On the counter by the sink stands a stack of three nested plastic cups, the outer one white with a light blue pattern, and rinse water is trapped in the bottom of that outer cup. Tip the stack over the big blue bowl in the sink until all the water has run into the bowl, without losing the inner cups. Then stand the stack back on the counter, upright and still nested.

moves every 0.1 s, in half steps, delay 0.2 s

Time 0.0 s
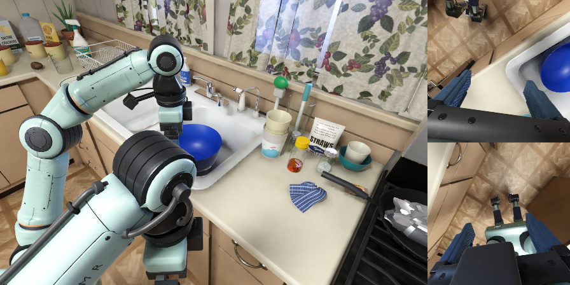C540 R486603290500600500505500400094e439582247 L478599364500600500495500600094e414578349

hold
R500496500 L500496500
R500484500e500484500 L500484500e500484500
R500466500e499464498 L502468499e500466500
R503450501e501448497 L503450501e500450500
R504438500e504444502 L504438500e507446500
R504434500e504442502 L503434501e507444500
R503440501e503436493 L503440501e500440500
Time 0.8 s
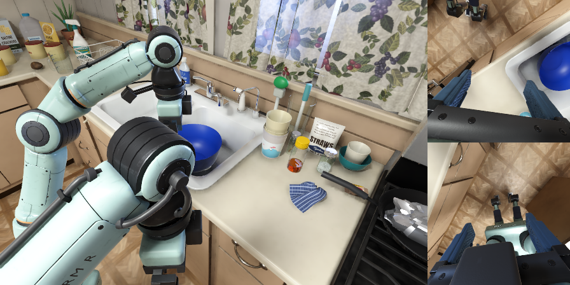C540 R486597290500600500505500400094e439577247 L478594364500600500495500600094e415573349

R501446502499500498500e502430485 L501446502e493436500
R503446501e502428480 L502446499499500498500e491434501
R502446499e503428479 L502448499e490434499
R502450499e503428479 L502448499e490436499
R500456500e503428475 L500456500e490438499
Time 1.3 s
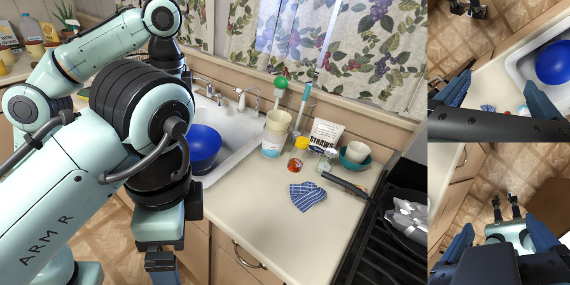C540 R487583290501600500505500400094e440562246 L478580364500600500495500600094e415559349

R498466501501500502500e502428470 L498466501501500502500e486440500
R497482499e502446473 L496482500e486456500
R496496500
hold
hold
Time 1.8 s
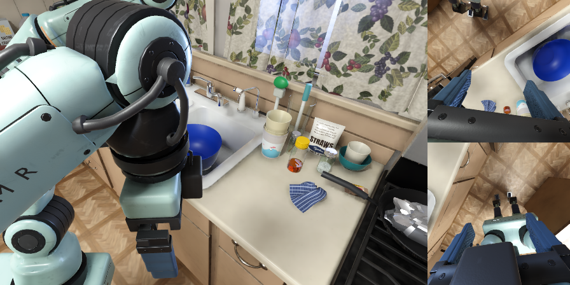C540 R487574290501600500505500400094e440546240 L478570364501600500495500600094e412545349

hold
hold
hold
L504502500
L504504500499496498500
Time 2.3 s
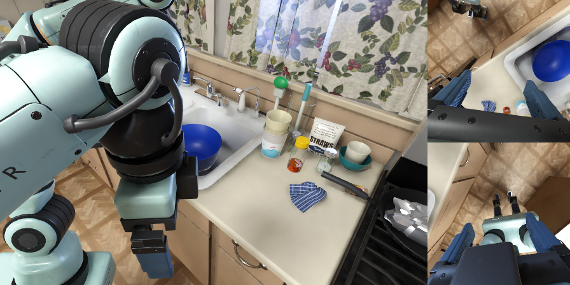C540 R485574290501600500505500400094e440546239 L477570364501600500495500600094e412545349

R497498499 L514508500500492496500
L532514501500488493500
L546522502501482490500
L558530501499476487500
L567536500497468483500
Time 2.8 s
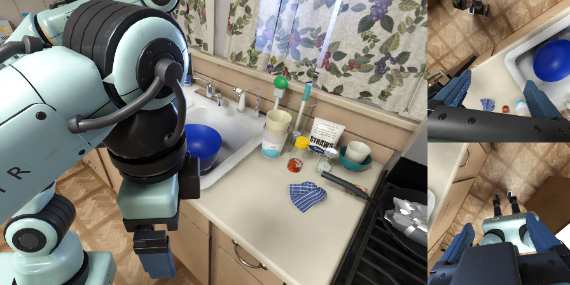C540 R486574290500600500505500400094e440546239 L480572364503600500491500600094e413545349

L578542500493464478500
L588548501491458475500
L596554503490454473500
L602558504486448471500
L605560505480442468500
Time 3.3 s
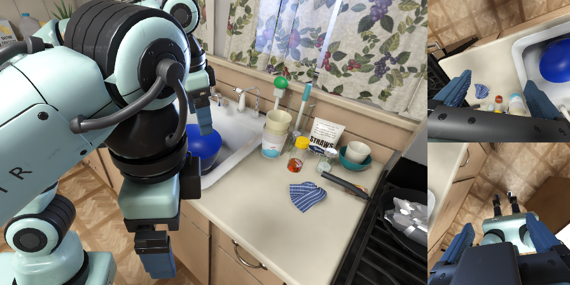C540 R486574290500600500505500400094e440546239 L494579364514599499470505595094e417546350

L606562506473438465500
L607562508468434464500e525514520
L605562512463430464500e525516524
L604562519455424462500e524518530
L600562524448422459500e524520530
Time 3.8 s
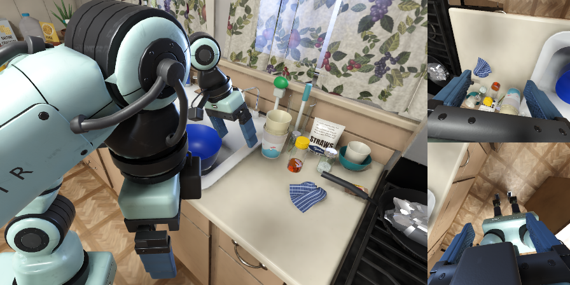C540 R486574290500600500505500400094e440546239 L520594365540592496434532568094e423548351

L589552529445424459500e518520529
L576548535441424459500e517522530
L564542542438424459500e513522532
L554536551436424458500e511524533
L542532559434426456500e507524533
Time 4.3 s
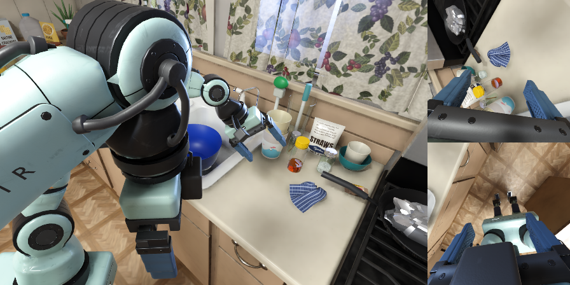C540 R486574290500600500505500400094e440546239 L540607370565576495425565511094e429552358

L529528564434430456500
L515522569434434456500
L503518572437436457500e499524536
L492516574440440458500e497522533
L486512571444446457500e497520528
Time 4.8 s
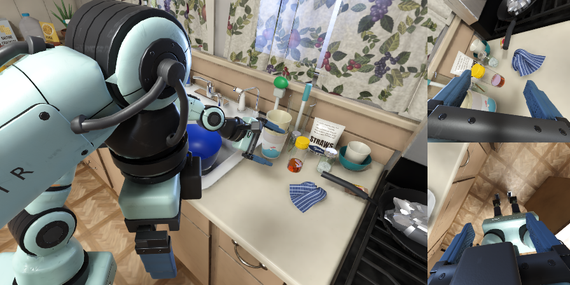C540 R486574290500600500505500400094e440546239 L550615382586550507464571439094e431558366

L477510569450450458500e494522528
L471508566454456461500e493522526
L466504559459460462500
L468504554464466466500
L470504545472470470500
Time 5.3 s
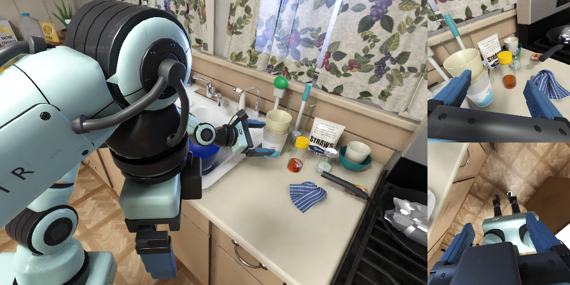C540 R486574290500600500505500400094e440546239 L546618400591527532523533408094e430563373

L473504536478476476500
L477504527484482482500
L484500520489488486500
L490500511493492493500
L496500505
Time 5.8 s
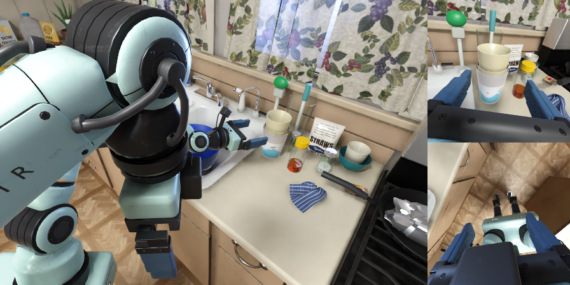C540 R486574290500600500505500400094e440546239 L540619409587516547546506412094e428566377

hold
hold
hold
Le490514518
Le481528533
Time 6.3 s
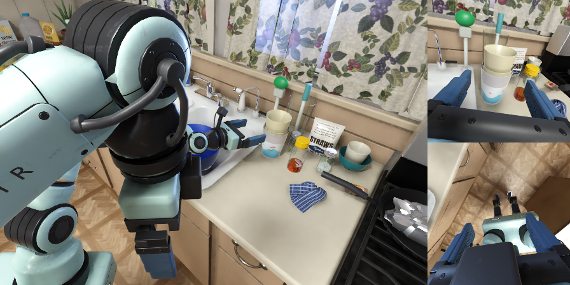C540 R486574290500600500505500400094e440546239 L538619411585514550551500414094e427567378

Le473540543
Le473546543
L500500500e472554546
Le472560546
Le475566547
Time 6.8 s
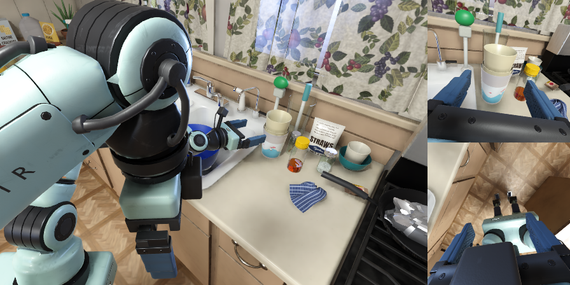C540 R486574290500600500505500400094e440546239 L538619411585515550551500414094e423573384

Le476572544
Le479576542
Le481582538
L500498500e486574530
hold
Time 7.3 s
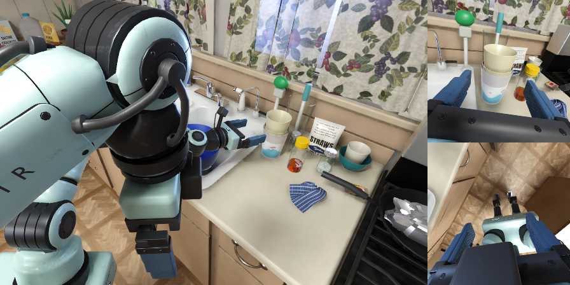C540 R486574290500600500505500400094e440546239 L538619411585515550551500414094e418588394

hold
hold
L506502501
L531510518501502497500
L562516539
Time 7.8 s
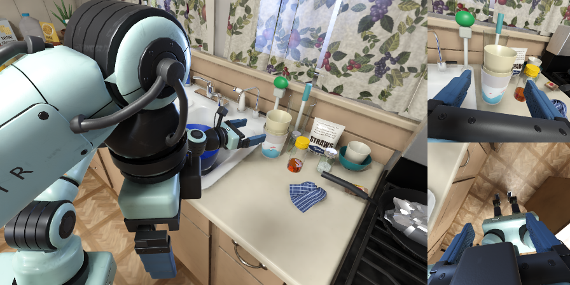C540 R486574290500600500505500400094e440546239 L538619412585514550551500414094e416597398

L589520555
L597518557
L590510552
L577504543
L562500534
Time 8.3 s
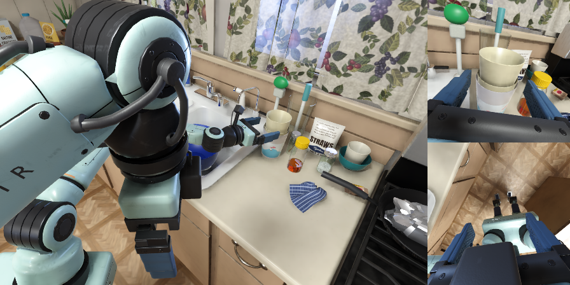C540 R486574290500600500505500400094e440546239 L555623421586513549550500413094e428604397

L548498527
L527498516
L511498507
hold
L499500503500500500497
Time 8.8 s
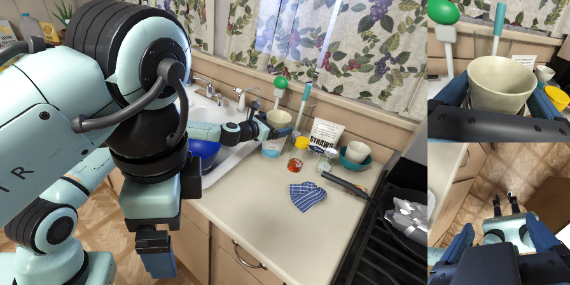C540 R486574290500600500505500400094e440546239 L566623428586513549550500413094e441608393

hold
L500500500500500500497
hold
L500498500500500500497
hold
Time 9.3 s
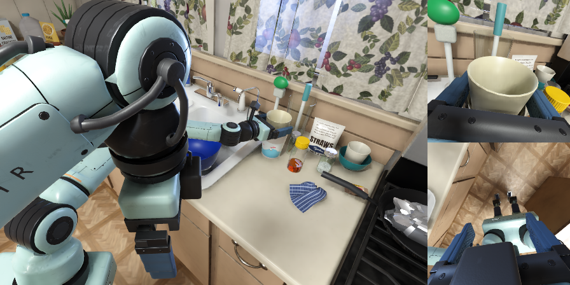C540 R486574290500600500505500400094e440546239 L566623428586513549550500413089e441608393

hold
hold
L500504500498500504500
L501508502495498510500
L501510502492498517500
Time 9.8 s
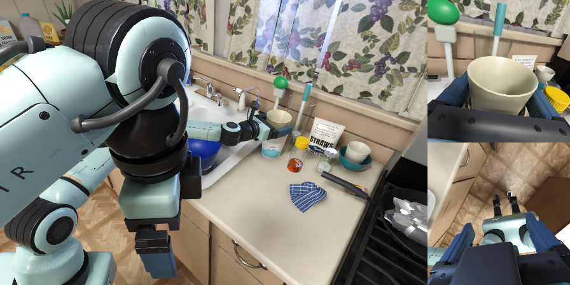C540 R486574290500600500505500400094e440546239 L566623428586514549550500413089e441608393

L501510502488498519500
L501510502488500519500
L501508502488500519500
L501508502488500519500
L501506502488500519500
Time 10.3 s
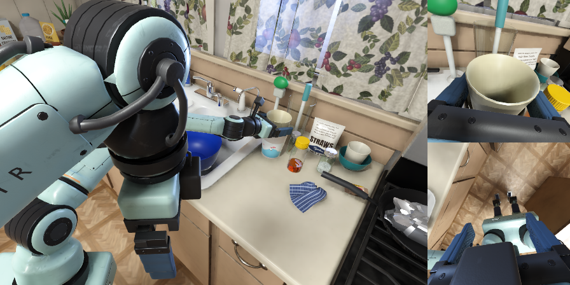C540 R486574290500600500505500400094e440546239 L567624428583528548550500414090e444600389

L499506503488500519500
L499504503488498519500
L499504503490498518500
L500504500491500515500e518496487
L499500498495500510500
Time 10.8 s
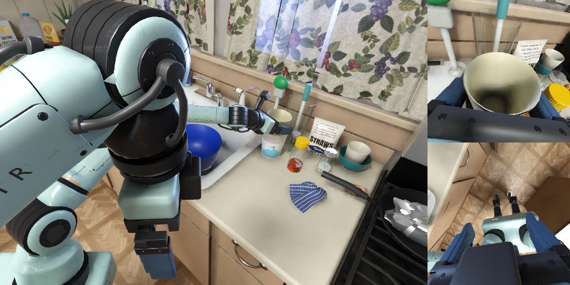C540 R486574290500600500505500400094e440546239 L567625428578542546550500414090e448593385

L501496497
L500490500502500499500
L500484500503500493500
L500482500505500490500
L500482500505500490497
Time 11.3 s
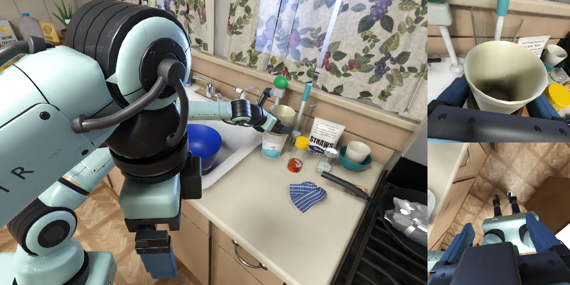C540 R486574290500600500505500400094e440546239 L567624428575549544551500414088e450592382

L502486499
L500492500
hold
hold
L500500500500500500497
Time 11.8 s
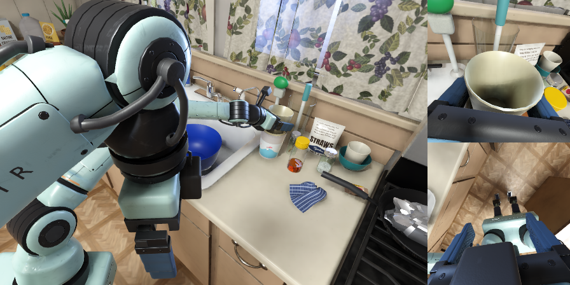C540 R486574290500600500505500400094e440546239 L567621428578543546551500414085e449590383

hold
hold
hold
hold
hold
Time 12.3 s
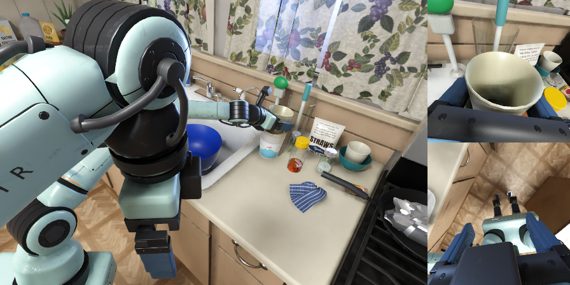C540 R486574290500600500505500400094e440546239 L567621428578543545551500414084e449590383

hold
hold
hold
hold
hold
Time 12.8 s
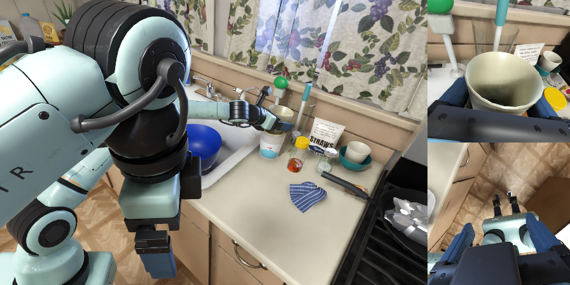C540 R486574290500600500505500400094e440546239 L567621428578543545550500414084e449590383

hold
hold
hold
hold
hold
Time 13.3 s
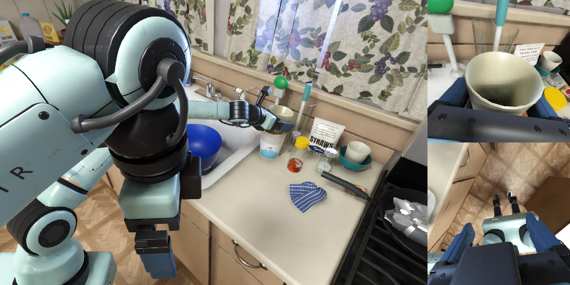C540 R486574290500600500505500400094e440546239 L567621428578543545550500414084e449590383

hold
hold
hold
hold
hold
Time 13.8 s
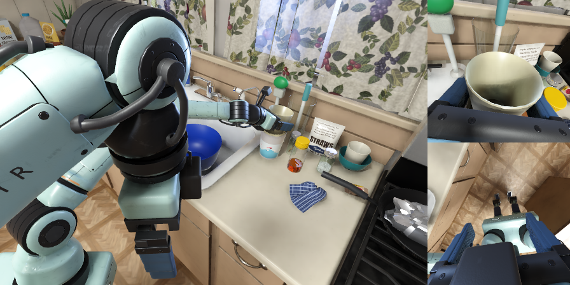C540 R486574290500600500505500400094e440546239 L567621428578543545550500414084e449590383

hold
hold
hold
hold
hold
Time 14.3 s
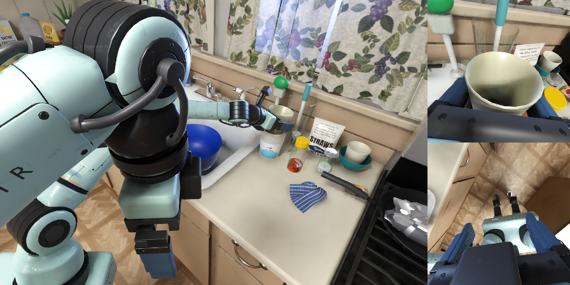C540 R486574290500600500505500400094e440546239 L567621428578543545550500414084e449590383

hold
hold
hold
hold
hold
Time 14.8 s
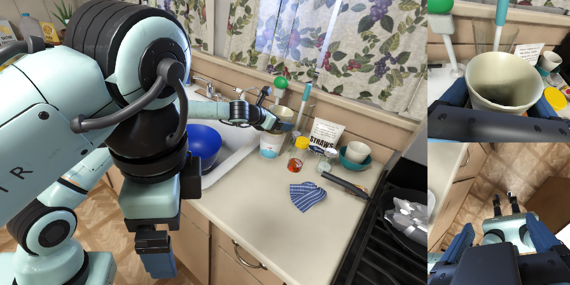C540 R486574290500600500505500400094e440546239 L567621428578543545550500414084e449590383

hold
hold
hold
hold
hold
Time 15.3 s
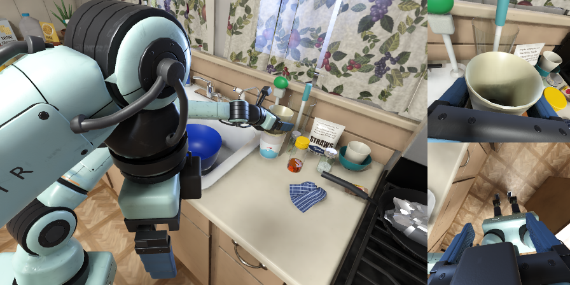C540 R486574290500600500505500400094e440546239 L567621428578543545550500414084e449590383

hold
hold
hold
hold
hold
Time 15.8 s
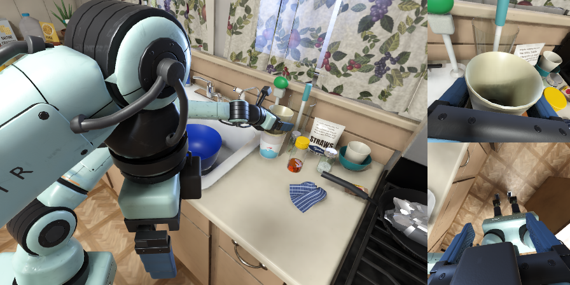C540 R486574290500600500505500400094e440546239 L567621428578543545550500414084e449590383

hold
hold
hold
hold
hold
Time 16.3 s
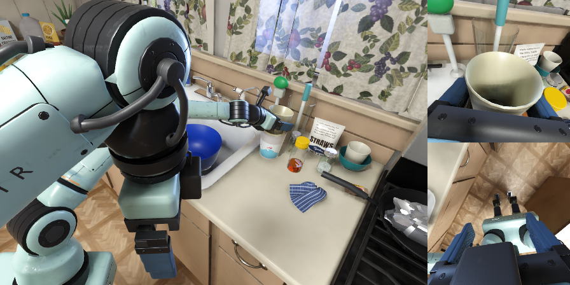C540 R486574290500600500505500400094e440546239 L567621428578543545550500414084e449590383

hold
hold
hold
hold
hold
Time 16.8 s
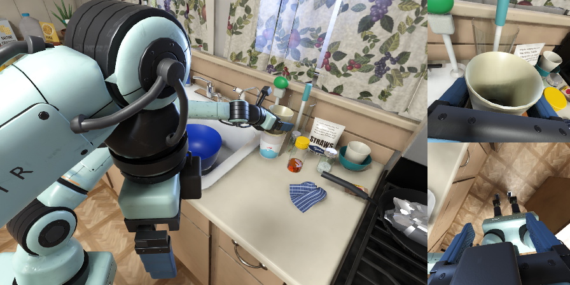C540 R486574290500600500505500400094e440546239 L567621428578543545550500414084e449590383

hold
hold
hold
hold
hold
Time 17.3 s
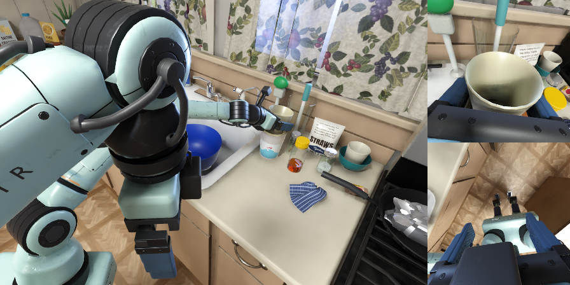C540 R486574290500600500505500400094e440546239 L567621428578543545550500414084e449590383

hold
hold
hold
hold
hold
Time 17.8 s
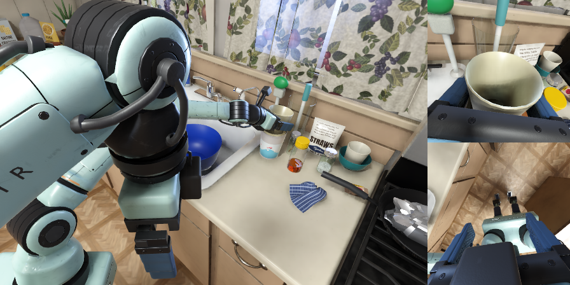C540 R486574290500600500505500400094e440546239 L567621428578543545550500414084e449590383

hold
hold
hold
hold
hold
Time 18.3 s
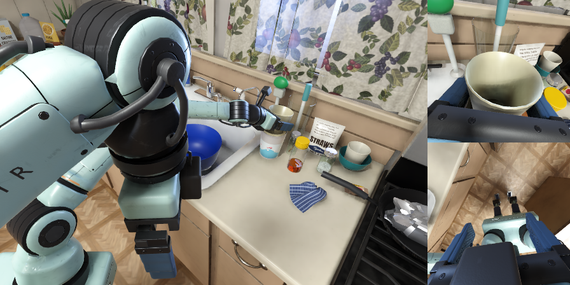C540 R486574290500600500505500400094e440546239 L567621428578543545550500414084e449590383

hold
hold
hold
hold
hold
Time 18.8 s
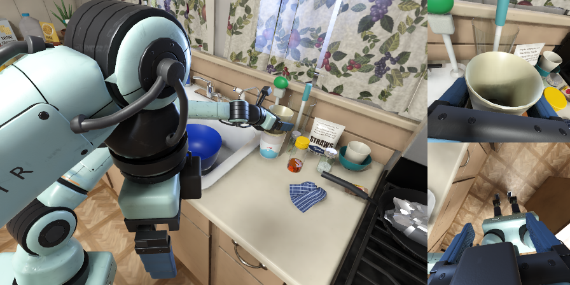C540 R486574290500600500505500400094e440546239 L567621428578543545550500414084e449590383

hold
hold
hold
hold
hold
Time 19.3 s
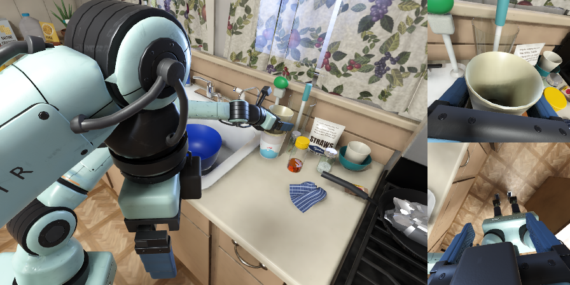C540 R486574290500600500505500400094e440546239 L567621428578543545550500414084e449590383

hold
hold
hold
hold
hold
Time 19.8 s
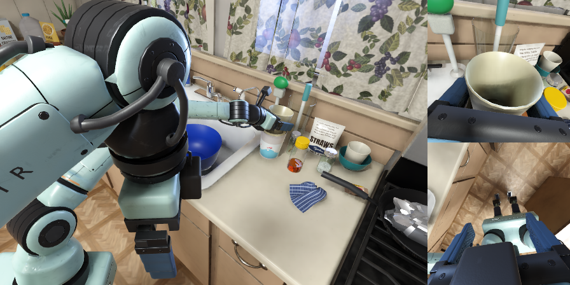C540 R486574290500600500505500400094e440546239 L567621428578543545550500414084e449590383

hold
hold
hold
hold
hold
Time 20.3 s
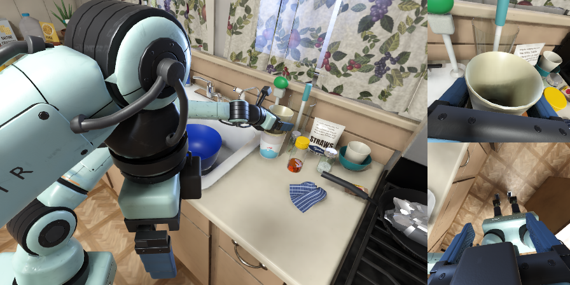C540 R486574290500600500505500400094e440546239 L567621428578543545550500414084e449590383

hold
hold
hold
hold
hold
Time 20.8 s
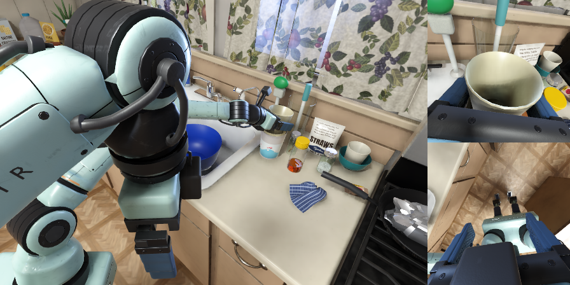C540 R486574290500600500505500400094e440546239 L567621428578543545550500414084e449590383

hold
hold
hold
hold
hold
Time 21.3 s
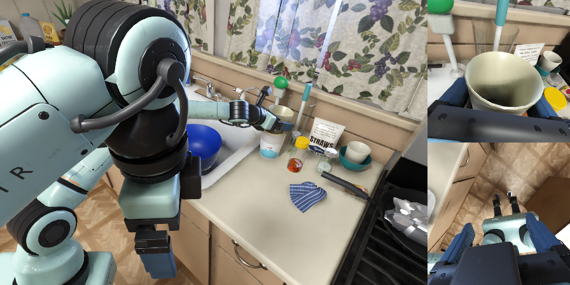C540 R486574290500600500505500400094e440546239 L567621428578543545550500414084e449590383

L497500499503500493500
L494500499509500487500
L492504498511500484500
L492502495509500485500
L496502498505500490500
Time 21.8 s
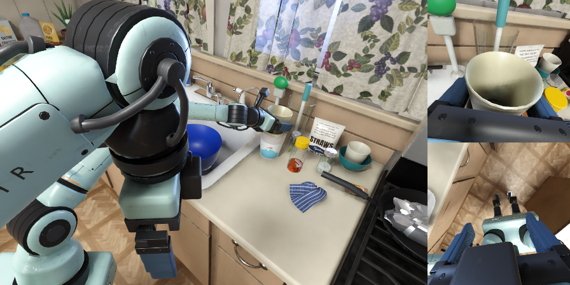C540 R486574290500600500505500400094e440546239 L566621428580538547551500414084e447589383

L499500498503500493510
hold
hold
hold
L497500499
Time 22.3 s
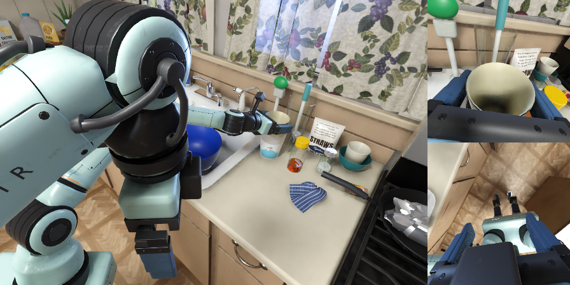C540 R486574290500600500505500400094e440546239 L565621428582531548551500414094e444591386

L481500488502500496500
L459498476505500492500
L437500464508500486500
L426500457510502482500
L427504456512502481500
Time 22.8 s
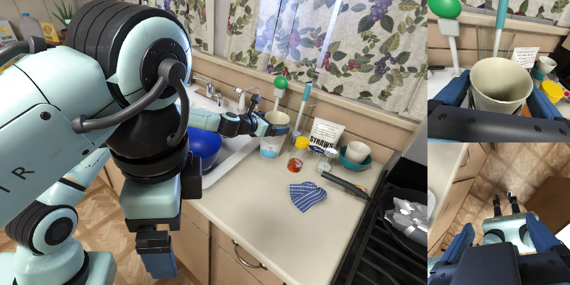C540 R486574290500600500505500400094e440546239 L561621425583528549551500414094e440590388

L438506461510500482500
L461504475507500489500
L484502489
hold
hold
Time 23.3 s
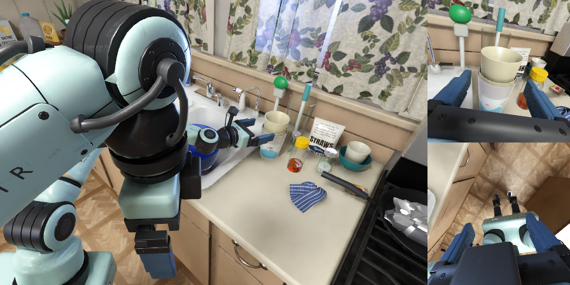C540 R486574290500600500505500400094e440546239 L547622417586514550550500414094e425593395

L500502500
hold
hold
L501500502499500498500
L515504509503500493500
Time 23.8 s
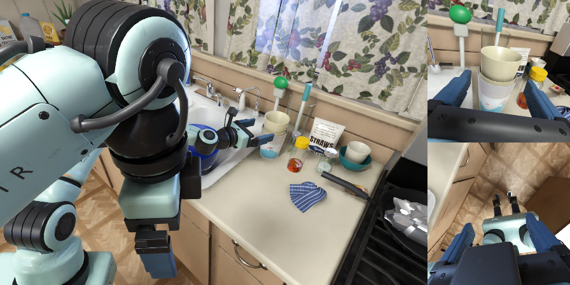C540 R486574290500600500505500400094e440546239 L547622417586514550550500414094e425594395

L533508519508500486500
L551508529510500482500
L560506535510500482500
L559504534507500489500
L553502531
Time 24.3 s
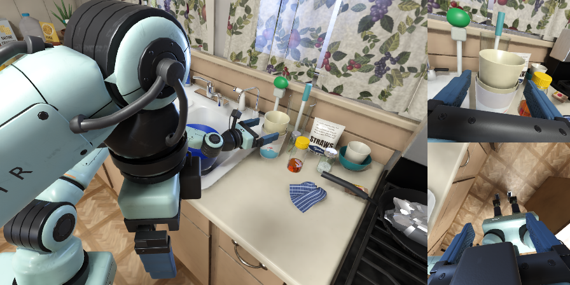C540 R486574290500600500505500400094e440546239 L553623421586505550550500414094e429602397

L542500525
L533500519
L519500512
hold
hold
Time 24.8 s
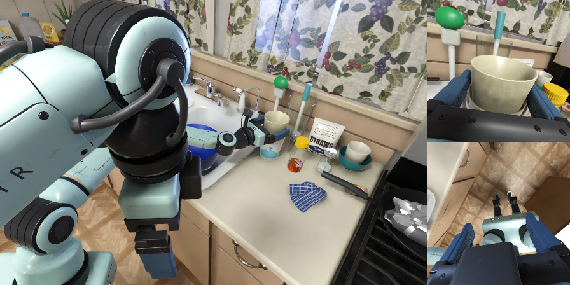C540 R486574290500600500505500400094e440546239 L564624427586500550550500414094e439611394

L500500500
L500500500500500500496
hold
L500500500500500500496
hold
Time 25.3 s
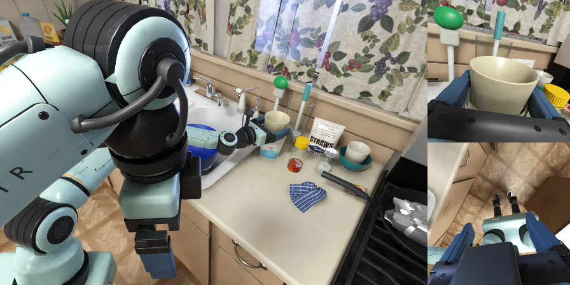C540 R486574290500600500505500400094e440546239 L565624427586500550550500414090e440611394

hold
hold
hold
hold
hold
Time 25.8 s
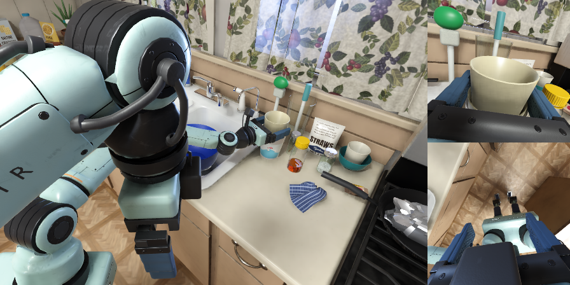C540 R486574290500600500505500400094e440546239 L564624427586500550550500414089e440611394

hold
hold
hold
hold
hold
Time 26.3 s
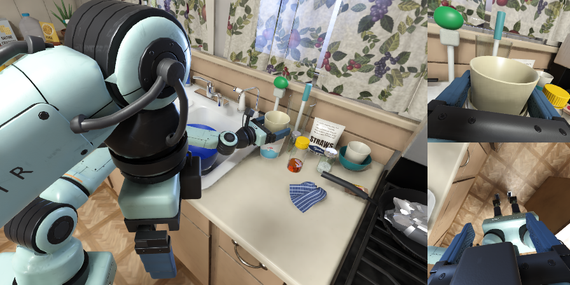C540 R486574290500600500505500400094e440546239 L564624427586500550550500414089e440611394

hold
hold
hold
hold
hold
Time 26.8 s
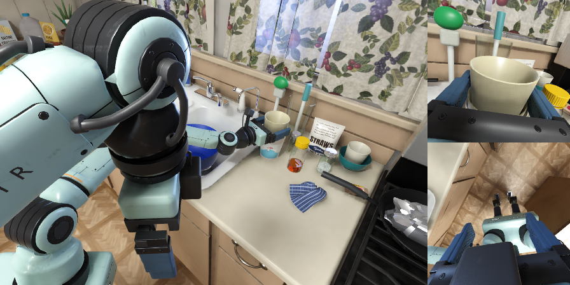C540 R486574290500600500505500400094e440546239 L564624427586500550550500414089e440611394

hold
L503502501497500507500
L503504501492500514500
L503506501488500519500
L501506502486500523500
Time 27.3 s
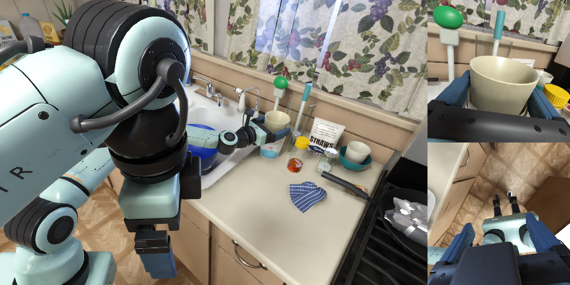C540 R486574290500600500505500400094e440546239 L565624427586503550550500413090e440610394

L501506502484500524500
L501504502487500525500
L500504500488500522500
L500502500490500518500
hold
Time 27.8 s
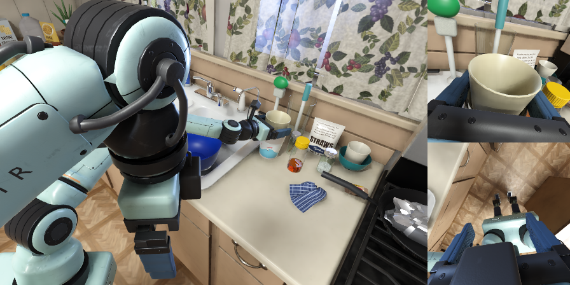C540 R486574290500600500505500400094e440546239 L565624427585521549550499414090e443597390

hold
hold
hold
hold
hold
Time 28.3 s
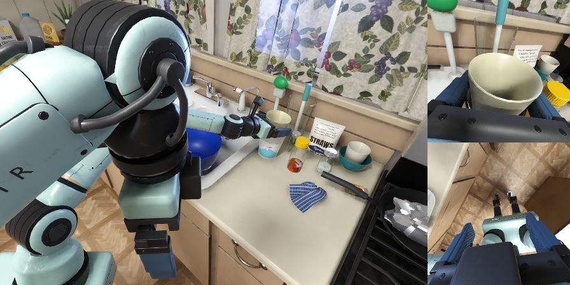C540 R486574290500600500505500400094e440546239 L565625427583529548550500414090e444592386

hold
hold
hold
hold
hold
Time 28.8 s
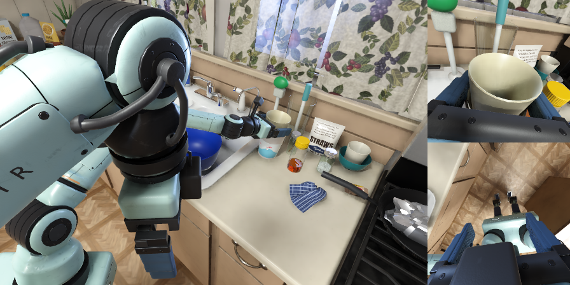C540 R486574290500600500505500400094e440546239 L565625427583529548550500414090e444592386

L496500500500500496500
L490500499500500493500
L486502500500500488500
L487500499501500490500
L491500501500500493500
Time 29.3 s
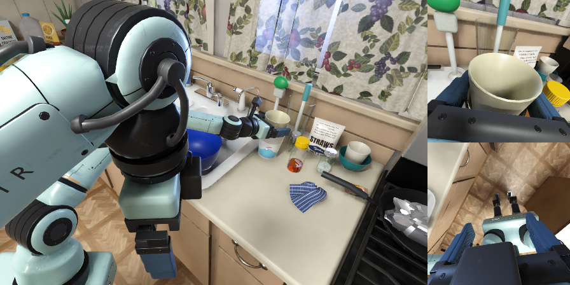C540 R486574290500600500505500400094e440546239 L564625427584527548550498414090e443593387

L497500499501500497510
hold
L502500499502500499500
L502498499511500491500
L502494499522500482500
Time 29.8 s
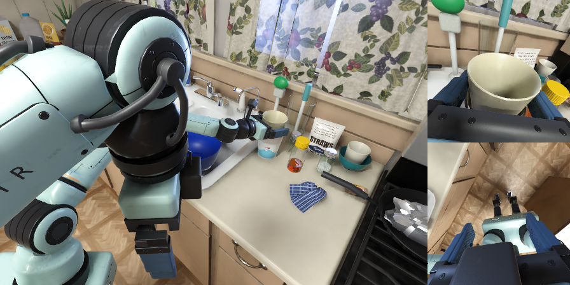C540 R486574290500600500505500400094e440546239 L563625427585523548550496414094e440595390

L499496498523500473500
L498494501521498473500
L497496499512500481500
L500496500505500490500
hold
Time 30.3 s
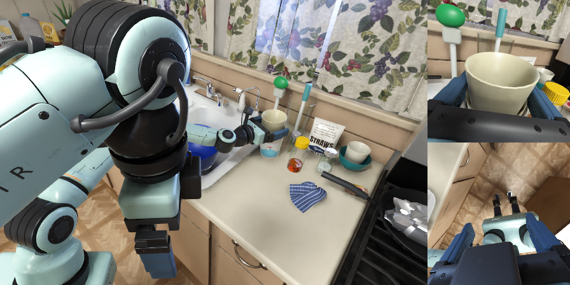C540 R486574290500600500505500400094e440546239 L563624427586503551551501414094e438607394

hold
L500502500
L500500500500500500496
hold
L500500500500500500496
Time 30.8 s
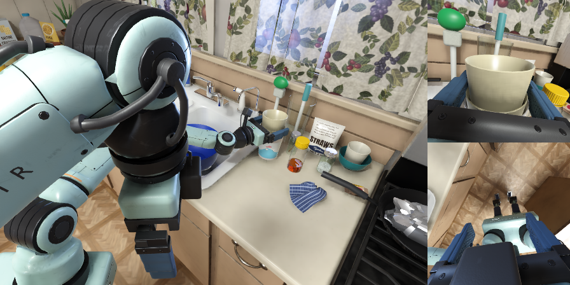C540 R486574290500600500505500400094e440546239 L563623427586500550550500414094e438610395

hold
hold
hold
hold
hold
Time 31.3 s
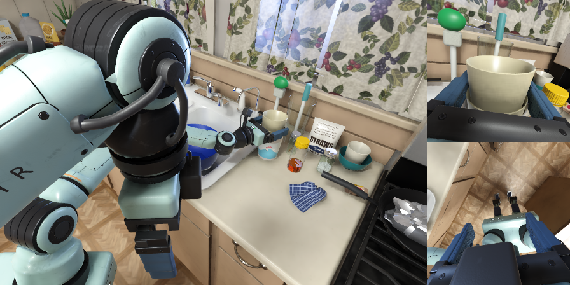C540 R486574290500600500505500400094e440546239 L563623427586500550550500414092e438610395

hold
hold
hold
hold
hold
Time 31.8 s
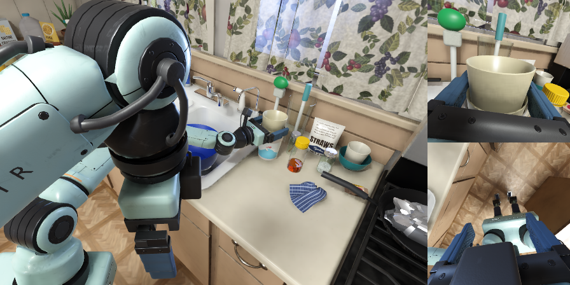C540 R486574290500600500505500400094e440546239 L563623427586500550550500414091e438610395

hold
hold
hold
hold
hold
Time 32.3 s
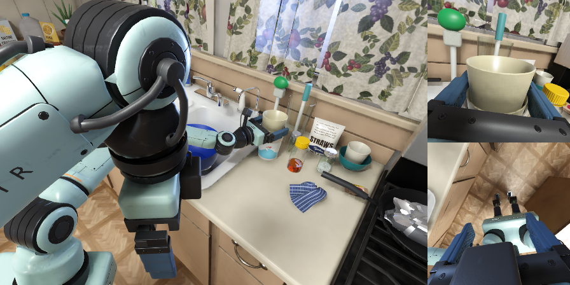C540 R486574290500600500505500400094e440546239 L563623427586500550550500414091e438610395

hold
hold
hold
hold
hold
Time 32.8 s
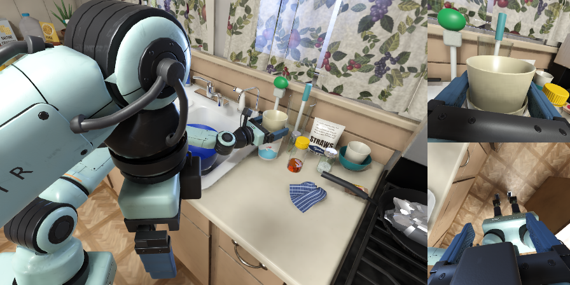C540 R486574290500600500505500400094e440546239 L563623427586500550550500414091e438610395

hold
hold
hold
hold
hold
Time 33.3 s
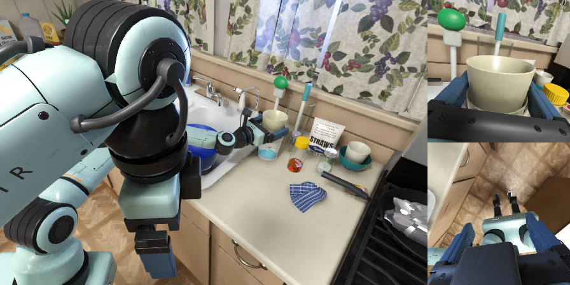C540 R486574290500600500505500400094e440546239 L563623427586500550550500414091e438610395

hold
hold
hold
hold
hold
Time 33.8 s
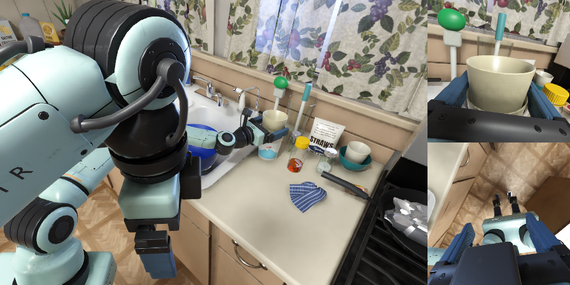C540 R486574290500600500505500400094e440546239 L563623427586500550550500414091e438610395

hold
hold
hold
hold
hold
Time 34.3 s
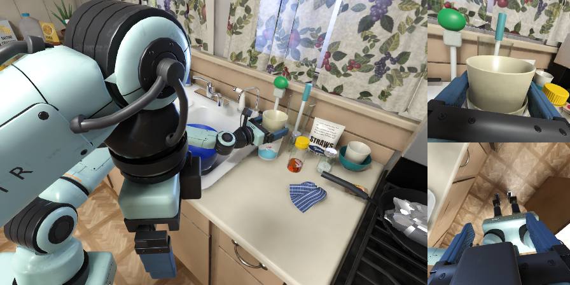C540 R486574290500600500505500400094e440546239 L563623427586500550550500414091e438610395

hold
hold
hold
hold
hold
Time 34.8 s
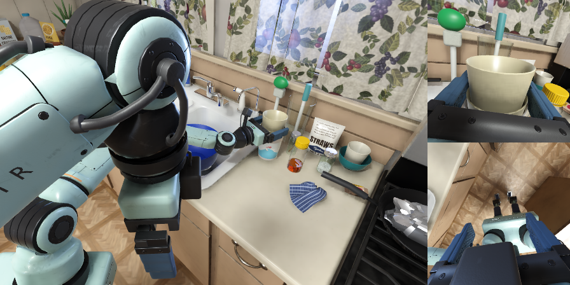C540 R486574290500600500505500400094e440546239 L563623427586500550550500414091e438610395

hold
hold
hold
hold
hold
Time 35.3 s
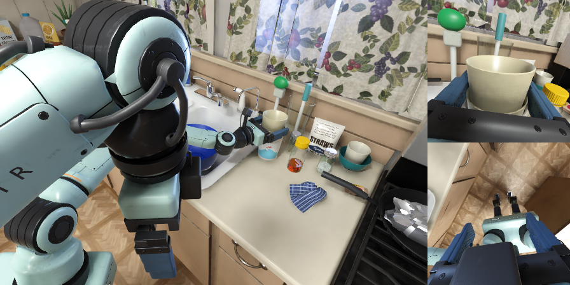C540 R486574290500600500505500400094e440546239 L563623427586500550550500414091e438610395

hold
hold
hold
hold
hold
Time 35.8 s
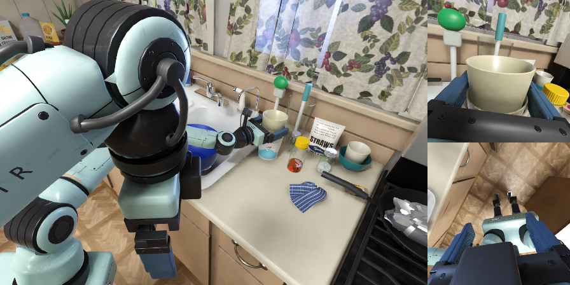C540 R486574290500600500505500400094e440546239 L563623427586500550550500414091e438610395

hold
hold
hold
hold
hold
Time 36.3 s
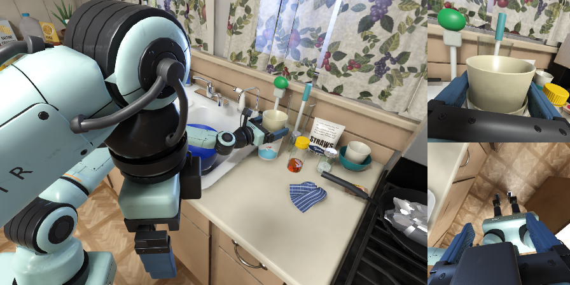C540 R486574290500600500505500400094e440546239 L563623427586500550550500414091e438610395

hold
hold
hold
hold
hold
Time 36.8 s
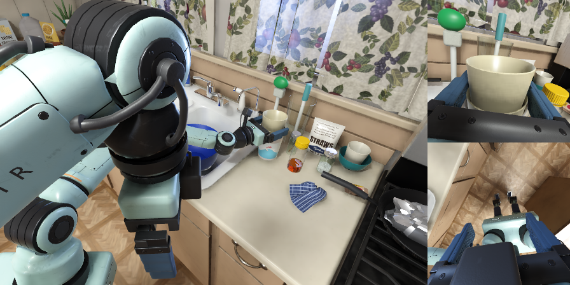C540 R486574290500600500505500400094e440546239 L563623427586500550550500414091e438610395

hold
hold
hold
hold
hold
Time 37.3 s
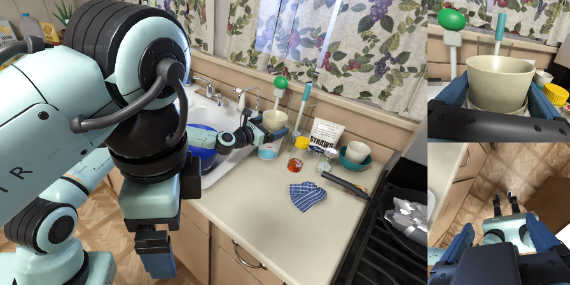C540 R486574290500600500505500400094e440546239 L563623427586500550550500414091e438610395

hold
hold
hold
hold
hold
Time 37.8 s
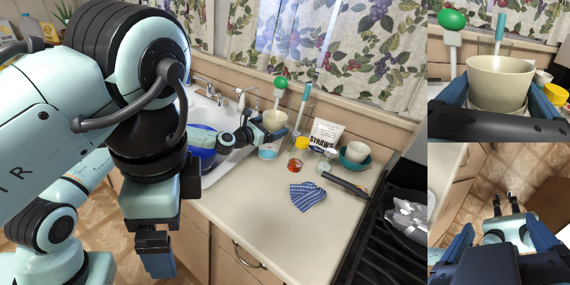C540 R486574290500600500505500400094e440546239 L563623427586500550550500414091e438610395

hold
hold
hold
hold
hold
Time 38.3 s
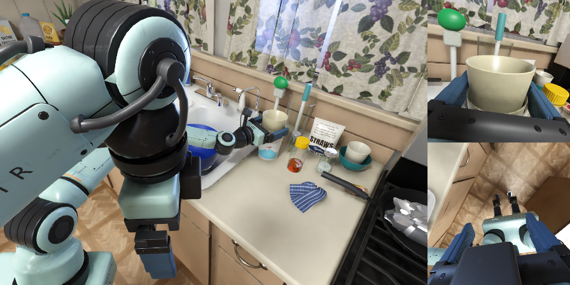C540 R486574290500600500505500400094e440546239 L563623427586500550550500414091e438610395

hold
hold
hold
hold
hold
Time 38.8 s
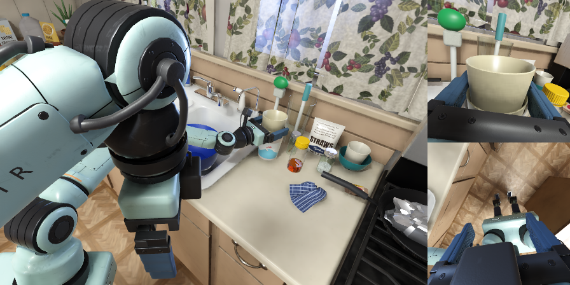C540 R486574290500600500505500400094e440546239 L563623427586500550550500414091e438610395

hold
hold
hold
hold
hold
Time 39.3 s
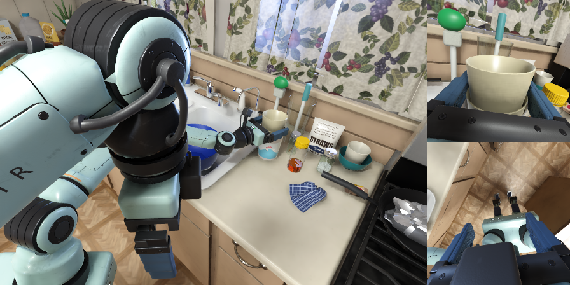C540 R486574290500600500505500400094e440546239 L563623427586500550550500414091e438610395

hold
hold
hold
hold
hold
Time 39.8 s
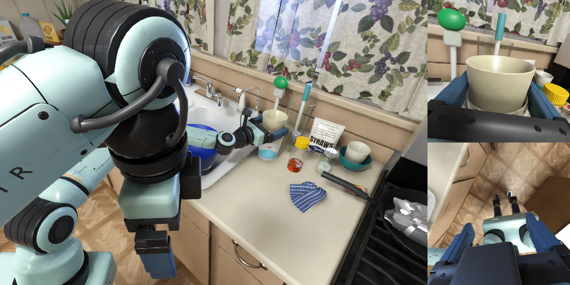C540 R486574290500600500505500400094e440546239 L563623427586500550550500414091e438610395

hold
hold
hold
hold
hold
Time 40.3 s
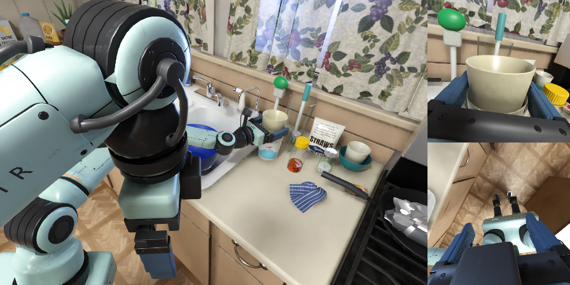C540 R486574290500600500505500400094e440546239 L563623427586500550550500414091e438610395

hold
hold
L500502493504500500500
L499502487512500500500
L498502482514500500500
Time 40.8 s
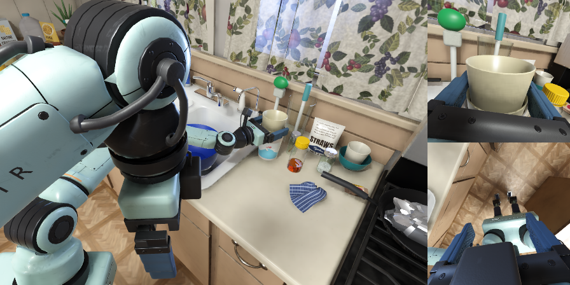C540 R486574290500600500505500400094e440546239 L563623427586500550550500414091e438610395

L498502482513500499500
L500500488509500499500
L501500494504500500510
hold
L500500500
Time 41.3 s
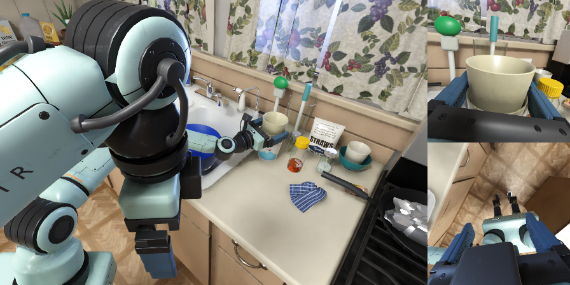C540 R486574290500600500505500400094e440546239 L562624424586495550551508414093e438612395

hold
L497500499
L490496495
L478494488
L464490480
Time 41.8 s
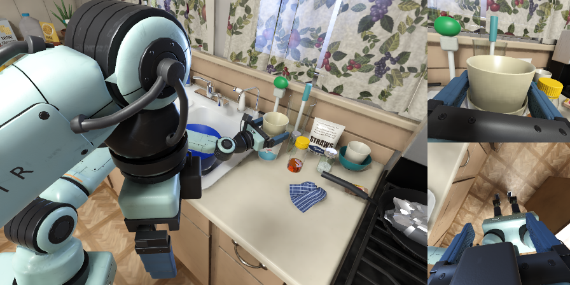C540 R486574290500600500505500400094e440546239 L562624424586495550551508414094e438612395

L451490472
L438492466495500503500e450458510
L429500460489500509500e445446506
L428520458484500515500e444440502
L433542462478500518500
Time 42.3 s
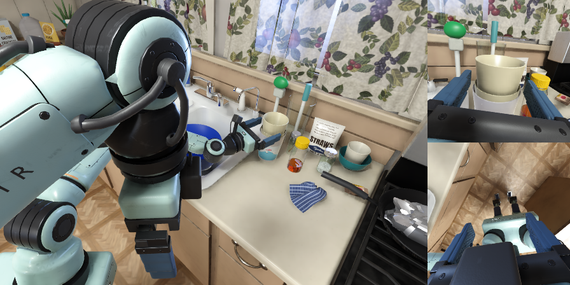C540 R486574290500600500505500400094e440546239 L552622418586497550551507414094e430607397

L450560473478500518500
L469564484480500517500
L486548492486500511500
hold
hold
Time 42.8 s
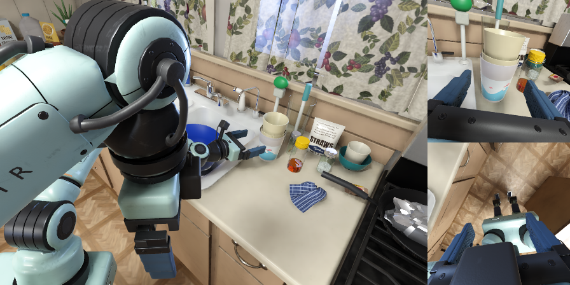C540 R486574290500600500505500400094e440546239 L540632411586516549550501413094e421598398

hold
hold
L524520516
L549538528
L571552540
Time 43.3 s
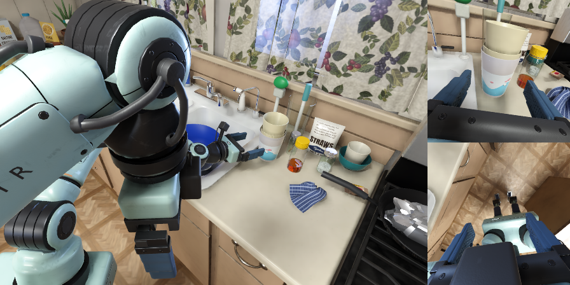C540 R486574290500600500505500400094e440546239 L540634411585517549550500413094e421598398

L574548543
L571534540
L563518536
L551506529
L539502525
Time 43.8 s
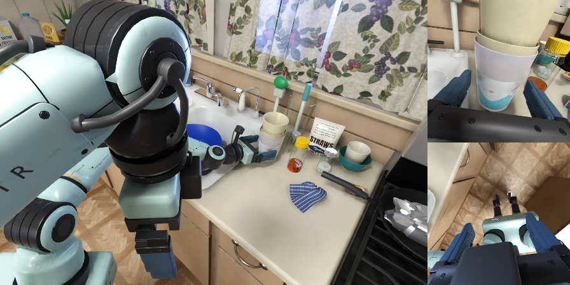C540 R486574290500600500505500400094e440546239 L555643420585518549550500413094e432610397

L524500516
hold
hold
L500498500500500500496
hold
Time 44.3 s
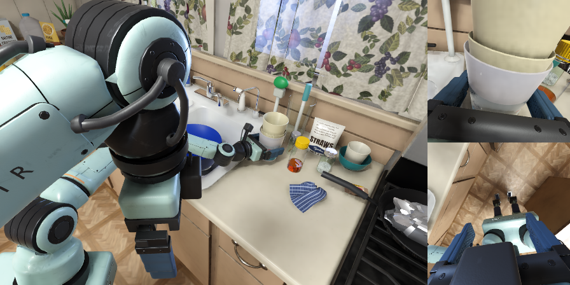C540 R486574290500600500505500400094e440546239 L562644424585518549550500413094e439613395

L500498500500500500496
hold
L500500500500500500496
hold
L500500500500500500496
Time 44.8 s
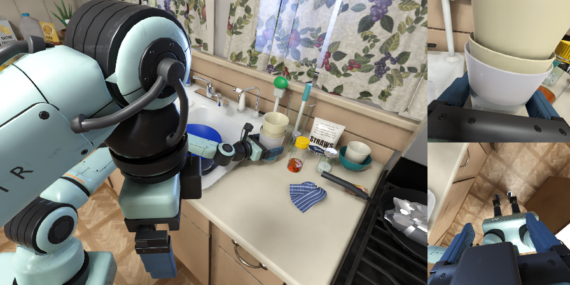C540 R486574290500600500505500400094e440546239 L562644424585518549550500413087e439613395

L500500500500500500505
hold
hold
hold
hold
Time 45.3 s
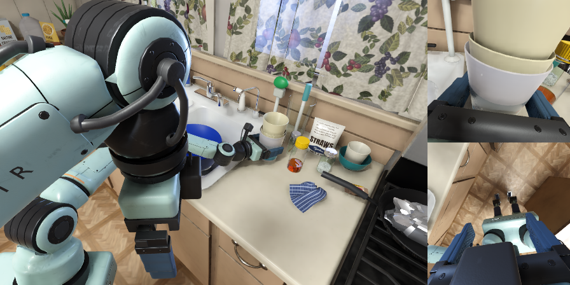C540 R486574290500600500505500400094e440546239 L562644424585518549550500413086e439613395

hold
hold
hold
R509514506504506507500 L500496500
R521528515510510512500 L500490500
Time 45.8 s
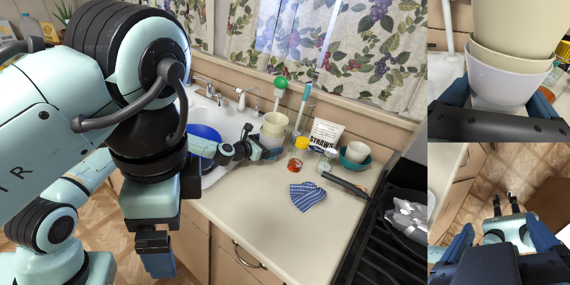C540 R486574290500600500505500400094e440546239 L562644424585518549550500413086e439613395

R536544522516516521500 L499480498
R542552528519520523500 L500470496
R546554532522524527500 L496462490
R546554535522524527500 L493456481500502500500
R546550535523524528500 L486460466500506500500
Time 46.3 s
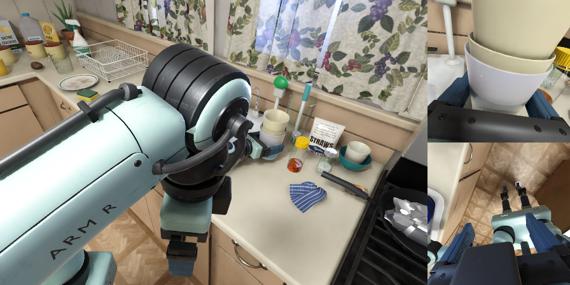C540 R492582294488599511493510401094e446548241 L561640423585518549550500413086e439611394

R546548535524524527500 L481468451500510500500
R546546535523524526500 L475480438500512500500
R543544534523524526500 L472490430500516500500
R542540537522524527500 L470498422500518500500
R542538537522524527500 L469500418500520500500
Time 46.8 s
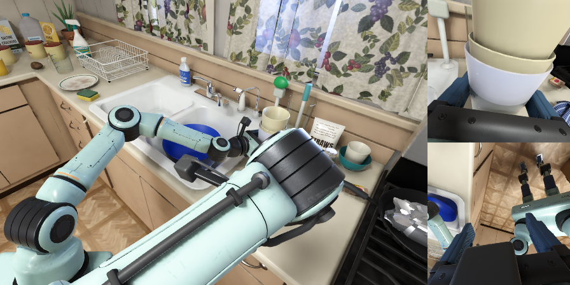C540 R503593302471590532471523407094e458556243 L557633413588518544544500410086e434603395

R542536537522522527500 L469500413500524500500
R541534535523522526500 L469500413500526500500
R540532536524524527500 L466500413502526499500
R540528536523524528500 L465500411502526499500
R537526536523524528500 L465500411500526500500
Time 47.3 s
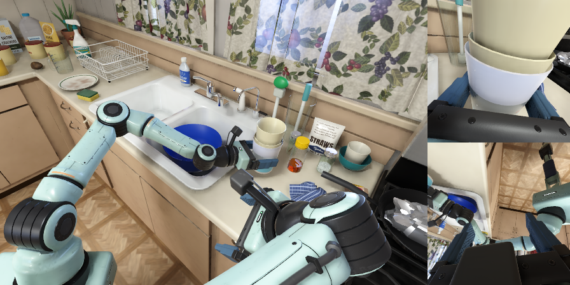C540 R512601310462577550451529418094e469566245 L551632396594518530530500405086e426600397

R537524536522524527500 L468500412500528500500
R534520535522524527500 L468500416500528500500
R531518535523524526500 L469500420500526500500
R531516535523524526500 L470502427500524500500
R530516533522524527500 L472500430500524500500e485500502
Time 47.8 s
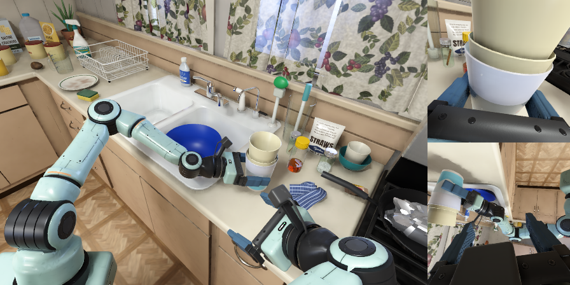C540 R521607319458556572429529436094e477577245 L542632374598518507507501400086e419599398

R528512532523524528500 L475500435500522500500e487500501
R526510531523524528500 L478500443500520500500e489500502
R524508530522524527500 L480502453500516500500
R521504529522524527500 L483498461500514500500
R519504530522524527500 L490500473500510500500
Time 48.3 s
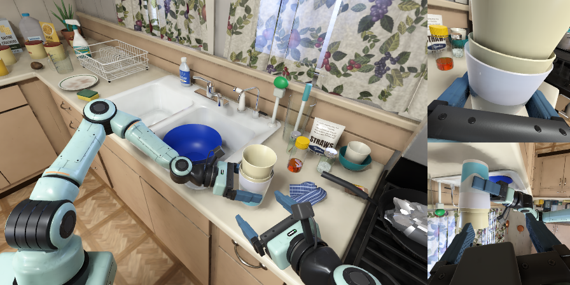C540 R527611326463535586414522454094e481584243 L537633360598518492492501400086e416600399

R515506528522524527500 L493502481
R513500527523524526500 L496500490
R511498524522524527500
R507496519518520522500
R504496514513514518500
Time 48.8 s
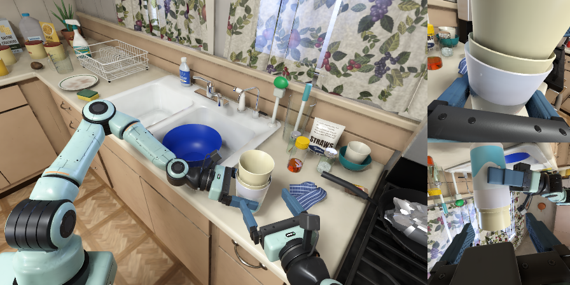C540 R531611333477510597403508476094e483586239 L534633354597518485485501401086e415600399

R502498506508508509500
hold
hold
hold
hold
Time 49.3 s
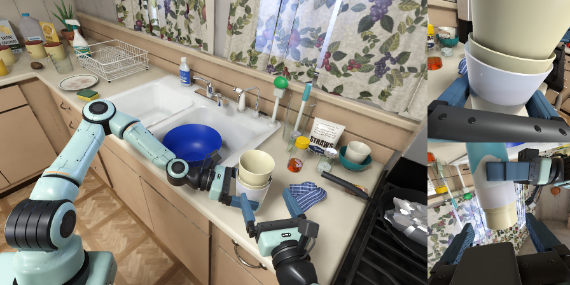C540 R532611336485500599401500485094e483587236 L534633354597518485485501401086e415600399

hold
hold
hold
hold
hold
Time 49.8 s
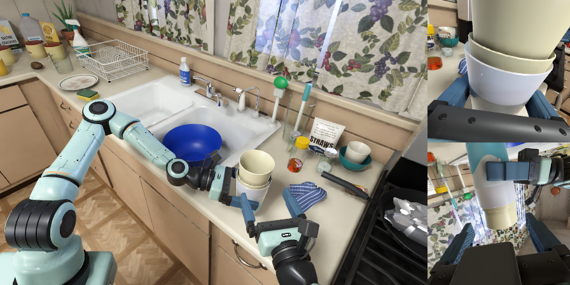C540 R532611335485500599401500485094e483587236 L534633354597518485485501401086e415600399

hold
hold
hold
hold
hold
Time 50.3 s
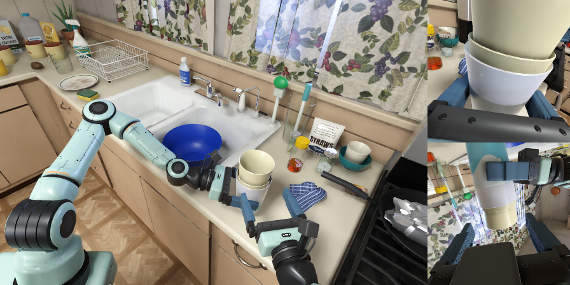C540 R532611335485500599401500485094e483587236 L534633354597518485485501401086e415600399

hold
hold
hold
hold
hold
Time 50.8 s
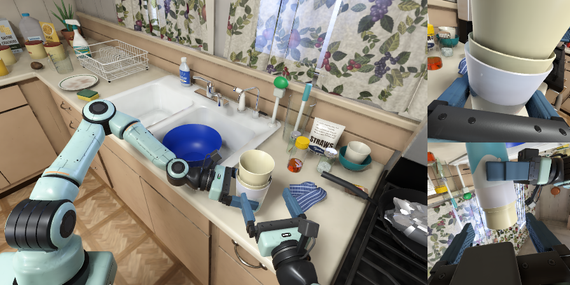C540 R532611335485500599401500485094e483587236 L534633354597518485485501401086e415600399

hold
hold
hold
hold
hold
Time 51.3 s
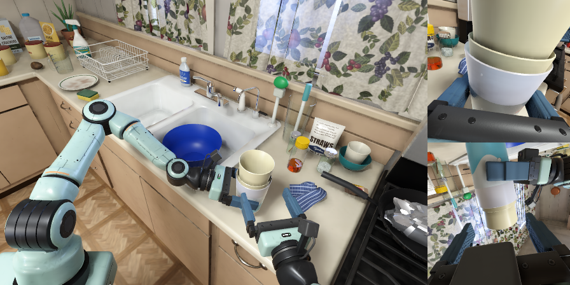C540 R532611335485500599401500485094e483587236 L534633354597518485485501401086e415600399

hold
hold
hold
hold
hold
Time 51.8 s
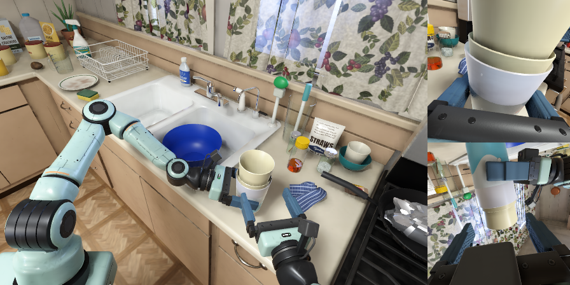C540 R532611335485500599401500485094e483587236 L534633354597518485485501401086e415600399

hold
hold
hold
hold
hold
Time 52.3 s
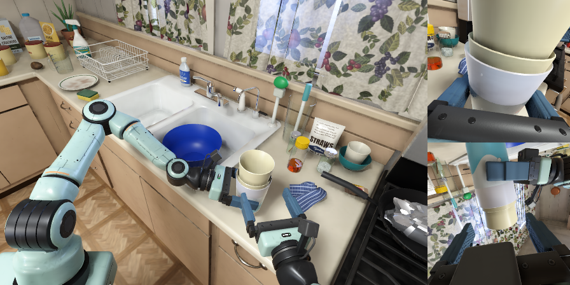C540 R532611335485500599401500485094e483587236 L534633354597518485485501401086e415600399

hold
hold
hold
hold
R495502529
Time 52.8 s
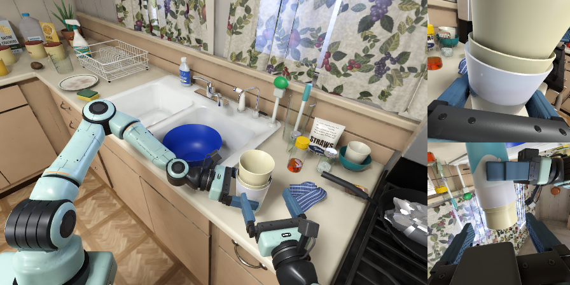C540 R532611335485500599401500485094e483587236 L534633354597518485485501401086e415600399

R490506559
R485506585
R486504590
R486502582
R489502569
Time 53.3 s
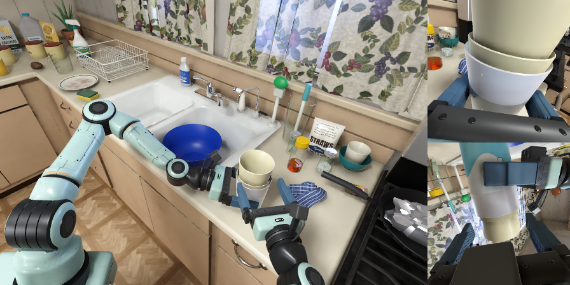C540 R530612346484500599401500484094e484589241 L534633354597518485485501401086e415600399

R493500552
R494500539
R496500524
hold
hold
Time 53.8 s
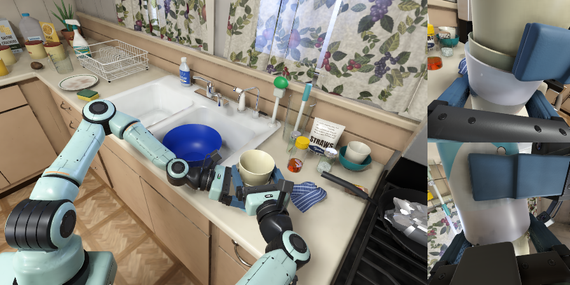C540 R528612360485500599401500485094e484593252 L534633354597518485485501401086e415600399

hold
R502500499500500500496
hold
R500500500500500500496
hold
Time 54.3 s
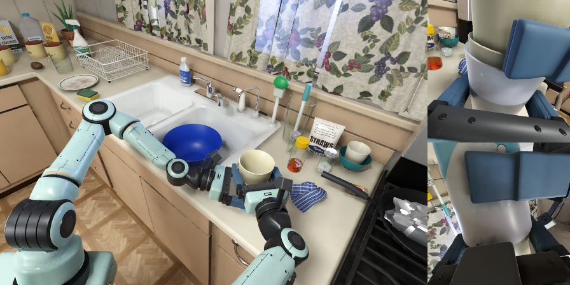C540 R528612361485500599401500485090e484593253 L534633354597518485485501401086e415600399

hold
hold
hold
hold
hold
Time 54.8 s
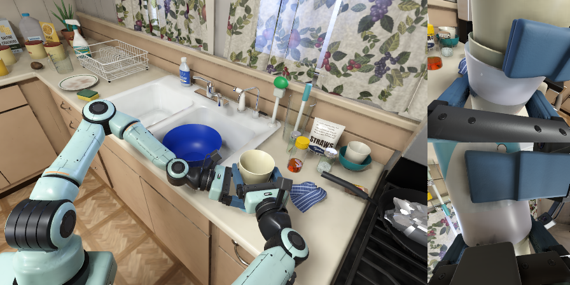C540 R528612361485500599401500485089e484593253 L534633354597518485485501401086e415600399

hold
hold
hold
hold
hold
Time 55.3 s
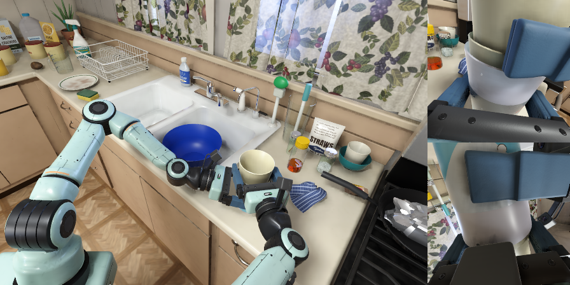C540 R528612361485500599401500485089e484593253 L534633354597518485485501401086e415600399

hold
hold
hold
hold
hold
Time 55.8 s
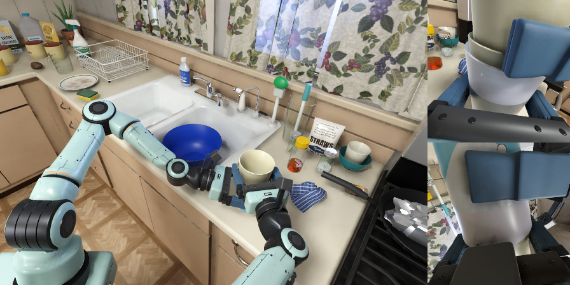C540 R528612361485500599401500485089e484593253 L534633354597518485485501401086e415600399

hold
hold
hold
hold
hold
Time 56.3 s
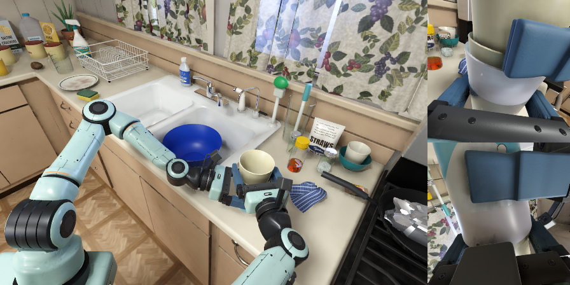C540 R528612361485500599401500485089e484593253 L534633354597518485485501401086e415600399

hold
hold
hold
hold
hold
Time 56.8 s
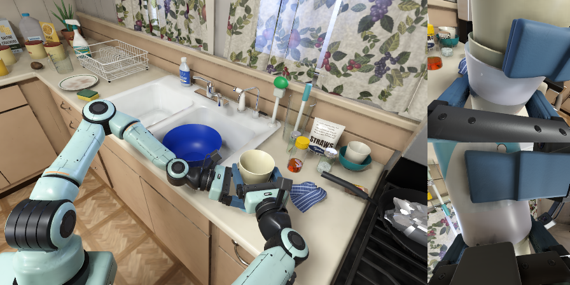C540 R528612361485500599401500485089e484593253 L534633354597518485485501401086e415600399

hold
hold
hold
hold
hold
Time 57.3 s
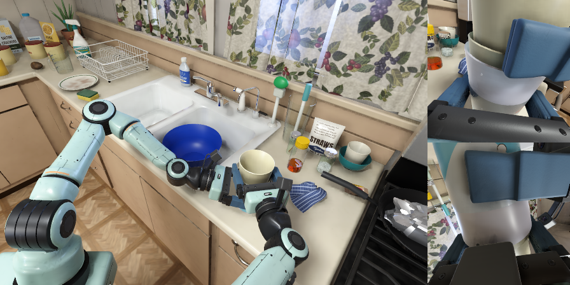C540 R528612361485500599401500485089e484593253 L534633354597518485485501401086e415600399

hold
hold
hold
hold
hold
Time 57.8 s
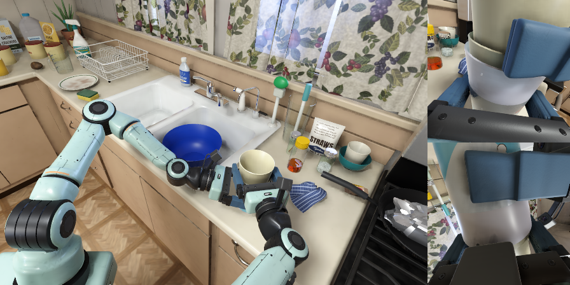C540 R528612361485500599401500485089e484593253 L534633354597518485485501401086e415600399

hold
hold
hold
hold
R500496500
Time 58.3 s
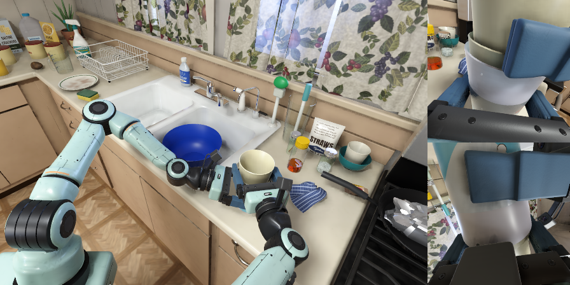C540 R528612361485500599401500485089e484593253 L534633354597518485485501401086e415600399

R500492500
R500484500
R500476500
R500460500
R500452500
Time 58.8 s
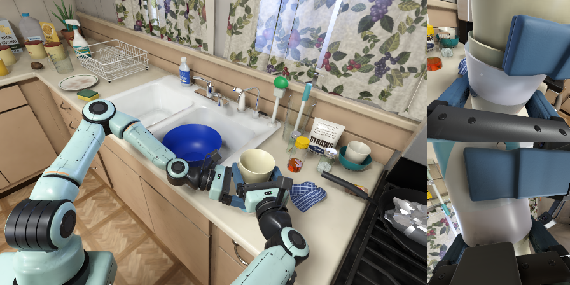C540 R528610361485500599401500485089e484593253 L534632354597518485485501401086e415600399

R500436500 L500500500500502500505
R500426500
R500418500 L498500501500500500500
R500416500
R500422500
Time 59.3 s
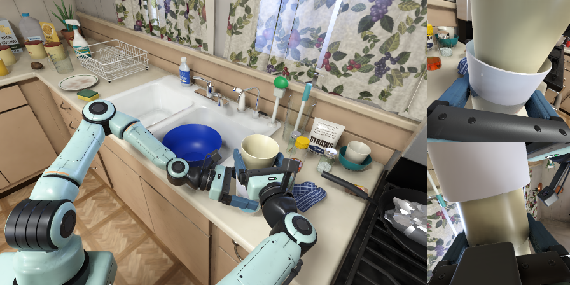C540 R528597360485500599401500485089e481588254 L534633354597518484484501401085e415601399

R500434500
R500452500
R500470500
R500486500
R500494500
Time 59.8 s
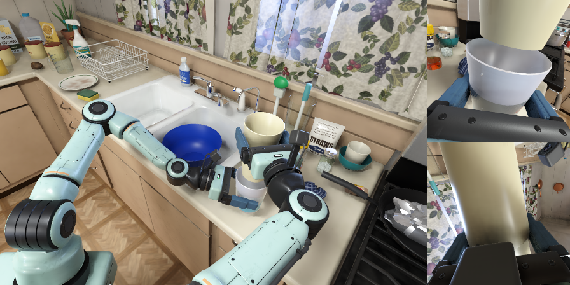C540 R528582360485500599401500485089e478583256 L534633354597518485484501401085e415601399

hold
hold
L492498517
L481498538497498499500
L468498565497486499500
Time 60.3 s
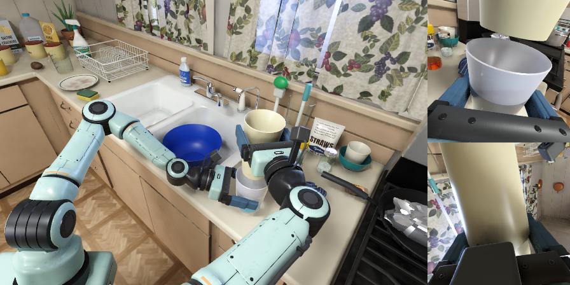C540 R528580361485500599401500485089e478582257 L534633354597518485484501401085e415600399

L460498582499476498500
L452498599500466500500
L445500611500464500500e433480491
L442500617503464501500e429478488
L439500617506468501500e429482486
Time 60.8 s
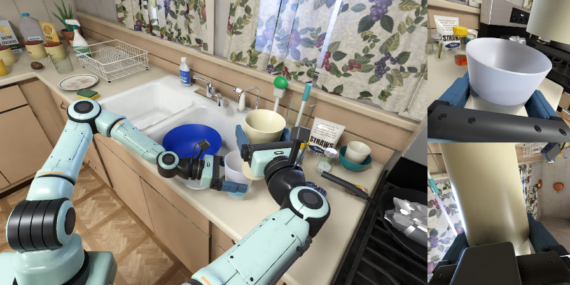C540 R528580360485500599401500485089e478583257 L526632371598517500500500400085e403600400

L441498616517472504500e437480483
L441498613528474506500e445472480
L443498612536476508500e456468478
L443500612537478510500
L441500616536478513500
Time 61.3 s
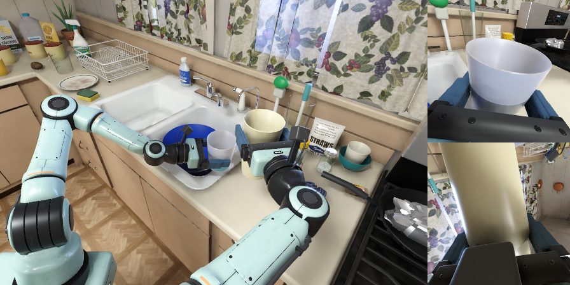C540 R528580361485500599401500485089e478583257 L513632396596518523521509403085e388595396

L438498615536478515500
L440498614534478516500
L442498610535478518500
L442498610533478519500e501466483
L440498607533476522500e506464484
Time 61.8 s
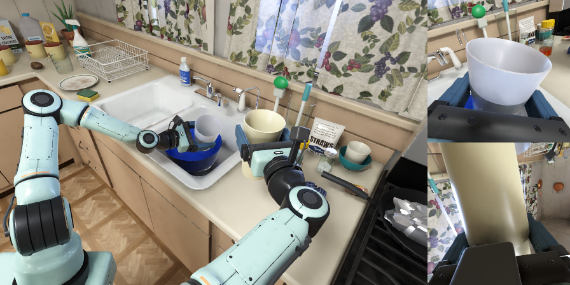C540 R528580361485500599401500485089e478583257 L498632424587518546536541416085e380589391

L442498603531476523500e515464486
L446498598529478524500e520470490
L449498591529478524500
L451498588529478527500
L453500579527478528500
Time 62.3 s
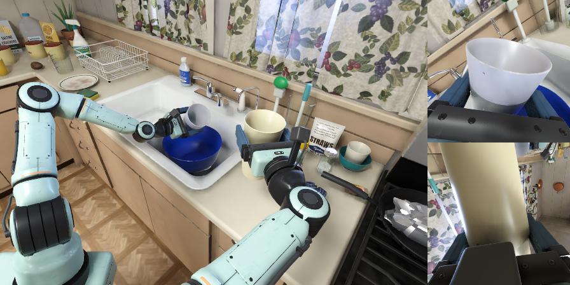C540 R528581361485500599401500485089e478583257 L485632448574518565539567437085e382582388

L458498572525480529500
L465498560526490531500
L475498547526500533500
L484500527527506535500
L493500511527506535500
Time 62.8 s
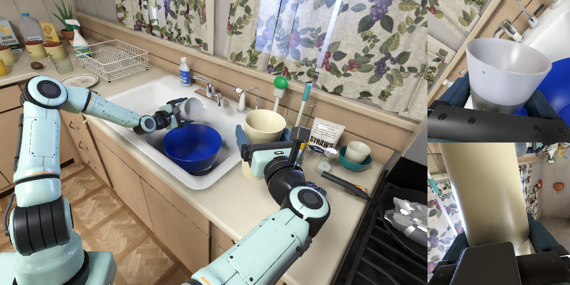C540 R528581360485500599401500485089e478583257 L475631465561517578528587459085e388577387

L498500501526506533500
L502498499526508533500
L500500500527508535500
L500500500527508535500
L500500500527508535500
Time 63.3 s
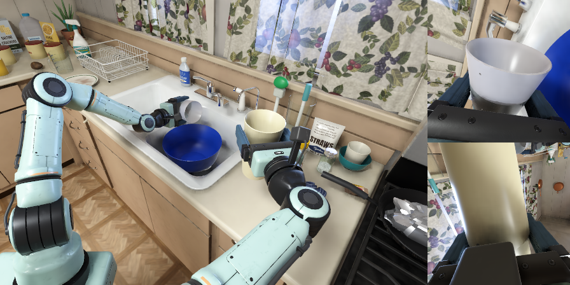C540 R528580360485500599401500485089e478583257 L474631467560517578504597476085e393574386

L500500500526508533500
L500500500526508533500
L500500500527508535500
L500500500527508535500
L500500500527506535500
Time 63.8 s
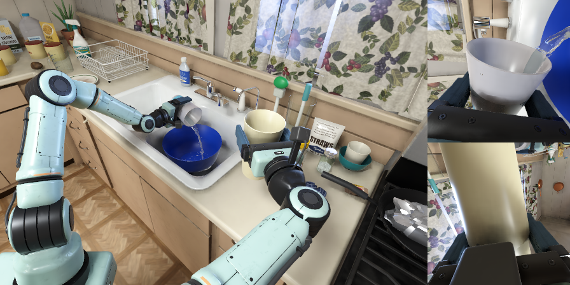C540 R528581360485500599401500485089e478583257 L474631468561517578476597497084e397571385

L500500500526506533500
L500500500525506532500
L499500498521506529500
L500500500517506523500
L500500500510504515500
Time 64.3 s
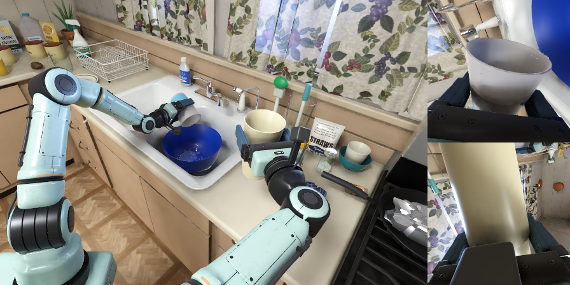C540 R528581361485500599401500485089e478583257 L474631468560517578451585519084e401569383

L500500500
L500500500501500502500
hold
L500500500
hold
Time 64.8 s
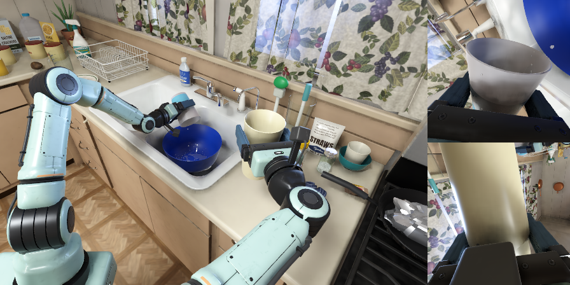C540 R528581361485500599401500485089e478583257 L474631467560518578442577527084e403568383

hold
hold
hold
hold
hold
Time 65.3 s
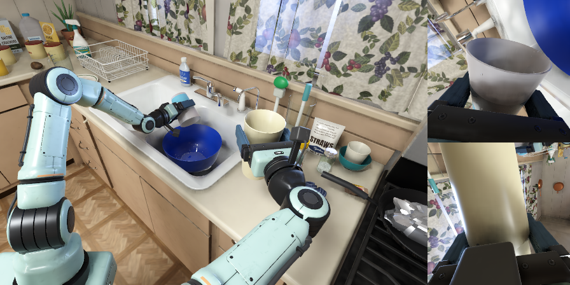C540 R528581361485500599401500485089e478583257 L474631467560518578442577527084e403568383

hold
hold
hold
hold
hold
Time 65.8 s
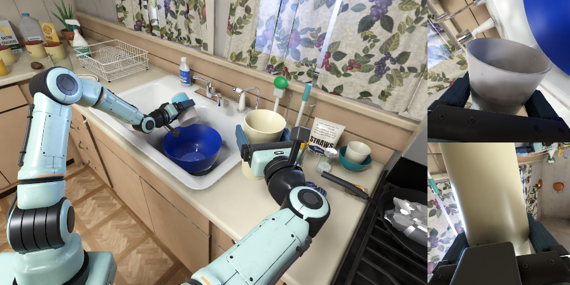C540 R528581361485500599401500485089e478583257 L474631467560518578442577527084e403568383

hold
hold
hold
hold
hold
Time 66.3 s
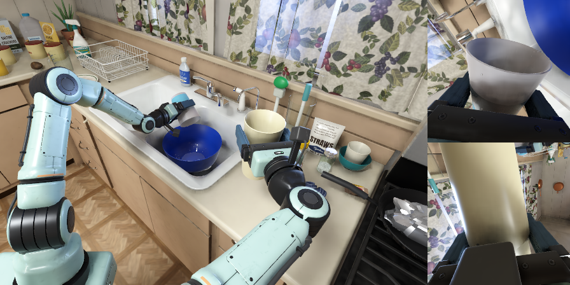C540 R528581361485500599401500485089e478583257 L474631467560518578442577527084e403568383

hold
hold
hold
hold
hold
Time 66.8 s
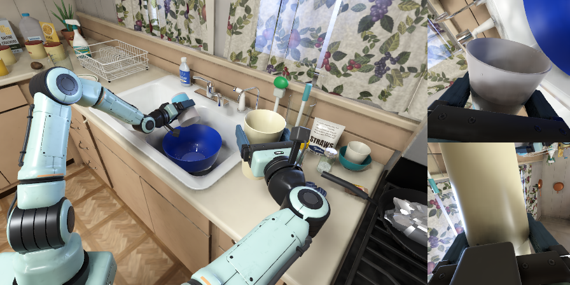C540 R528581361485500599401500485089e478583257 L474631467560518578442577527084e403568383

L500500500496498493500
L500500500489496483500
L500500500482496476500
L500500500478494469500
L500498500475494468500
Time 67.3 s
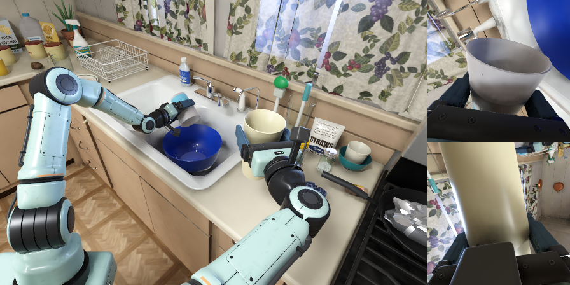C540 R528581360485500599401500485089e478583257 L474631467560517578447582523084e403568383

L500500500474492467500
L500500500474492467500
L500500500473492465500
L500500500473492465500
L500500500473492465500
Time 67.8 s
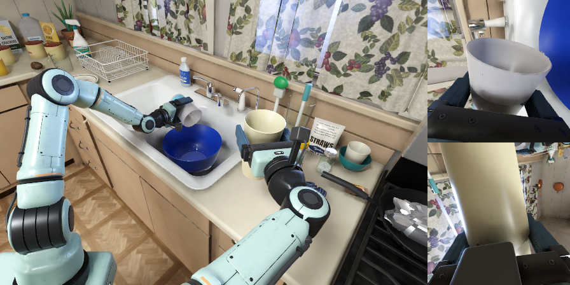C540 R528581360485500599401500485089e478583257 L474631467560517578469595503084e399570384

L500500500473494465500e475516509
L500500500473494465500
L498498501474492467500
L500498500474492467500
L500500500474492467500
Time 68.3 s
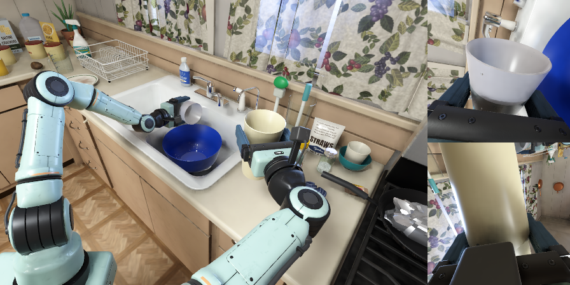C540 R528581361485500599401500485089e478583257 L474631467561517578495598482084e395572385

L501502497473492465500
L508500486473492465500
L516500469473494465500
L528500451474502467500
L534500438475512468500
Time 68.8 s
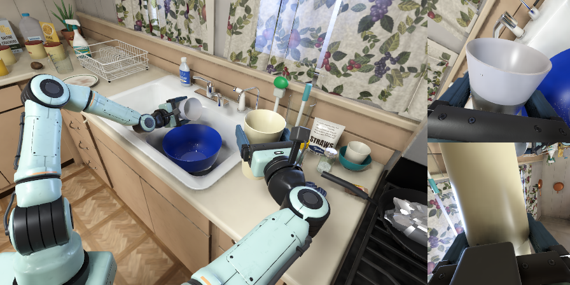C540 R528581361485500599401500485089e478583257 L474631467560517578523590462084e390575387

L541502427475518471500
L546502419474522474500
L550502411472524475500
L552502406472524475500
L556500401471522476500
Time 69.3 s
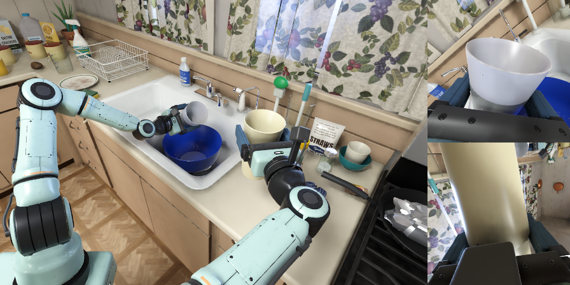C540 R528581361485500599401500485089e478583257 L484632451572518567539570440084e385579387

L558500397469522477500
L560500393467522478500
L558502390467522481500
L560502389465524482500
L560502386466524484500
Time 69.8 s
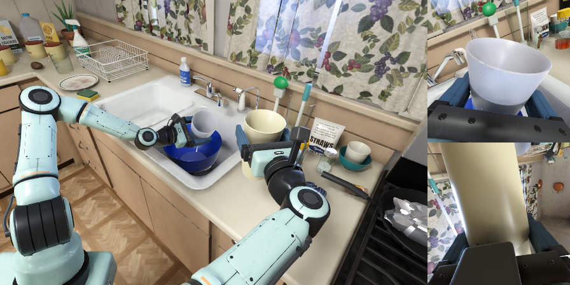C540 R528581361485500599401500485089e478583257 L497632427585517549538545419084e381585390

R500500500500500500506 L560502386464522485500
L559502384464522488500e539526520
L559502387463522490500
L559502387464524492500
L558500385475526494500
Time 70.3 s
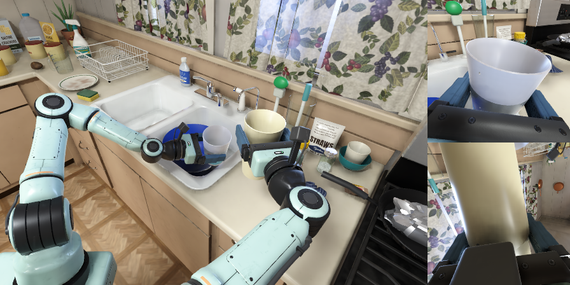C540 R528580361485500599401500485089e478583257 L510632401594517528526516405084e385593395

L559500384486530497500
L560502382494534499500
L558502383498536501500e574510508
L553502389500536500500e570508506
L547500402500534500500
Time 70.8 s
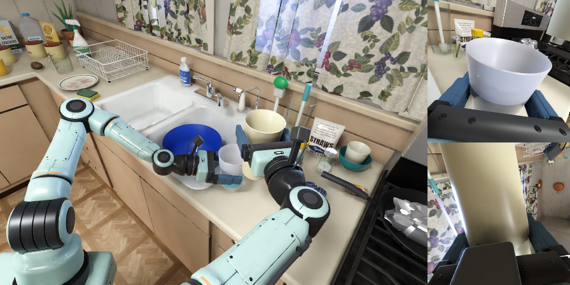C540 R528581361485500599401500485089e478583257 L523632377598517506506500400084e398599399

L538502422500524500500
L529502441501512502500
L516500466
hold
hold
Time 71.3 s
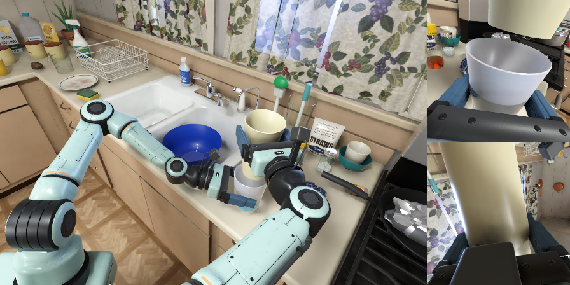C540 R528581361485500599401500485089e478583257 L533633355597517484484500401084e413601400

R500500500
hold
R500502500 L500500500
R500514500
R500528500
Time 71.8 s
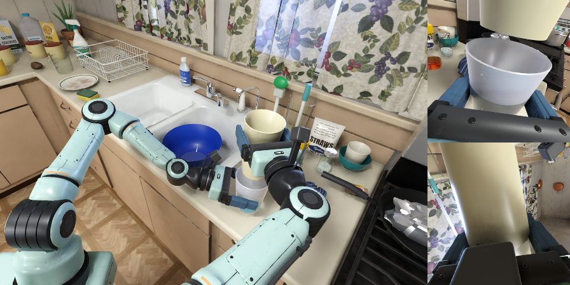C540 R528581360485500599401500485089e478583257 L534633354597518484484501401084e415600399

R500552500
R500568500
R500580500
R500584500
R497578499
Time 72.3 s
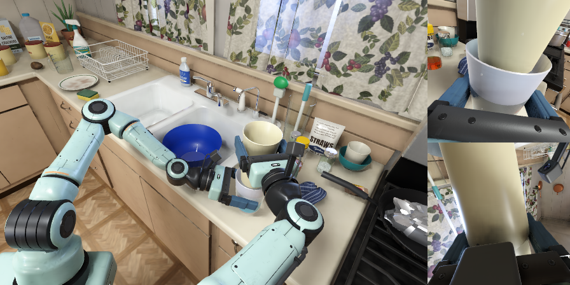C540 R528590360485500599401500485089e479584255 L534633354597518484484501401084e415600399

R499568498
R500554500
R500542500
R498530501
R500522500
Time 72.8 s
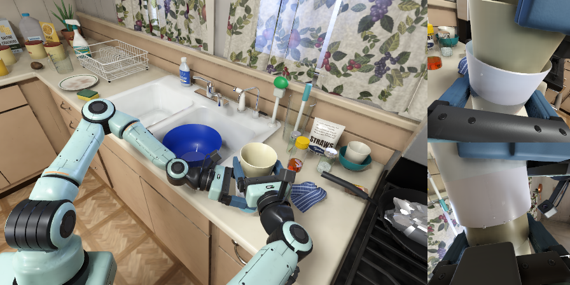C540 R528606360485500599401500485089e483590253 L534633354597518484484501401084e415600399

R502514499
R500508500
hold
R500504500500500500510
hold
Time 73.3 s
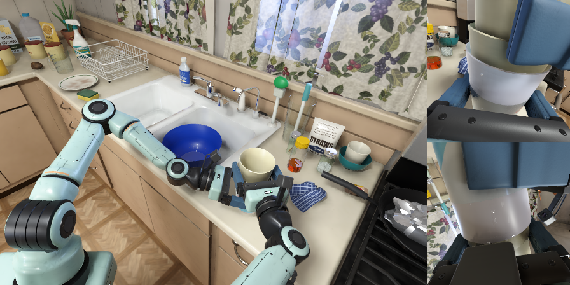C540 R528610360485500599401500485089e484593253 L534633354597518484484501401084e415600399

hold
hold
hold
R503498482
R506498461
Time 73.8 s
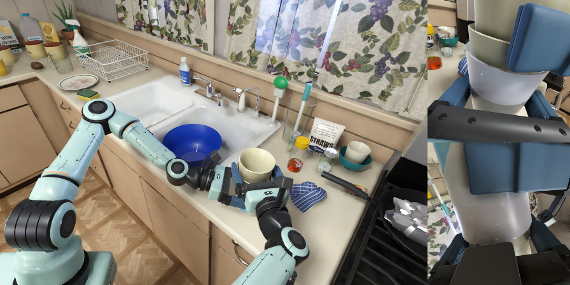C540 R528611360485500599401499485094e484593253 L534633354597518484484501401084e415600399

R510498434
R512498421
R514496410
R516494405
R514494406
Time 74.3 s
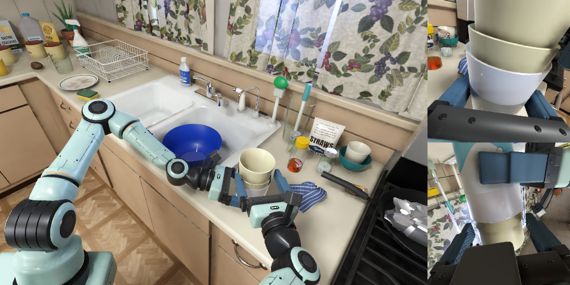C540 R530610349485500599401499485094e484590245 L534633354597518484484501401084e415600399

R512494419
R507496448
hold
hold
hold
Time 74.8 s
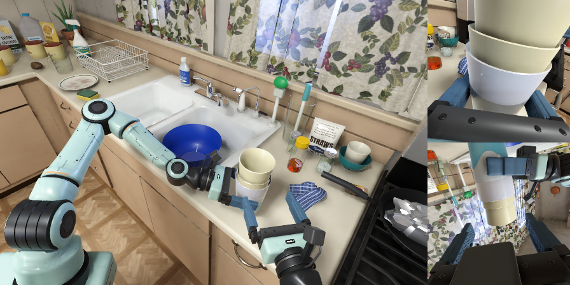C540 R533609331485500599401500485094e483586233 L534633354597518484484501401084e415600399

hold
hold
L508500521500492500500
R500500500 L519500545500484500500
L532502572500476500500
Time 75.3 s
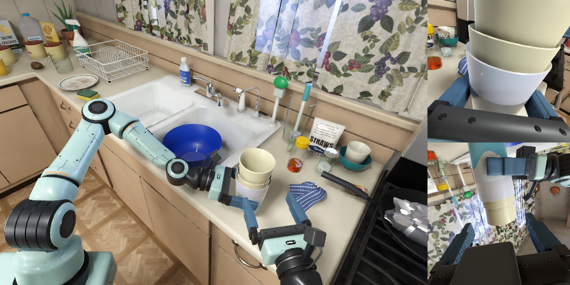C540 R533609331485500599401500485094e483586232 L534633354597518484484501401084e415600399

L538502587499470498500
L545502604499464498500
L548502614500460500500
L549500618500458500500
L550502620500458500500
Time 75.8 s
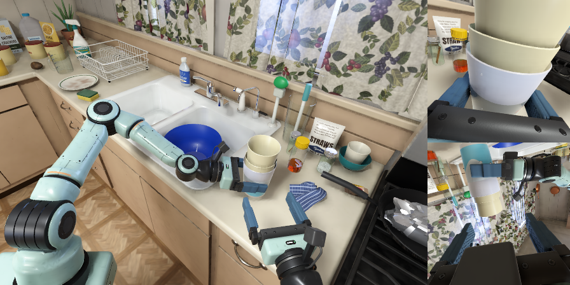C540 R533609331485500599401499485094e483586232 L542633373598517506506500400084e418600399

L548502621500456500500e552502486
Re498496504 L547502619500458500500e559504484
L546500618500460500500
L548500617500464500505
L549504611500476500500
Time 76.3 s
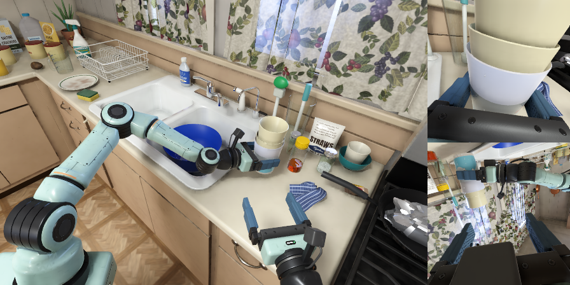C540 R533609331485500599401499485094e483586233 L553634400591517538538500408084e429601396

L546506603
L536516586
L529524564
L517536539
L511536521
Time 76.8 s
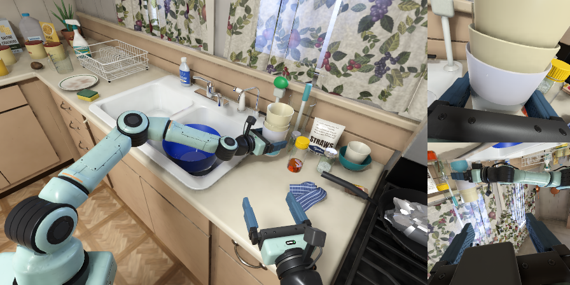C540 R533609331485500599401499485094e483586233 L563635422585517550551500414084e440606393

L505532508
L502524503
L500514500
L500506500500500500510
hold
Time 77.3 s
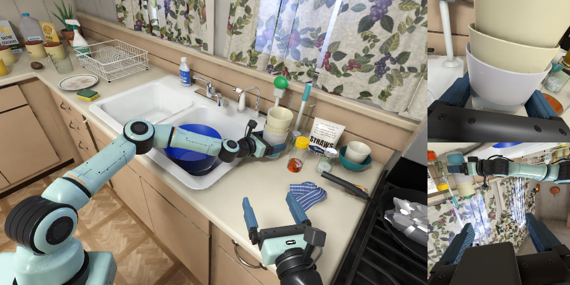C540 R533609331485500599401500485094e483586233 L566643428585517549550500414084e443614393

hold
hold
hold
hold
hold
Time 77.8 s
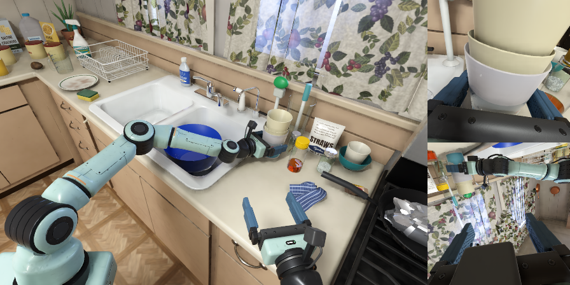C540 R533609331485500599401499485094e483586233 L566643428585517549550500414094e443614393

hold
L481500488
L460498478
L435496465
L423492457
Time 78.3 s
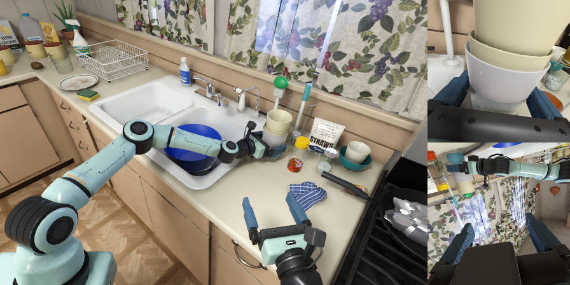C540 R533609331485500599401499485094e483586233 L564644426585517549550500414094e443614393

L417478451
L417458451
L424436456
L432424460
L444422467
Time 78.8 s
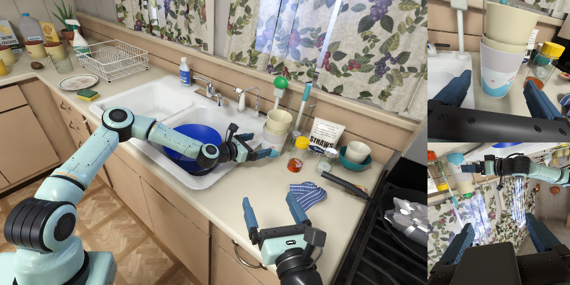C540 R533609331485500599401499485094e483586233 L546638417585517550550500414094e427606398

L454432472
L472458482
L487480491
hold
hold
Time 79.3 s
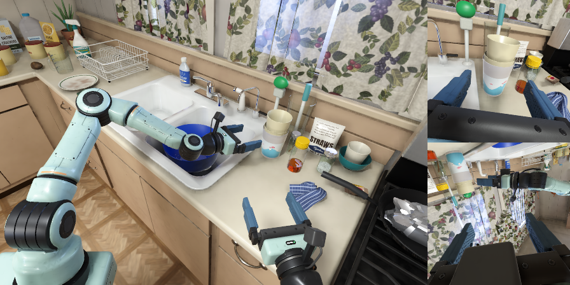C540 R533609331485500599401500485094e483586233 L535624410585517549550500414094e416589395

hold
hold
hold
hold
hold
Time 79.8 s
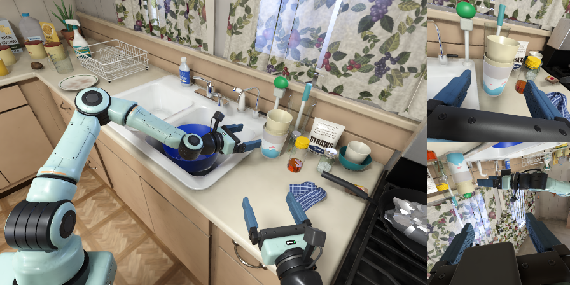C540 R533609331485500599401499485094e483586233 L535624410585517549550500414094e416588395

hold
hold
hold
hold
hold
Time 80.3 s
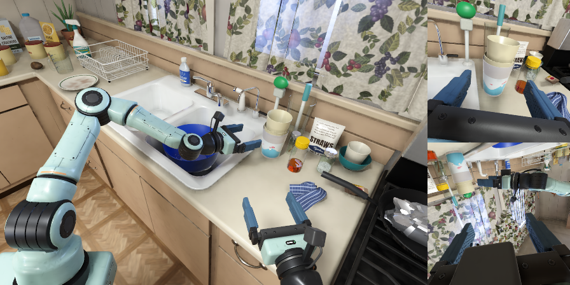C540 R533609331485500599401500485094e483586233 L535624410585517549550500414094e416589395

hold
hold
hold
hold
hold
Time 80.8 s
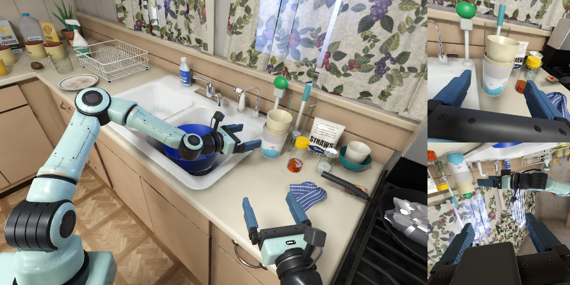C540 R533609331485500599401499485094e483586233 L535624410585517549550500414094e416589395

done
